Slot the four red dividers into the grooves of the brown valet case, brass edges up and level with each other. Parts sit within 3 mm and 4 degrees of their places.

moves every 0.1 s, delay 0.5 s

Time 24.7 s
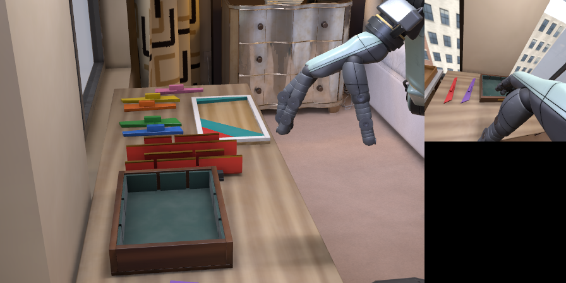C524 R544586458491596472407501536115t519487648i527625649m505626650r484626645e610592519

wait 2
Ri501500500m501500500r500488501
Ri502500500m502500500r500451492
Ri503500500m502500500r502430465
Rm502500500r503439437
Rr504471444
hold
Rr500500491
Ri500499500
R496497503498502501500t500504501i500494501m500496500
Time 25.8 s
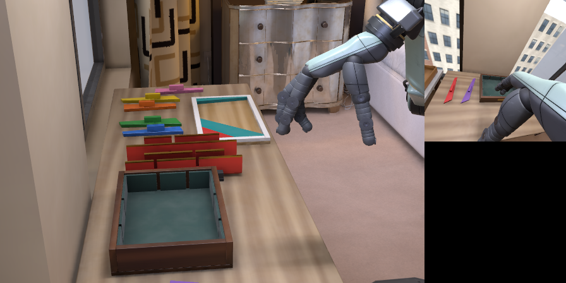C524 R544586458491596472407501536115t519487648i529625649m507626650r483578637e610592519

R490493507496506503500t500507501i500491501m500493500
R482489513493510505500t500510501i500489500m500490500
R476485517490514506500t500510500i500489500m500489500
R472483521488517508500t500510500i500490500m500489500
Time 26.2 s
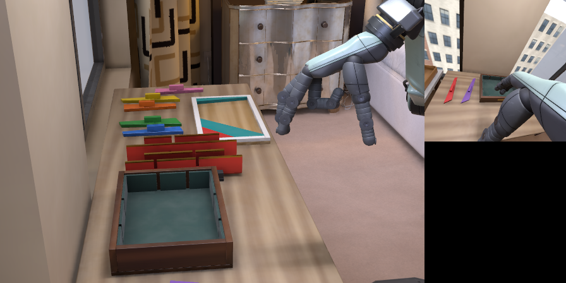C524 R544586458491596473407501536115t519487647i530625649m508626650r487549581e610592519

R468481524487519510500t500511500i501490500m500489500
R466482526488521512500t500511500i500489500m500489500
R466484526490522513500t500512500i500489500m500489500
R467489527493522514500t500511500i500489500m500489500
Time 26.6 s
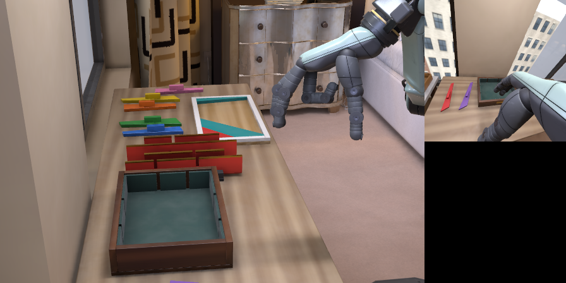C524 R539583461484593468410500544104t520494649i530615650m508619650r487549580e610593520

R467494529496523515500t500510500i500489500m500489500
R469503531501523514500t500510500i500489500m500489500
R471512532506523512500t500509500i500489500m500489500
R473520532509521508500t500509500i500489500m500489500
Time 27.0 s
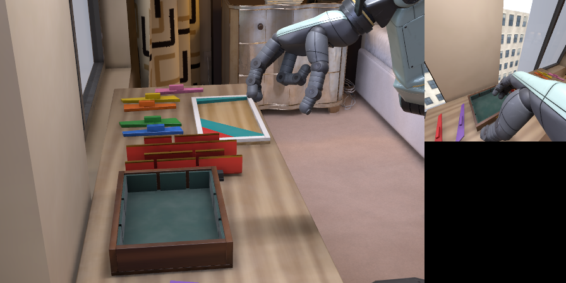C524 R524575470461582458426499568078t520507649i531602650m508605650r487549580e608593523

R475526530512519503500t500510500i500489500m500489500
R476530529513517497500t500510500i500494500m500489500
R477533528512515492500t500511500i500494500m500495500
R478534527509513488500t500506500m500495500
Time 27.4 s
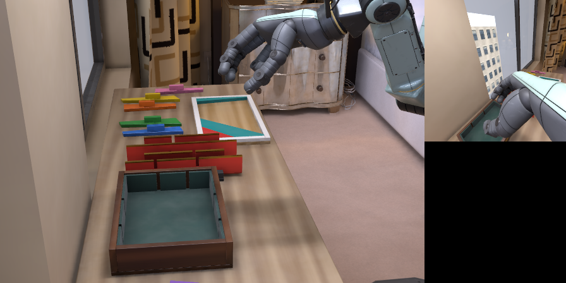C524 R509572484433569471454492588051t520520649i531588650m508591650r487549580e607593525

R479535527507511484500t500504500
R481536528505509481500i500498499m500499499r500500499
R482536529502508479500t500506499i500497499m500497499r500500498
R483536529499507478500t500502500i500501500m500499500r500500499
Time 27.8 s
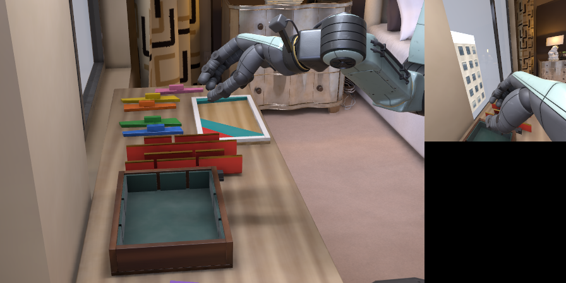C524 R497582499426567503481475595026t520531649i531575650m508577650r487549580e602592524

R485537530497506477500t500503499i500499500m500499500
R488536531495504477500t500499500i500502500r500500501
R489534531493503478500
R492530528493503481500
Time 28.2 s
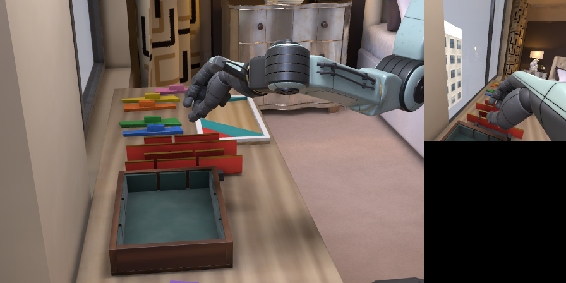C524 R488599512445580524491466594016t520538649i531572650m508573650r487549580e591587521

R494525523494502485500
R497518517495501489500
R498512512496501492500
R499508507498501496500
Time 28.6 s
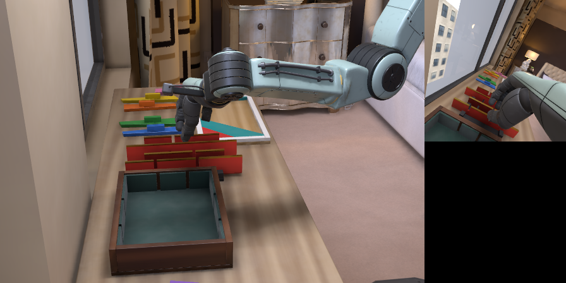C524 R483616525478594524489473596011t520541648i531571650m508572649r487549579e578581523

R500506503
R500503500500500500500
hold
R500500500
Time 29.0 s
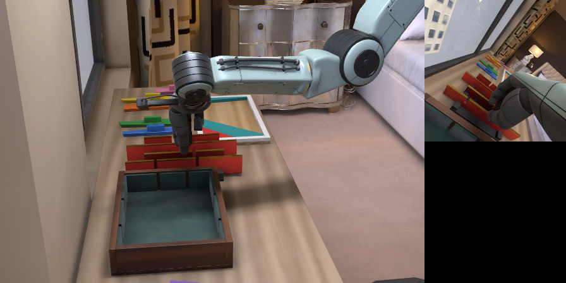C524 R481628535503599516488485598013t520540648i531572650m508572649r487549580e568576527

hold
hold
R499502499
R499506498
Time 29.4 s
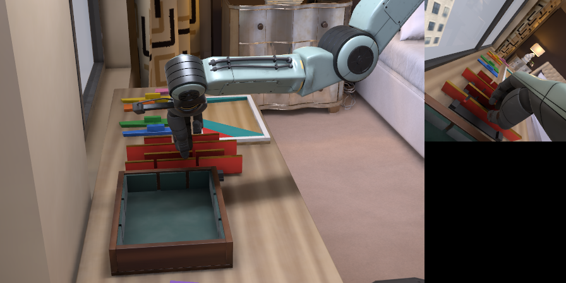C524 R481631537507599514488487598013t520540648i531572650m508572649r487549580e566574528

R499511499
R500516499
R500514499
R500508498
R500503497
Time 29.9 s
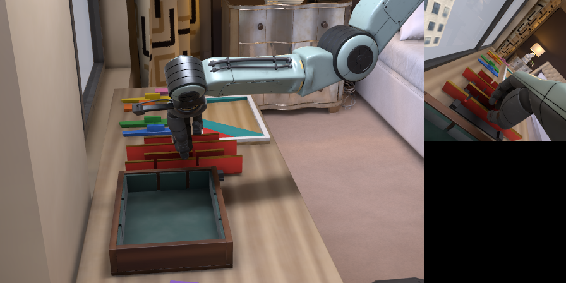C524 R481631537507599514488487598013t520540648i531572650m508572649r487549580e566574528

R501502497
hold
hold
Ri500501500m500501500
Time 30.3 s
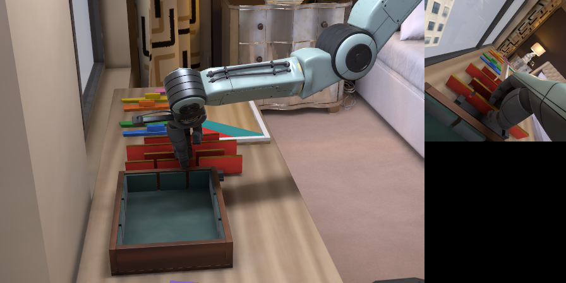C524 R480637536507599514488487598013t520540648i531572650m508572649r487549580e565573527

Rt500503500i500497500m500497500
Rt500504500m500496500
Ri500496500
Rt499504500i500496500m500496500
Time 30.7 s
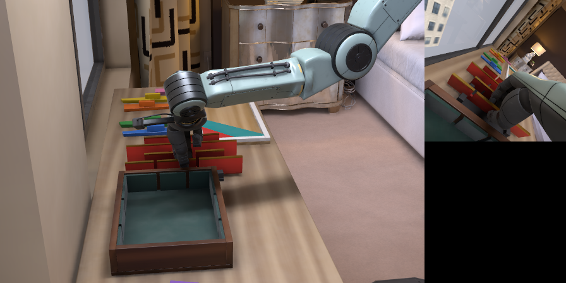C524 R481638535507599514488487598013t520540648i531572650m508572649r487549580e565573527

Rt499503500i500496500m500496500
Rt500501500i500496500m500496500
Rt500502499i500500499m500499499
Rt501507498i499498499m500498499r500500498
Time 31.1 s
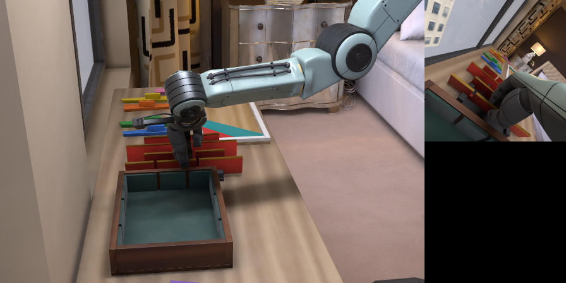C524 R481638535507599514488487598008t520543648i531570650m508569649r487549580e565573527

Rt501513496i499496498m500496497r500500496
R500500499i499495498m500495497
R500498499t501512496i499494498m500494497r500500496
R500494500r500500497
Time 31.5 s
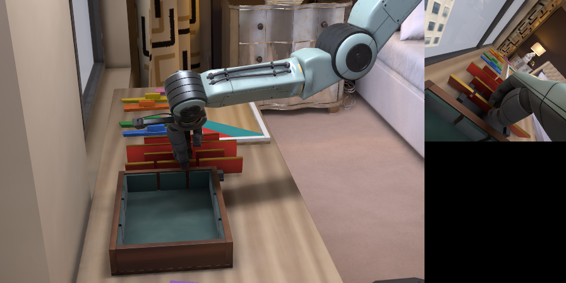C524 R481638535507599514488487598004t520544649i531567650m508567650r487549580e565573527

R500491500r500500497
R500488500r500500497
R500487500
R500487500m499493497r500501497
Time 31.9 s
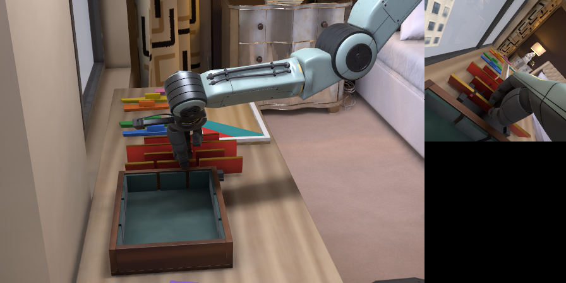C524 R481638535507599514488487598002t520546648i531567649m508567649r487549576e565573527

R500490500
Rr500501497
hold
Rr499501498
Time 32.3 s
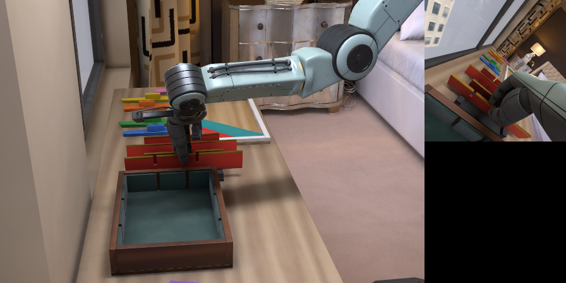C524 R481633535507599514488487598002t520547648i531567650m509567649r487549572e565573527

hold
R498493499499499501500
R494483497498497502500
R491473493497493501500
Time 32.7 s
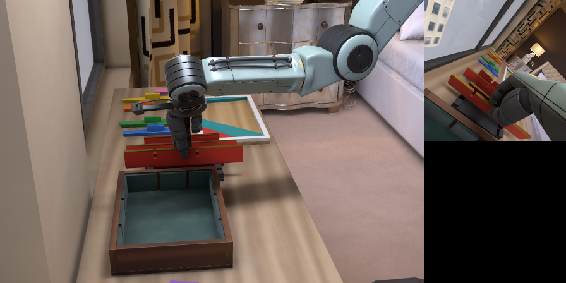C524 R481630535507599514488487598001t520547648i531567650m508567649r487550569e565574527

R489466487496487500500
R493467477495480498500
R500474466493474494500
R504483462493469493500
R504490463493467494500
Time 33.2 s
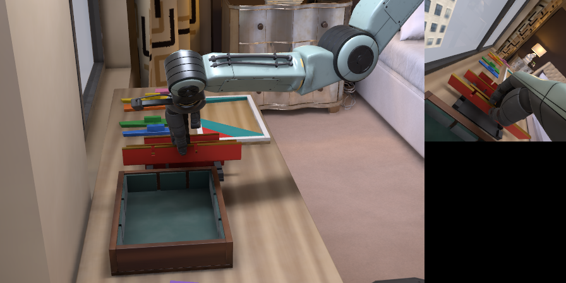C524 R479627534505599513486488598001t520547648i531567650m508567649r486551568e566574527

R504495465495466496500
R504497466496466499500
R506501466497466500500
R508503467498466501500
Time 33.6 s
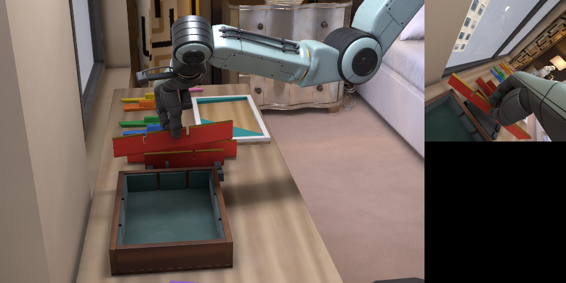C524 R477614524507600506458497591001t520547648i531567650m508567649r486551568e568575526

R510505470499467502500
R512509473500469503500
R512514477501474504500
R511520481500479504500
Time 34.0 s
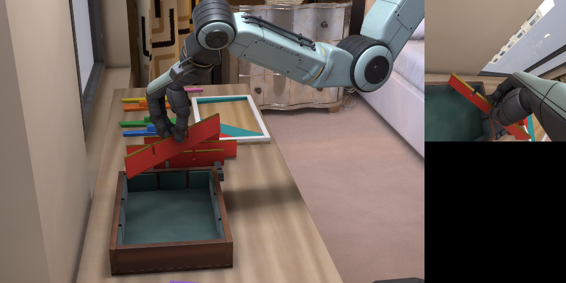C524 R479610508511599504419507558001t520547648i531567650m508567649r486551568e574579525

R508520486500486503500
R505517492500492501500
R503513496500496500500
R501509499
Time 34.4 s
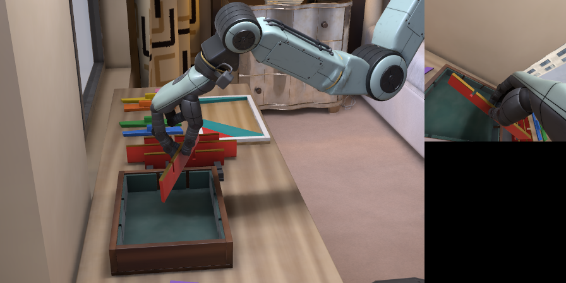C524 R483612495506600508401505511001t520547648i531567650m508567649r486551568e582585527

R500506500
R500504500
hold
hold
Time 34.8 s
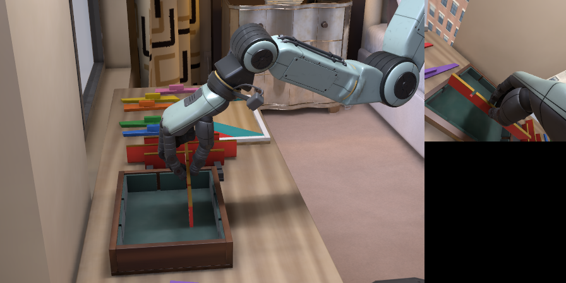C524 R486620489499599510401501488001t520547648i531567650m508567649r486551568e589588529

hold
R501502501
R502504501
R502507500
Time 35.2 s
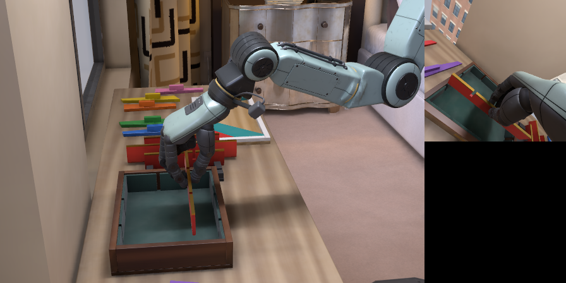C524 R486623488499600510401501487001t520547648i531567650m508567649r486551568e590589530

R501510498
R500512499499500500500
R499511501498500500500
R500506501
hold
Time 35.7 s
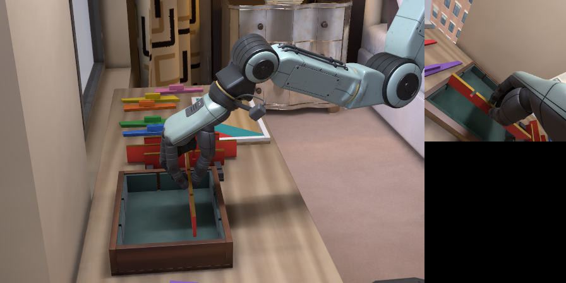C524 R487624488499600510401501487001t520547648i531567650m508567649r486551568e590589530

hold
hold
R500503500
R500507500500500501500
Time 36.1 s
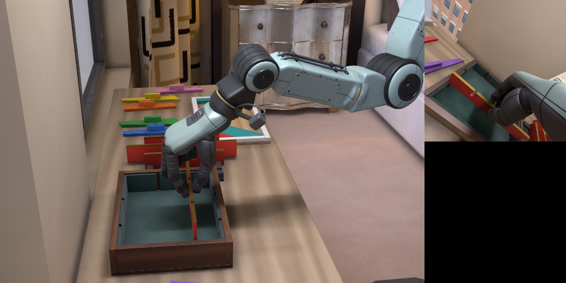C524 R487629488500600509401501487001t520547648i531567650m508567649r486551568e591590531

R500511500
R500512499
R500511500
R500509500
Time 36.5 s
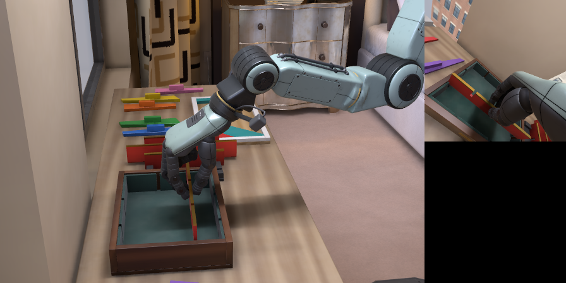C524 R487630488499600508401500487001t520547648i531567650m508567649r486551568e591590531

R501508499
R501505499
R500502500
hold
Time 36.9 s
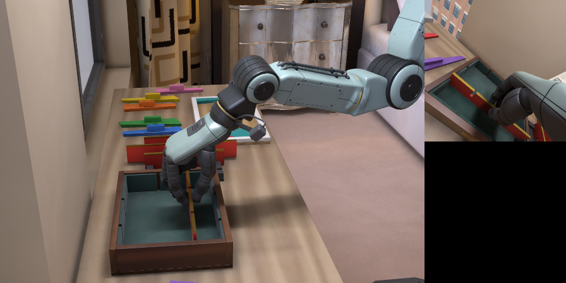C524 R487634488499600508401500487001t519547648i531567650m508567649r486551568e592590531

R500500500
hold
R500500500t501508498i499496499m499495498r500501500
Rt500503499i500498499m500498499
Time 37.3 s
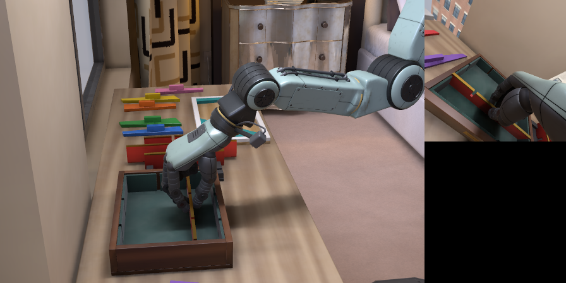C524 R487637488499600508401500487001t520546648i531567650m508567649r486551568e593591532

R500501500t500499500i500501500m500501500r500499500
Rr500499500
Ri500501500m500501500
R500500500t500499500i500501500m500501500
R500498500t500497500i500503500m500503500
R500495500
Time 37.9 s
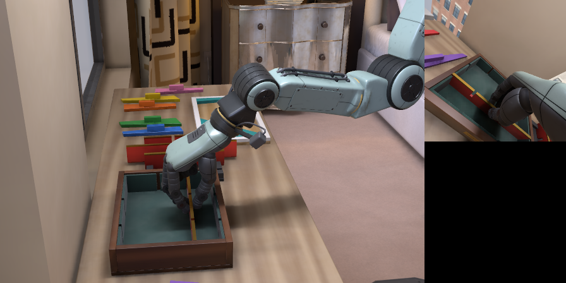C524 R487637488498600508401500487002t520546648i531567650m508567649r486551568e593591532

R500492500r500499502
R500488500m500502500r500499506
R500484501t500499500m500501500r501498509
R501480508500503498500
R503477518501507496500r500500506
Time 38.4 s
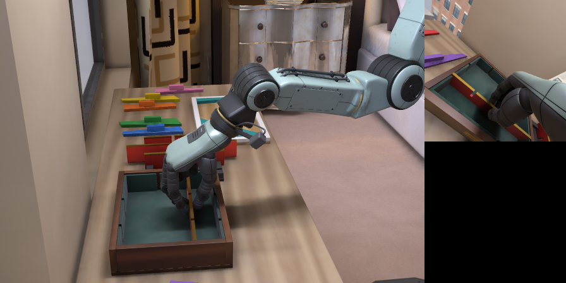C524 R487637488499600508401500487007t519544648i531569650m508569650r486550568e593590531

R505480533502513494500t500499500
R504487546503521493500
R498492553501528494500r500500501
R490493552498532497500
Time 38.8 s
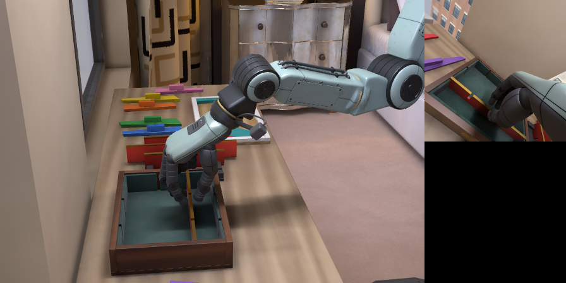C524 R487632488498600508401499487011t519542648i531571650m508572650r486549573e592590531

R481485546494533502500
R474475540491532508500
R471467539491530514500
R472466541494529517500
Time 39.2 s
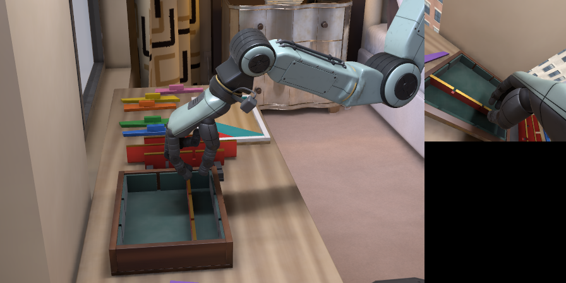C524 R489624502508599509400507507012t519541648i531571650m508572650r486549579e590590533

R479472548498529515500
R488483555502530510500
R501502558503530504500
R511519555503528500500
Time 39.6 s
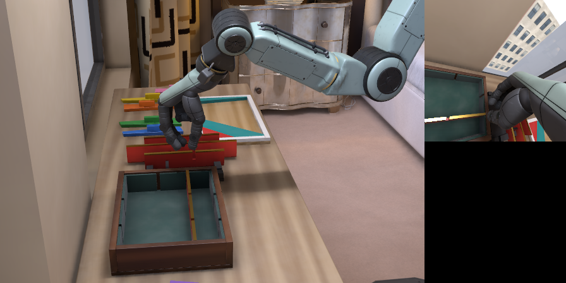C524 R481617521506600495415508552012t519540648i531571650m508572650r486549579e583587536

R516533547502524499500
R516539538502519499500
R513538528502514499500
R508533520502509500500
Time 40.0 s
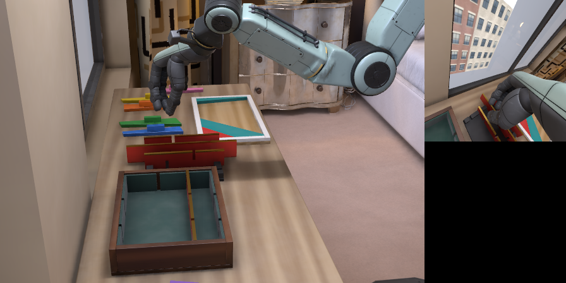C524 R471605542482598493445496584012t519540648i531571650m508572650r486549579e579585539

R504524513502505500500
R503516508501503500500
R502510504
R501506501
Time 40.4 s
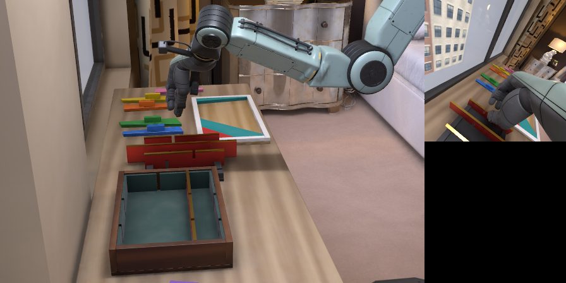C524 R476617563481598502479494598012t519540648i531571650m508572650r486549579e580586544

R500503500
hold
hold
hold
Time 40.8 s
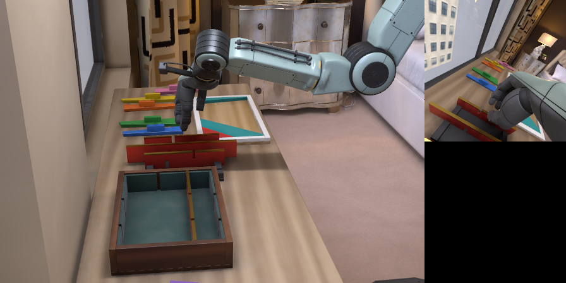C524 R479629570482598505489493599012t519540648i531571650m508572650r486549579e582587545

R500504499
R499508499499500500500
R499512499
R500514500
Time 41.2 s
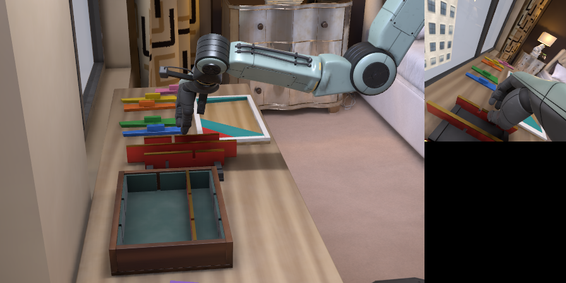C524 R479630570482598505489492599012t519540648i531571650m508572650r486549579e582588546

R500513500
R500509500
R500504500
hold
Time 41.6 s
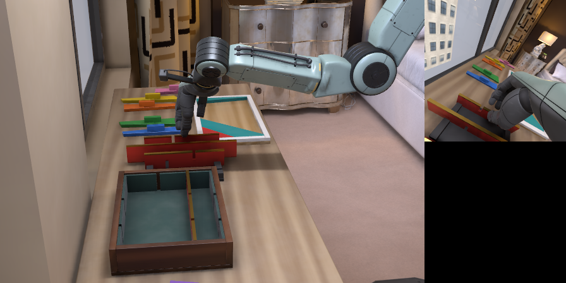C524 R479633570482598505489493599012t519540648i531571650m508572650r486549579e582588546

hold
Rt500503500i500497500m500497500
Rt500504500i500496500m500495500
Rt500504500i500495500
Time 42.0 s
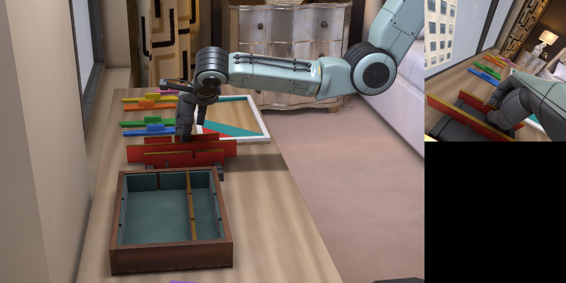C524 R479638570482598505489493599012t519540648i531571650m508572650r486549579e582588546

Rt500504500i500495500m500495500
Rt500504500i500495500m500495500
Rt500501500i500499500m500499500
Rt501506498i499498499m500499499r500500499
Rt501511496i498496498m499497497r500500496
Rt501514495i498494497m499494496
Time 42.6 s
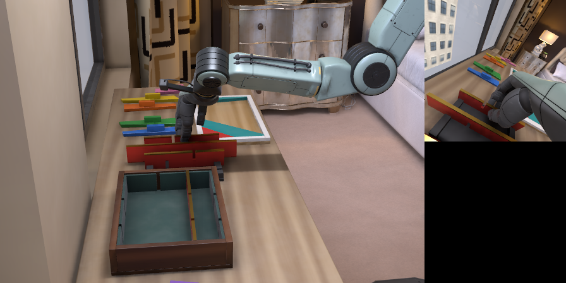C524 R479638570482598505489493599005t519544648i531568650m508568650r486549579e582588546

Rt501512496m499494497r500500496
R500498500t502512496i499493497m500493497r500500497
R500495500i499493498r500500497
R500491500r500501497
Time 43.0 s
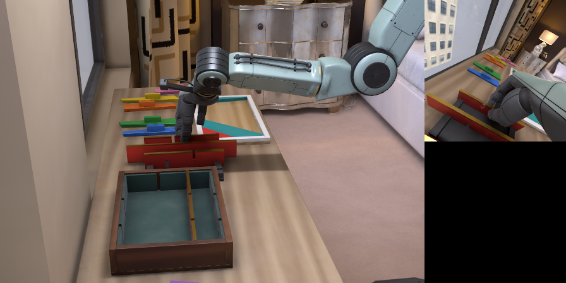C524 R479637570482598505489493599003t519544649i531566650m508566650r486549579e582588546

R500488500
R500487500t501512496r500501497
R500487500
R500490500r500501497
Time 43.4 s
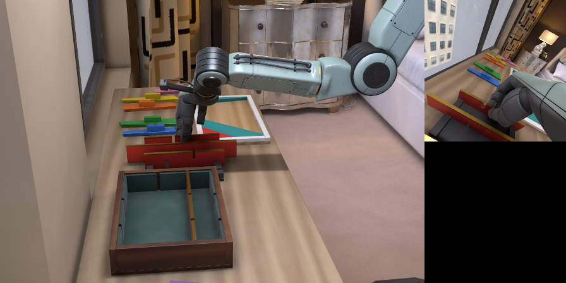C524 R479637570482598505489493599001t519546648i530566650m508566649r486549574e582588546

hold
R500499500
Rr500501499
hold
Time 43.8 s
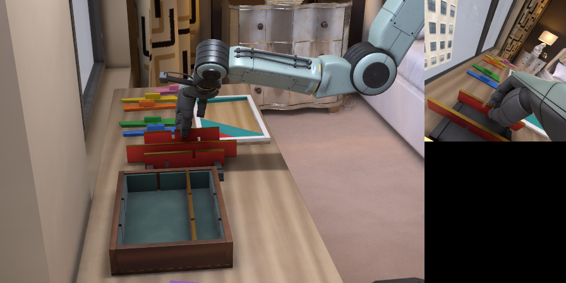C524 R479633570482598505489493599001t519546648i531566650m509566649r486550571e582588546

R500493498
R499482494499499500500
R497472486
R494465477
R489468464499500500500
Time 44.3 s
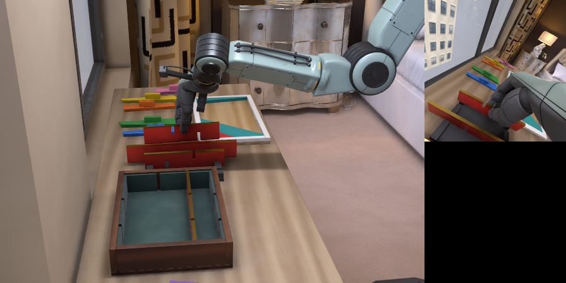C524 R479630570482598505489493599001t519546648i531566650m509566649r486551568e582587546

R485479449499501500500
R485490438
R489496433499501499500
R495499432499501499500
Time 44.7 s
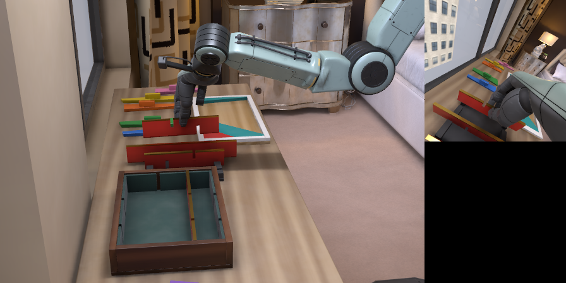C524 R478623567482598503488494599001t519546648i531566650m509566649r486552568e581587545

R500500432
R503502435
R506504438500500500500
R509507446
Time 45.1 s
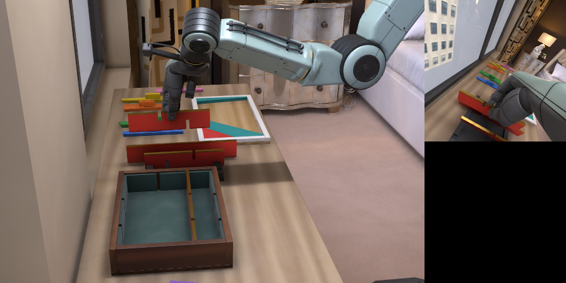C524 R473613546481598503489495599001t519546648i531566650m509566649r486552568e572580535

R510512458500500499500
R508514472
R506513484
R503511493499500499500
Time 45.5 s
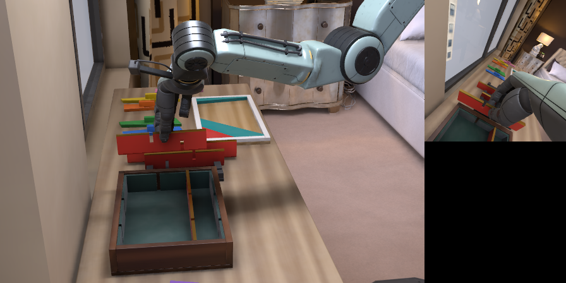C524 R472614516482598503490495599001t519546648i531566650m509566649r486552568e567572521

R501509498
R500506500
R500503500
hold
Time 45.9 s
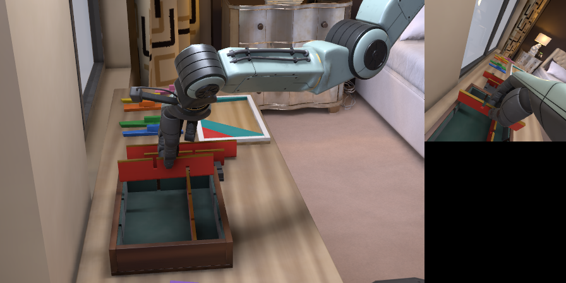C524 R476618497483598505490494599001t519546648i531566650m509566649r486552568e566567510

R500500500
hold
hold
hold
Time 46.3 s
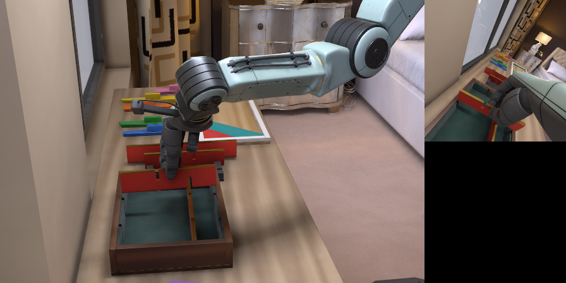C524 R477622495484599504491494599001t519546648i531566650m509566649r486552568e566566509

R500502501
R500505501501500499500
R499509500
R498510500500500500500
R500511500499500502500
R502510500499500503500
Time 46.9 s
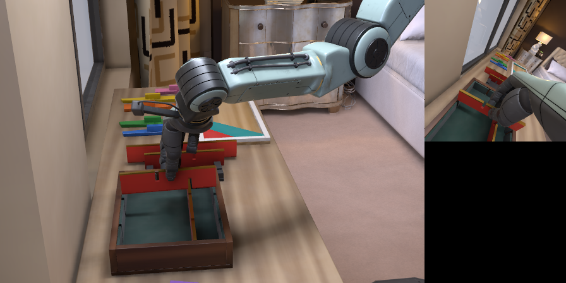C524 R477623495484599504490495599001t519546648i531566650m509566649r486552568e566566509

R502506500500500502500
hold
hold
hold
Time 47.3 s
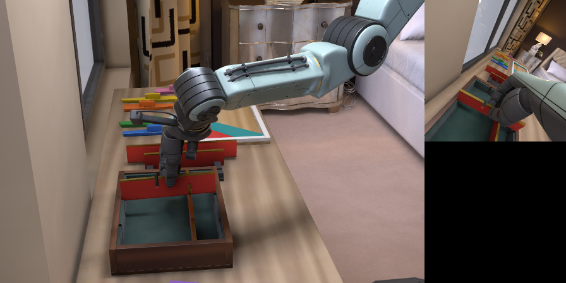C524 R477627495484599504490494599001t519546648i531566650m509566649r486552568e565565509

R500504500
R500508500500500501500
R501510500
R501512500500500501500
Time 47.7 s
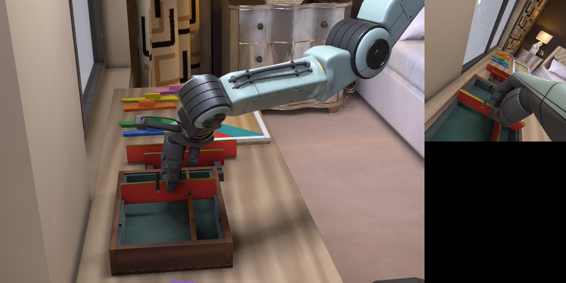C524 R477629495482598504491494599001t519546648i531566650m509566649r486552568e566567509

R500511500
R500509500
R500506500
R500504501
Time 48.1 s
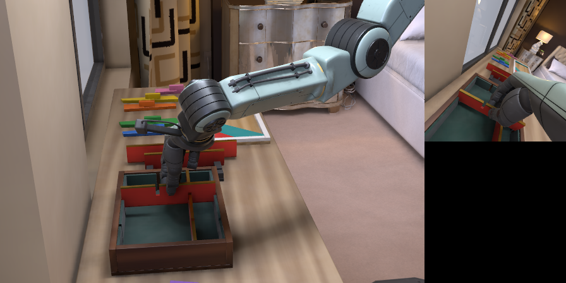C524 R477632495481598504491494599001t519546648i531566650m509566649r486552568e566566509

R500502500
hold
hold
hold
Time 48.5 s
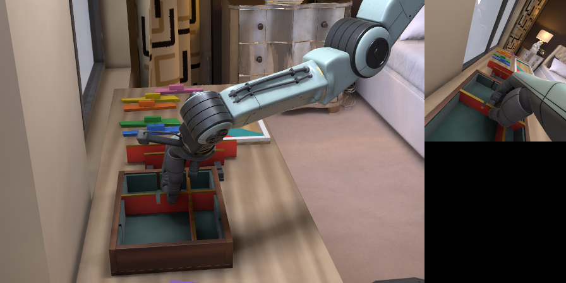C524 R477636495480598504491494599001t519546648i531566650m509566649r486552568e566566509

Rt500506498i499497499m499497499
R500501500t500499500i500499500m500499500
Ri500501500m500501500
Ri500501500
R500500500t500499500i500501500m500501500
R500498500i500502500m500502500
R500495501t500497500i500504500m500504500
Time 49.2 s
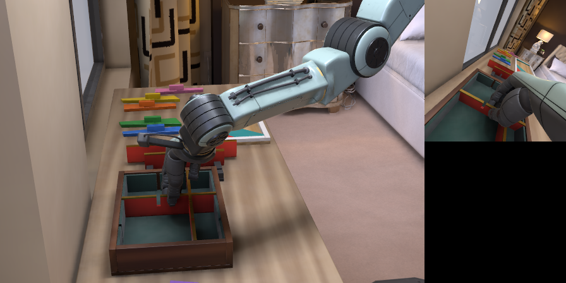C524 R477637495480598504491494599003t519545648i530566650m508566650r486552568e566566509

R500492501i500503500
R500489500i500503500m500503500r500498505
R501485501501500501500r500497507
R506480504505502505500r500497508
R511476508510504509500r500499507
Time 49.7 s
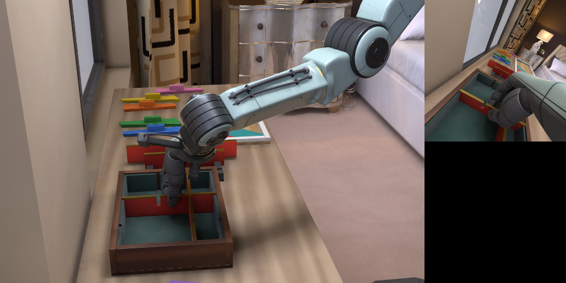C524 R477637495480598504491494599006t519543649i531568650m509568650r486552568e566566509

R514473514516504513500r500500505
R516473521521503515500
R516477528525501517500
R514481534528499517500r500500501
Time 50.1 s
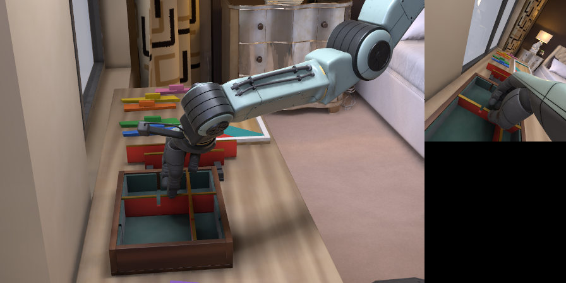C524 R478631496479598506491492599012t519541648i531571650m509572650r486549573e567567509

R512487543529498512500
R509493550527499504500
R500501550514503490500
R492507546499508479500
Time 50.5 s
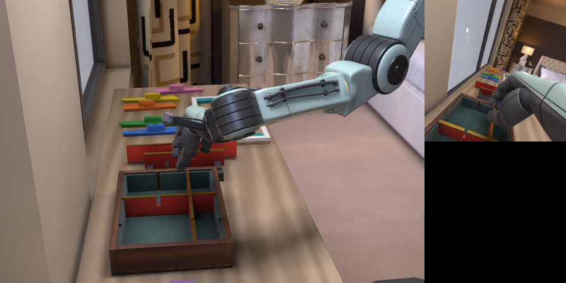C524 R483619504461587530500467594012t519541648i531572650m509572650r486548579e576575510

R487511536487510476500
R486514527480509477500
R486514522477506480500
R487515521477503483500
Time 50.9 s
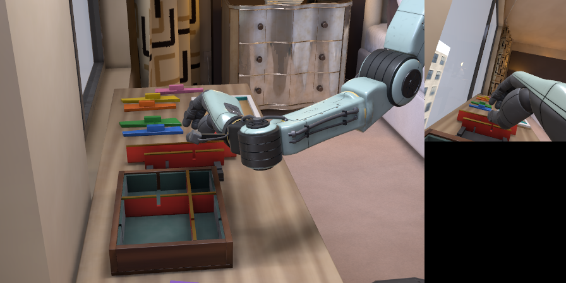C524 R487613525451565559503434575012t519541648i531572650m509572650r486548580e586584518

R490516519480501487500
R493516516484500490500
R495513511488500493500
R497509506492500496500
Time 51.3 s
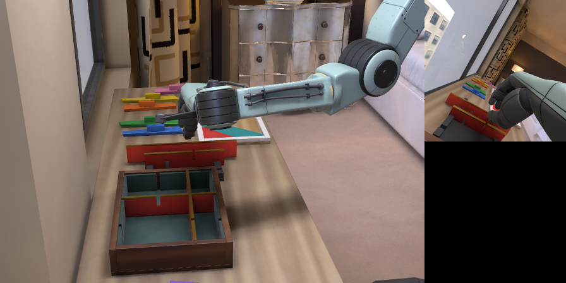C524 R483620539485588546493453588012t519541648i531572650m509572650r486548580e576580523

R499507503
R500506501499500500500
hold
hold
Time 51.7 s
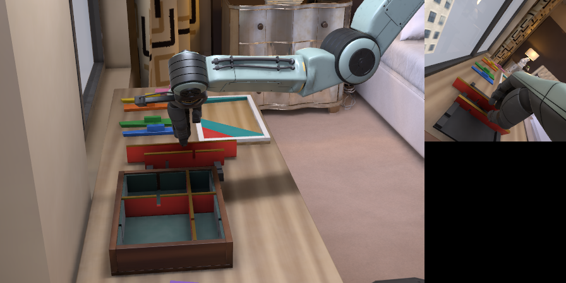C524 R479627546504598520488481597012t519541648i531572650m509572650r486548580e568576530

hold
R500504500
R500509500
R500513500
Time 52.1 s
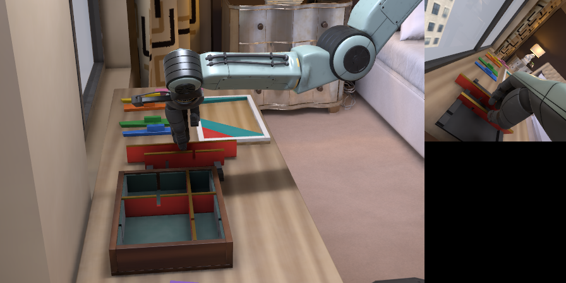C524 R479630546507599514488486598012t519541648i531572650m509572650r486548580e566575532

R500514500
R500512500
R500509500
R500505500
hold
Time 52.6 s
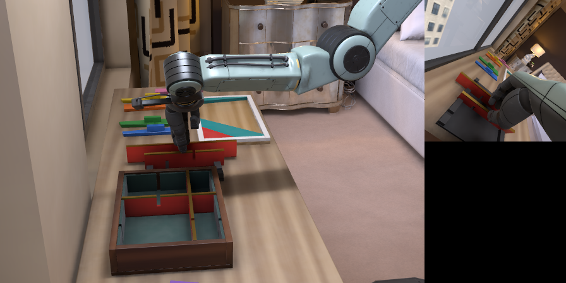C524 R479632546507599515488486598012t519541648i531572650m509572650r486548580e566575532

hold
hold
Rt500503500i500496500m500497500
Rt500504500i500494500m500495500
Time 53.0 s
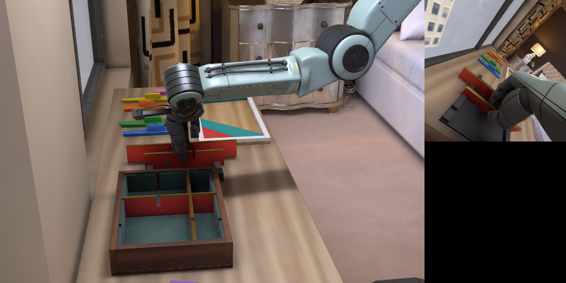C524 R479638546507599515488486598012t519541648i531572650m509572650r486548580e565575532

Rt500504500
Rt500504500i500494500m500495500
Rt500499500i500499499m500495500
Rt500501500i500498499m500499500
R500500500t501506498i499496498m499498498r500500499
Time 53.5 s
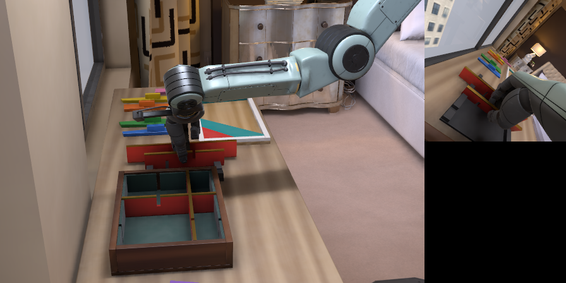C524 R479638546507599515488486598011t519541648i531571650m509571650r486548580e565575532

Rt501512496i499494498m499497497r500500496
Rt502515495i498492498m499495497
Rt501513496r500500496
R500498500r500500497
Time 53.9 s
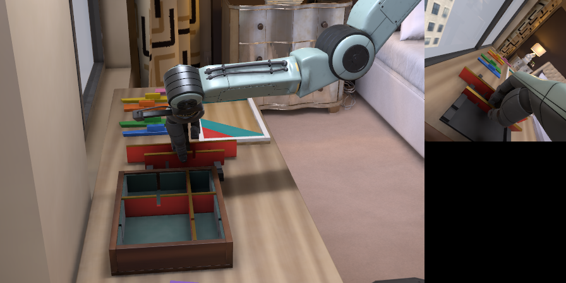C524 R479638546507599515488486598004t519543649i531566651m509566650r486548580e565575532

R500495500m500494498r500500497
R500491500r500501497
R501488500m500495498r500501497
R500487500
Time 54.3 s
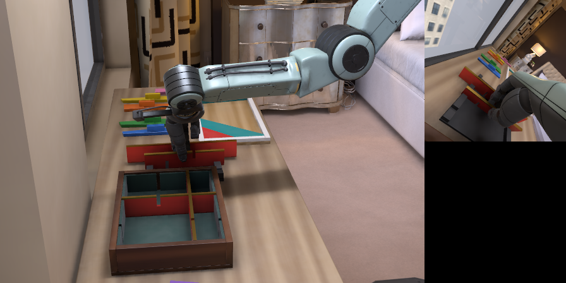C524 R479638547507599515488486598002t519545648i531566650m508566649r486549577e565575532

R500487500r500501497
R500490500
hold
Rr500501498
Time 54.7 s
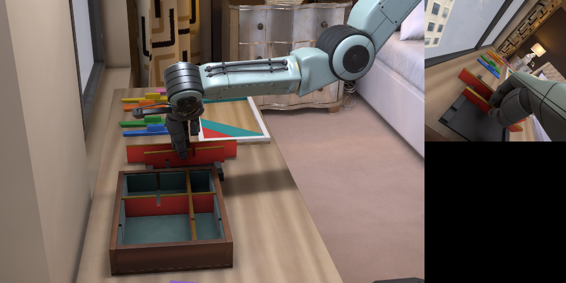C524 R479636547507599515488486598001t519545648i531565651m508566650r486549573e566575532

hold
hold
R498488498498497500500
R495475494495494500500
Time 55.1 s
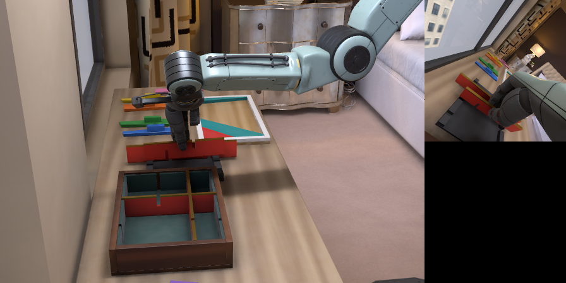C524 R479631547506599515488486598001t519545648i531565650m508566650r486550569e566575532

R494464489493489499500
R494457484494484499500
R495452476495477499500
R498450469497471499500
R502452467498467499500
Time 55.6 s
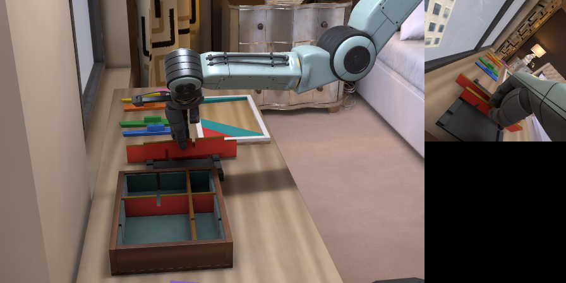C524 R478629546506599514486487598001t519545648i531565650m508566650r486551567e566576532

R505456469498465498500
R506462471499464498500
R505467472499464499500
R503473474499464499500
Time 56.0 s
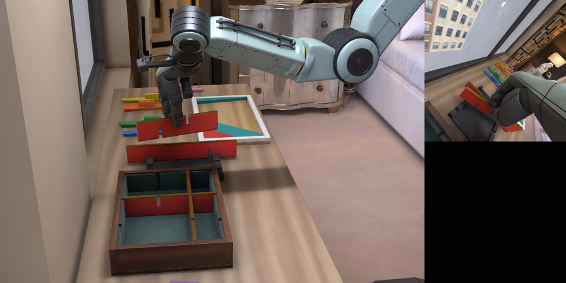C524 R476610538505600506462497592001t519545648i531565650m508566650r486551567e568577532

R502479475499464499500
R498487476499465499500
R495495476499465499500
R491503475499464500500
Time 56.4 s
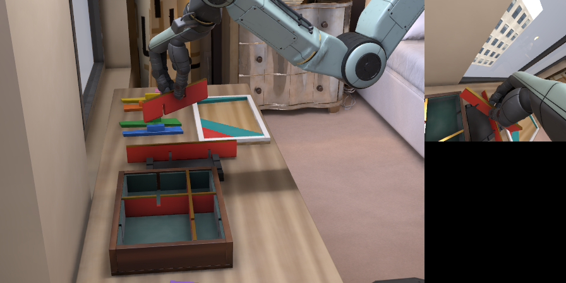C524 R478591525504600506421499561001t519545648i531565650m508566650r486551567e571579530

R488510475499464500500
R487517474499464500500
R487523473498464500500
R488529472497465500500
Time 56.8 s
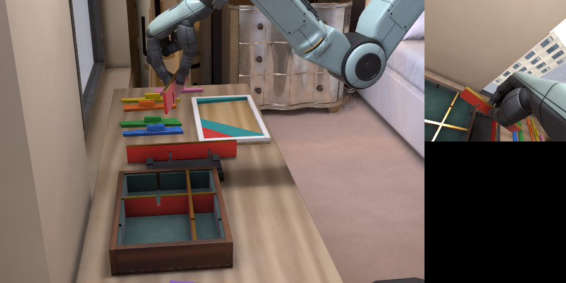C524 R478581513502600508401501511001t519545648i531565650m509566650r486551567e571579531

R490533471497465501500
R495538470497464501500
R501541469498464500500
R509541469498466501500
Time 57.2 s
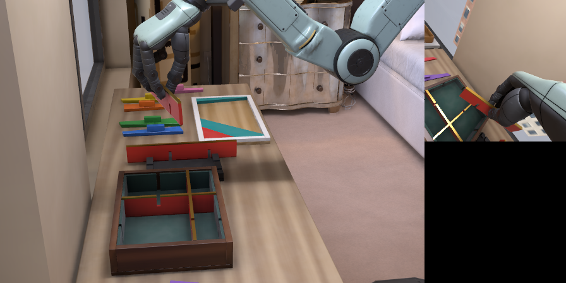C524 R474585502497600508410501457001t519545648i531565650m509566650r486551567e568577533

R515540469498468501500
R518535473499473501500
R517528479499478501500
R513520486499484501500
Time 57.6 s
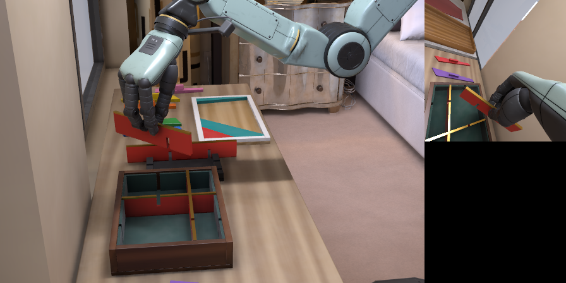C524 R470598488494600503446499416001t519545648i531565650m509566650r486551567e563573534

R509514491499490501500
R505509495500495501500
R502507499
R501505500
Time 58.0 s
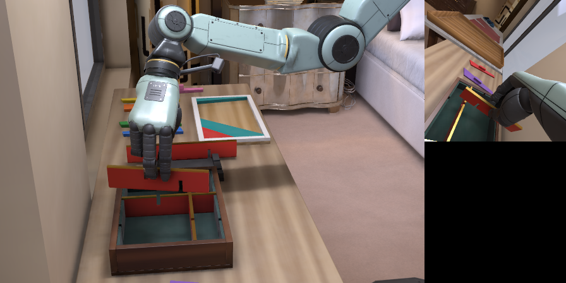C524 R475615475491600499491498400001t519545648i531565650m509566650r486551567e560569530

R500503500
R500501500
hold
hold
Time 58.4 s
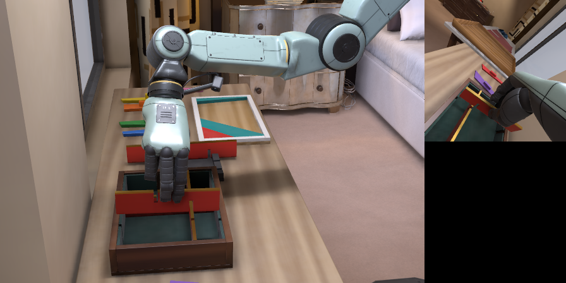C524 R479622470490599496509497400001t519545648i531565650m509566650r486551567e559568528

R500502502497500500500
R501505503495500501500
R502508503
R502510501499500500500
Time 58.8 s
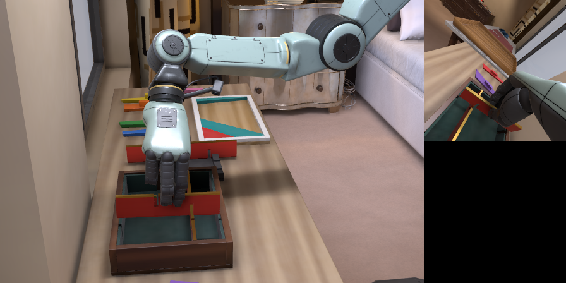C524 R479623470490599497509497400001t519545648i531565650m509566650r486551567e559568528

R500511499500500498500
R499510499500500497500
R499506500
hold
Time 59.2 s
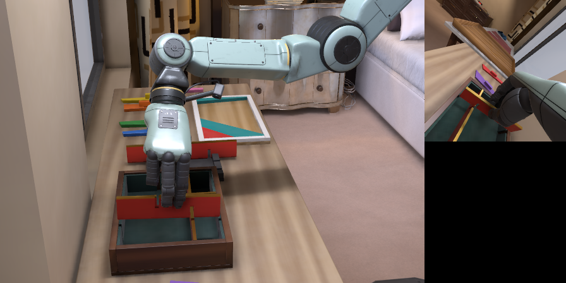C524 R480625471489599492509493401001t519545648i531565650m509566650r486551567e560570530

R500499500
hold
R500501500
R500504500
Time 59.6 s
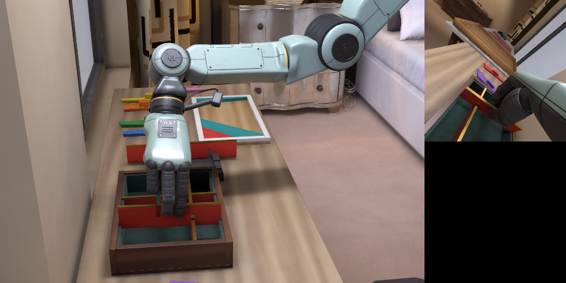C524 R480629471492599492509493401001t519545648i531565651m509566650r486551567e559569530

R500507500
R500510500500501500500
R500512500500501499500
R500511500
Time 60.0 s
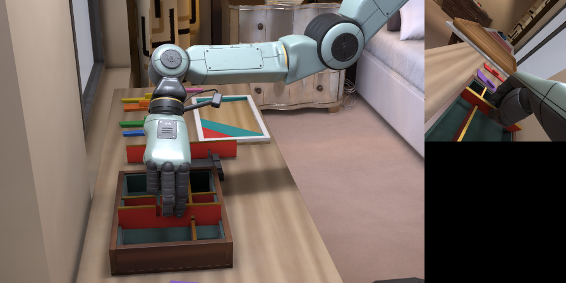C524 R480629471492599492509493401001t519545648i531565650m509566650r486551567e559568530

R500509500
R500507501
R500504500
R500502500
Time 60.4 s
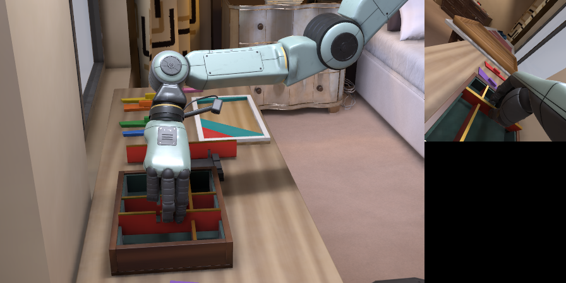C524 R480633471492599492508493401001t519545648i531565650m509566650r486551567e559568530

hold
hold
Ri499493497m499494497r500501500
Rt501509498i499495498m499495498
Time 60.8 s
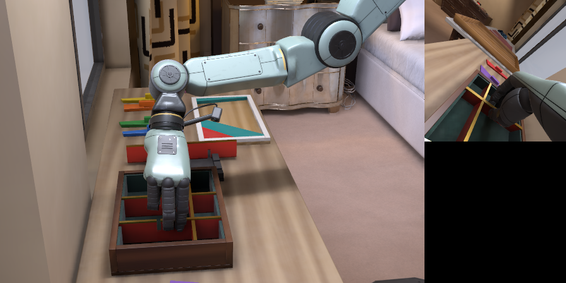C524 R480637471493599492508493401001t519545648i531565650m509566650r486551567e558567529

Rt500503499i500498499m500498499r500499500
R500501500t500499500i499500500m501500500r500499500
Ri500501500m500501500
Rt500499500m500501500
R500499500i500502500m500502500
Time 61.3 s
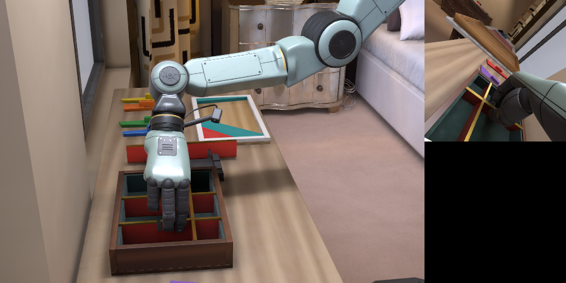C524 R480637471493599492508493401001t519545648i531565650m508566650r486552567e557567529

R500498500t500497500i500503500m500504500
R500495500t500496500i499504500m500504500
R500492500t500497500i500505500r500499503
R500488500t501499500m500502500r500499506
R499485501500500501500t501501500r500499508
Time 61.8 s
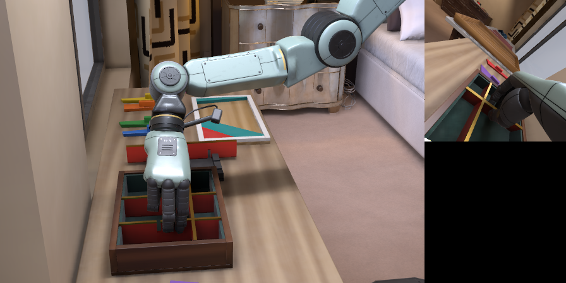C524 R480638471493599492508493401005t519543649i531566650m508567650r486551567e557567529

R493480506499499505500r500499507
R487474512497497509500r500499506
R481467519494497515500
R478462527492497520500
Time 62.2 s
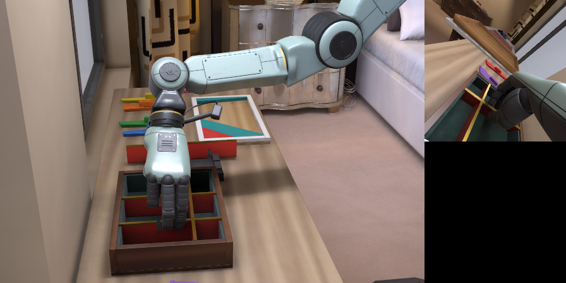C524 R480635471493599492508493401013t519539649i530571650m509571650r486550569e558567529

R478460536490497525500r500500501
R479460543489497527500
R484465552489497526500
R488472559489497523500
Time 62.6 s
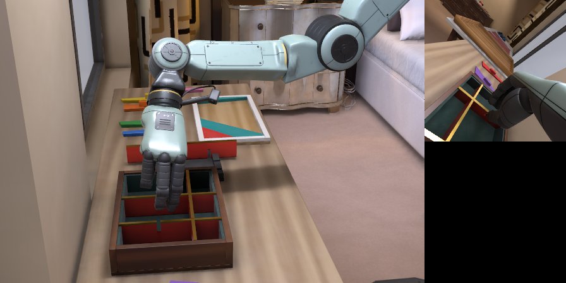C524 R475625474482598488511490401013t519540649i531572650m509572650r486549578e559570532

R495486563493497514500
R500498565497497505500
R505510564501497495500
R509520561506498486500
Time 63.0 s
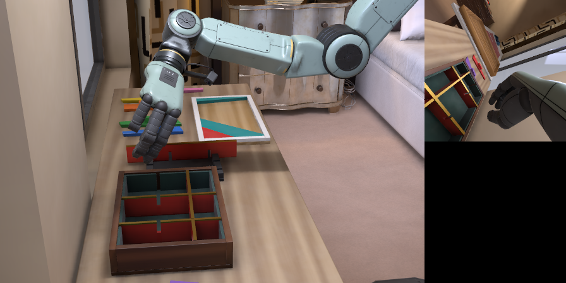C524 R464606490449582473521481404013t519541649i531572650m509572650r486549579e566577542

R513528556510500479500
R515533552512501476500
R517535547513503475500
R518534541513504476500
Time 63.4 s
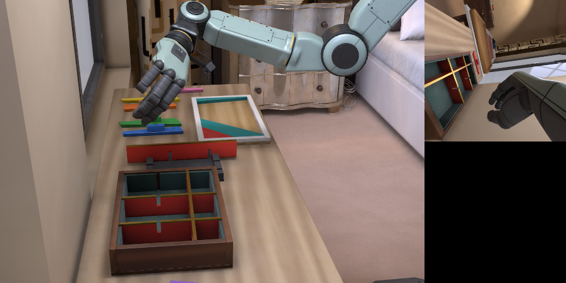C524 R462601517438570463529477407013t519541649i531572650m509572650r486549579e570580555

R517530534512503479500
R514523527510503484500
R510516520507503489500
R507511513505502493500
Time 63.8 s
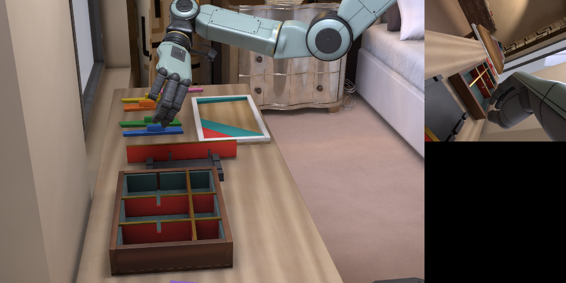C524 R469614542462589475523483404013t519541649i531572650m509572650r486549579e563574565

R503507506503501496500
R501506501
hold
hold
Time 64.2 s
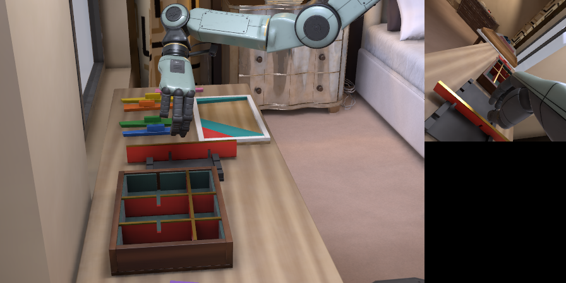C524 R477627557487599491515492401013t519541649i531572650m509572650r486549579e558568569

hold
hold
R500504500
R500509500499500500500
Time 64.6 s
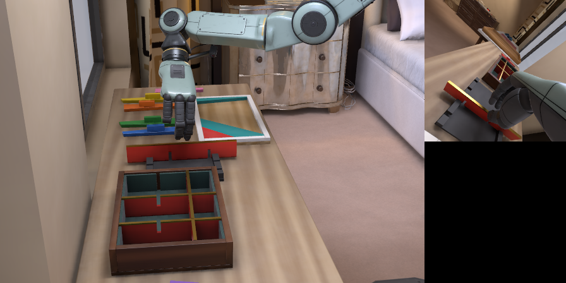C524 R478630559492600494513495401013t519541649i531572650m509572650r486549579e556566570

R499512500
R499514500
R500512500
R501509500
R500505500
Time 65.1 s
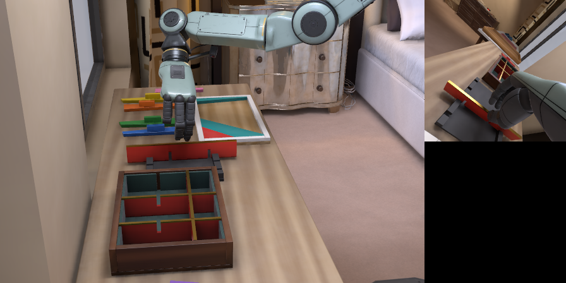C524 R478631559492600494513495401013t519541649i531572650m509572650r486549579e556566570

hold
hold
hold
Rt500504500i500495500m500496500
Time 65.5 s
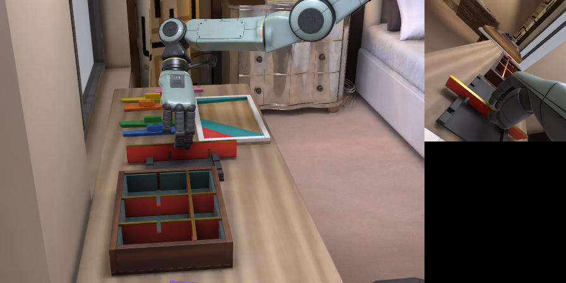C524 R478636559492599493513494401013t519541649i531572650m509572650r486549579e555564570

Rt500505500i500494500m500495500
Rt500505500i500493500m500495500
Rt500505500i500493499m500494500
Rt500499500i500498499m500494500
Rt500503499i499497499m499499499
Rt501509497i499495499m499498498r500500498
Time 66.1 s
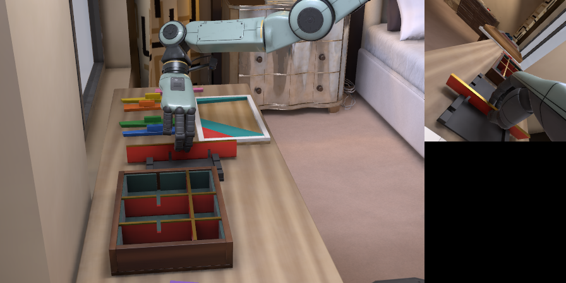C524 R478638559492599493513494401012t519541649i531572651m509572650r486549579e554564571

Rt502516495i499494498m499497497r500500496
R500498500t502516495i499493497m500495497
R500495500i498492497m500494497r500500497
R500491500r500500497
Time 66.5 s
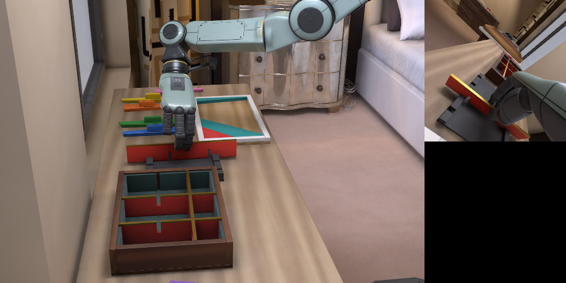C524 R478637559492599493513494401003t519544650i531566651m509566651r486549579e554564571

R500488500r500500497
R500487500r500501497
R500486500r500501497
R500489500
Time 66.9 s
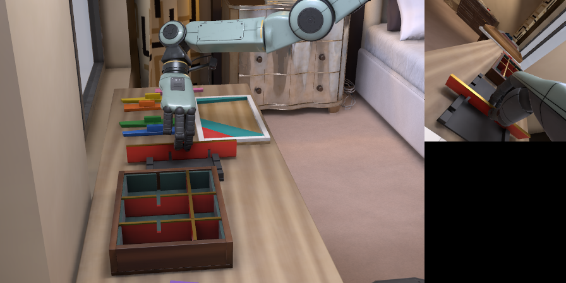C524 R478637559492599493513494401001t520545649i531565650m508566650r486549576e554564571

Rr500501497
hold
hold
Rr500501498
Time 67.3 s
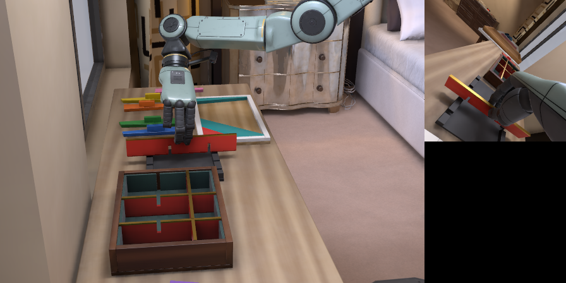C524 R478633559492599493513494401001t520546649i531565651m509566650r486549572e556565570

R499493497500501500500
R497482494500502499500
R494471487501504499500
R491462478502507499500
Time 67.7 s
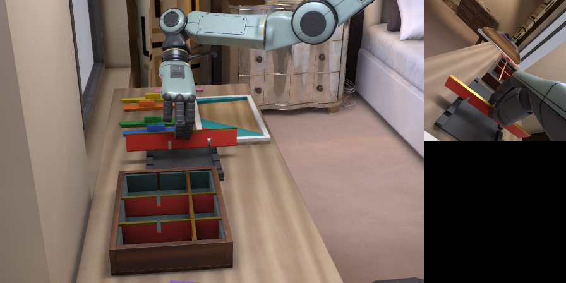C524 R478630559492599493513494401001t520546649i531565651m509566650r486550569e556566570

R487459467503512498500
R481459457503519498500
R480462451503524498500
R483468451503527498500
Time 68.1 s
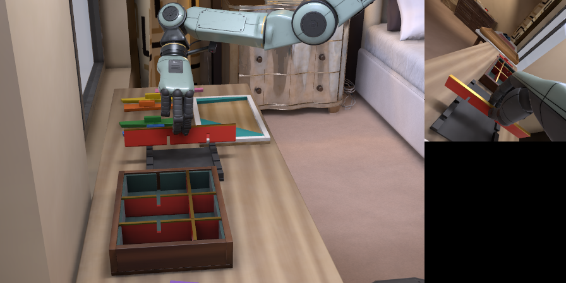C524 R477625557493600494511494401001t520546649i531565651m509566650r486551567e556566569

R484474452503530499500
R483479452502532501500
R484483452502533502500
R487489454501534503500
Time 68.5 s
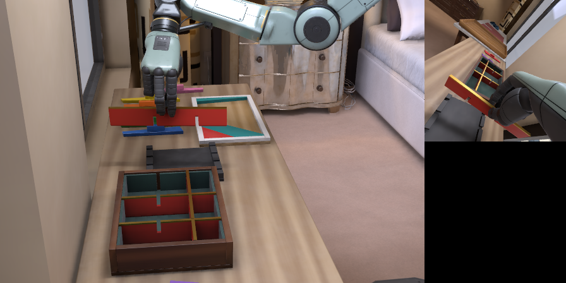C524 R470607542495600500488499401001t520546649i531565651m509566650r486551567e555567562

R491495456500534505500
R498505460500532505500
R504515463499531505500
R510527466498529505500
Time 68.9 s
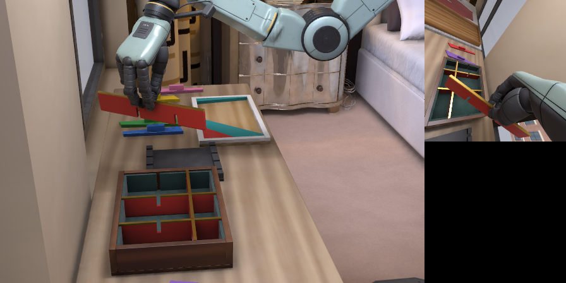C524 R463596520497600506444504417001t520546649i531565651m509566650r486551567e557569549

R517541469498526504500
R519547475499520503500
R517544483500512502500
R513534490501506501500
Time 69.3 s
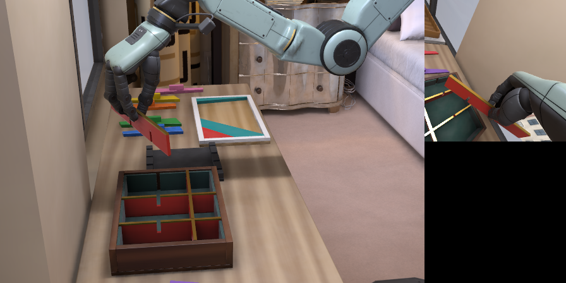C524 R461595502496600508411500454001t520546649i531565651m509566650r486551567e562573536

R509523495
R505514498501501500500
R503510499
R501506500
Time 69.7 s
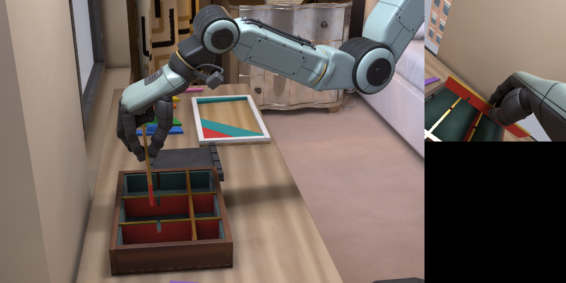C524 R467612489493600507401494487001t520546649i531565651m509566650r486551567e575580527

R500503501
R500502501
R500501500
hold
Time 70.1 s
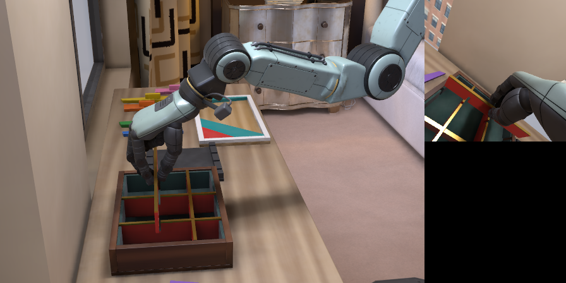C524 R471621487493599509401494491001t520546649i531565651m509566650r486551567e580583526

hold
R500502500
R500504500
R501508499
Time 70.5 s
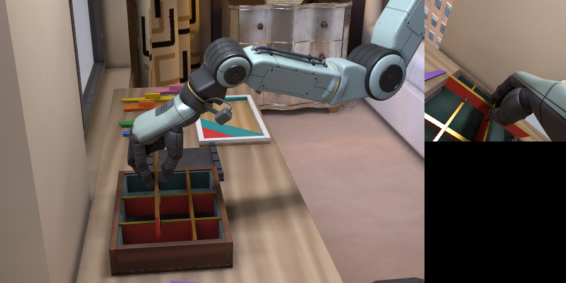C524 R471623487493599509401494491001t520546649i531565651m509566650r486551567e580584526

R501510498
R500511499
R500510501498500500500
R500507502
hold
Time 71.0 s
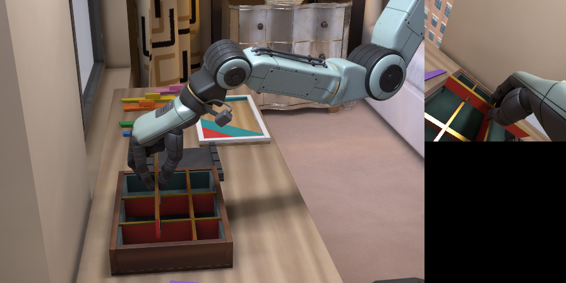C524 R471624487493599509401494491001t520546649i531565651m509566650r486551567e580584526

hold
hold
R500503500
R500507500
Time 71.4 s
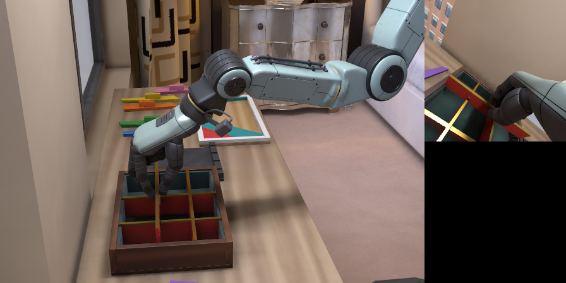C524 R471629486493599508401494491001t520546649i531565651m509566650r486551567e581584527

R501510501
R501512501499500500500
R500512500
R500509500
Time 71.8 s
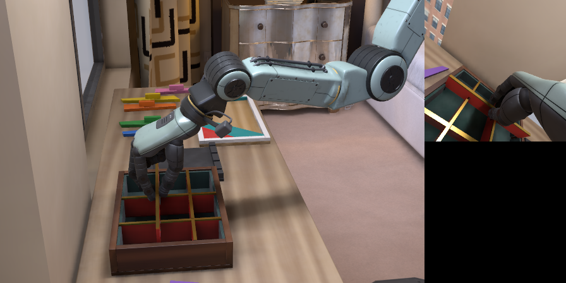C524 R471630487493599507401494491001t520546649i531565651m509566650r486551567e581584527

R500506500
R500505500
hold
hold
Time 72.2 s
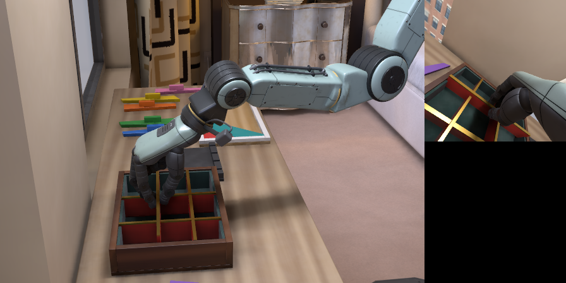C524 R471634487493600507401494491001t520546649i531565651m509566650r486551567e582585528

Rt501511497i499493498m499496499
R500501500t500504499i500498499m500499499
Rt500499500i500501500m500501500
hold
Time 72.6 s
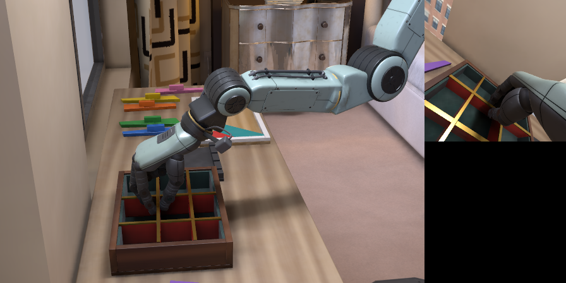C524 R471637487493600507401494491001t520546649i531565651m509566650r486551567e582585528

R500500500t500499500i499501500m500501500
R500498500i500501500m500501500
R500495500t500497500i500503500m500503500
R500492500t500493500i500508500m500506500r500499504
R500488500t500491500i500511500m500509500r500499506
R501486500t500490500i500512500m500511500r500499507
R504485501498500507500t500489500i500511499m500511500r500499507
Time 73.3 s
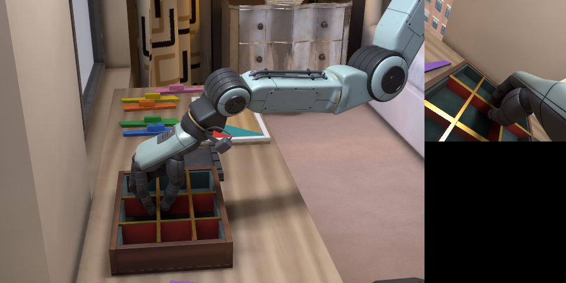C524 R471637487493600507401494491005t519543649i531567651m509568650r486551567e582585528

R508483502495500514500t500489500i500510499m500511500r500499506
R513479504492500520500t500489500i500510500m500511500r500499505
R516474506489500525500t500489500i500511500m500511500r500499503
R519470508488499527500t500491500i500509500m499508500
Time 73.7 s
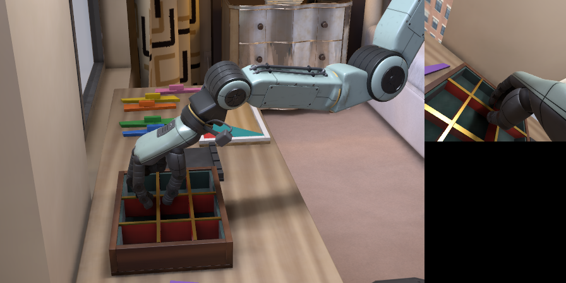C524 R471633487493600506401494491020t519536649i531576651m509575650r486550572e582585528

R520468508488497528500
R518470508489496525500
R516475507491496520500m500501500
R511481506493497514500
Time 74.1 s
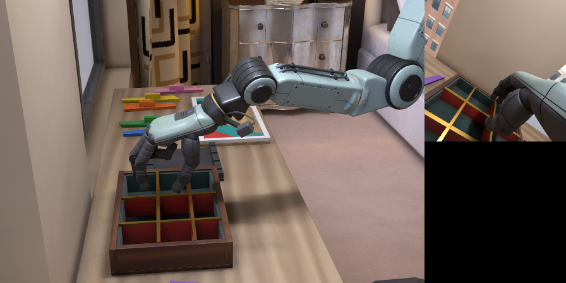C524 R474624487470595497405470493047t519523649i531589650m509589650r486549579e593591532

R507488504496498509500
R504494501498499505500
hold
hold
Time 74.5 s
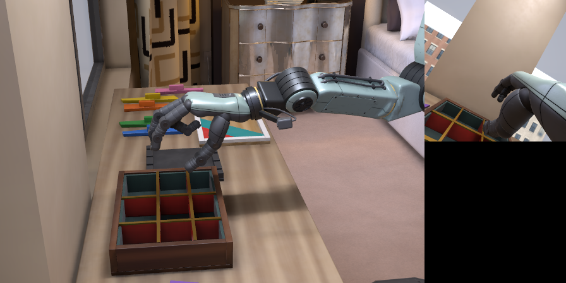C524 R481610490438576480423436498060t519516649i531596650m508595650r486548580e614597543

hold
hold
hold
hold
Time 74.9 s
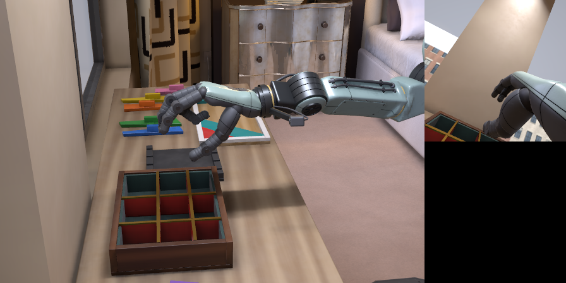C524 R483605491430567475431427499061t519516649i531596650m508596650r486548580e621598547

hold
hold
hold
hold
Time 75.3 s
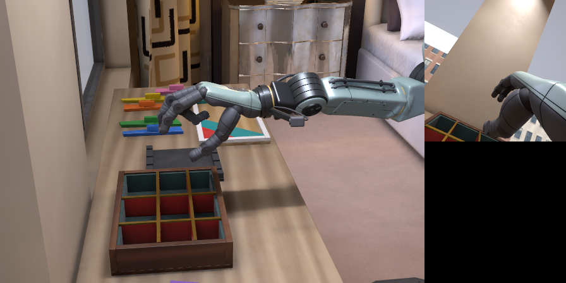C524 R483605491430567475431427500061t519516649i531596650m508596650r486548580e621598547

hold
hold
hold
hold
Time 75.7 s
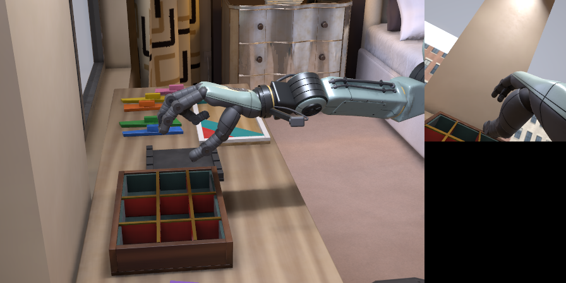C524 R483605491430567475431427500061t519516649i531596650m508596650r486548580e621598547

done
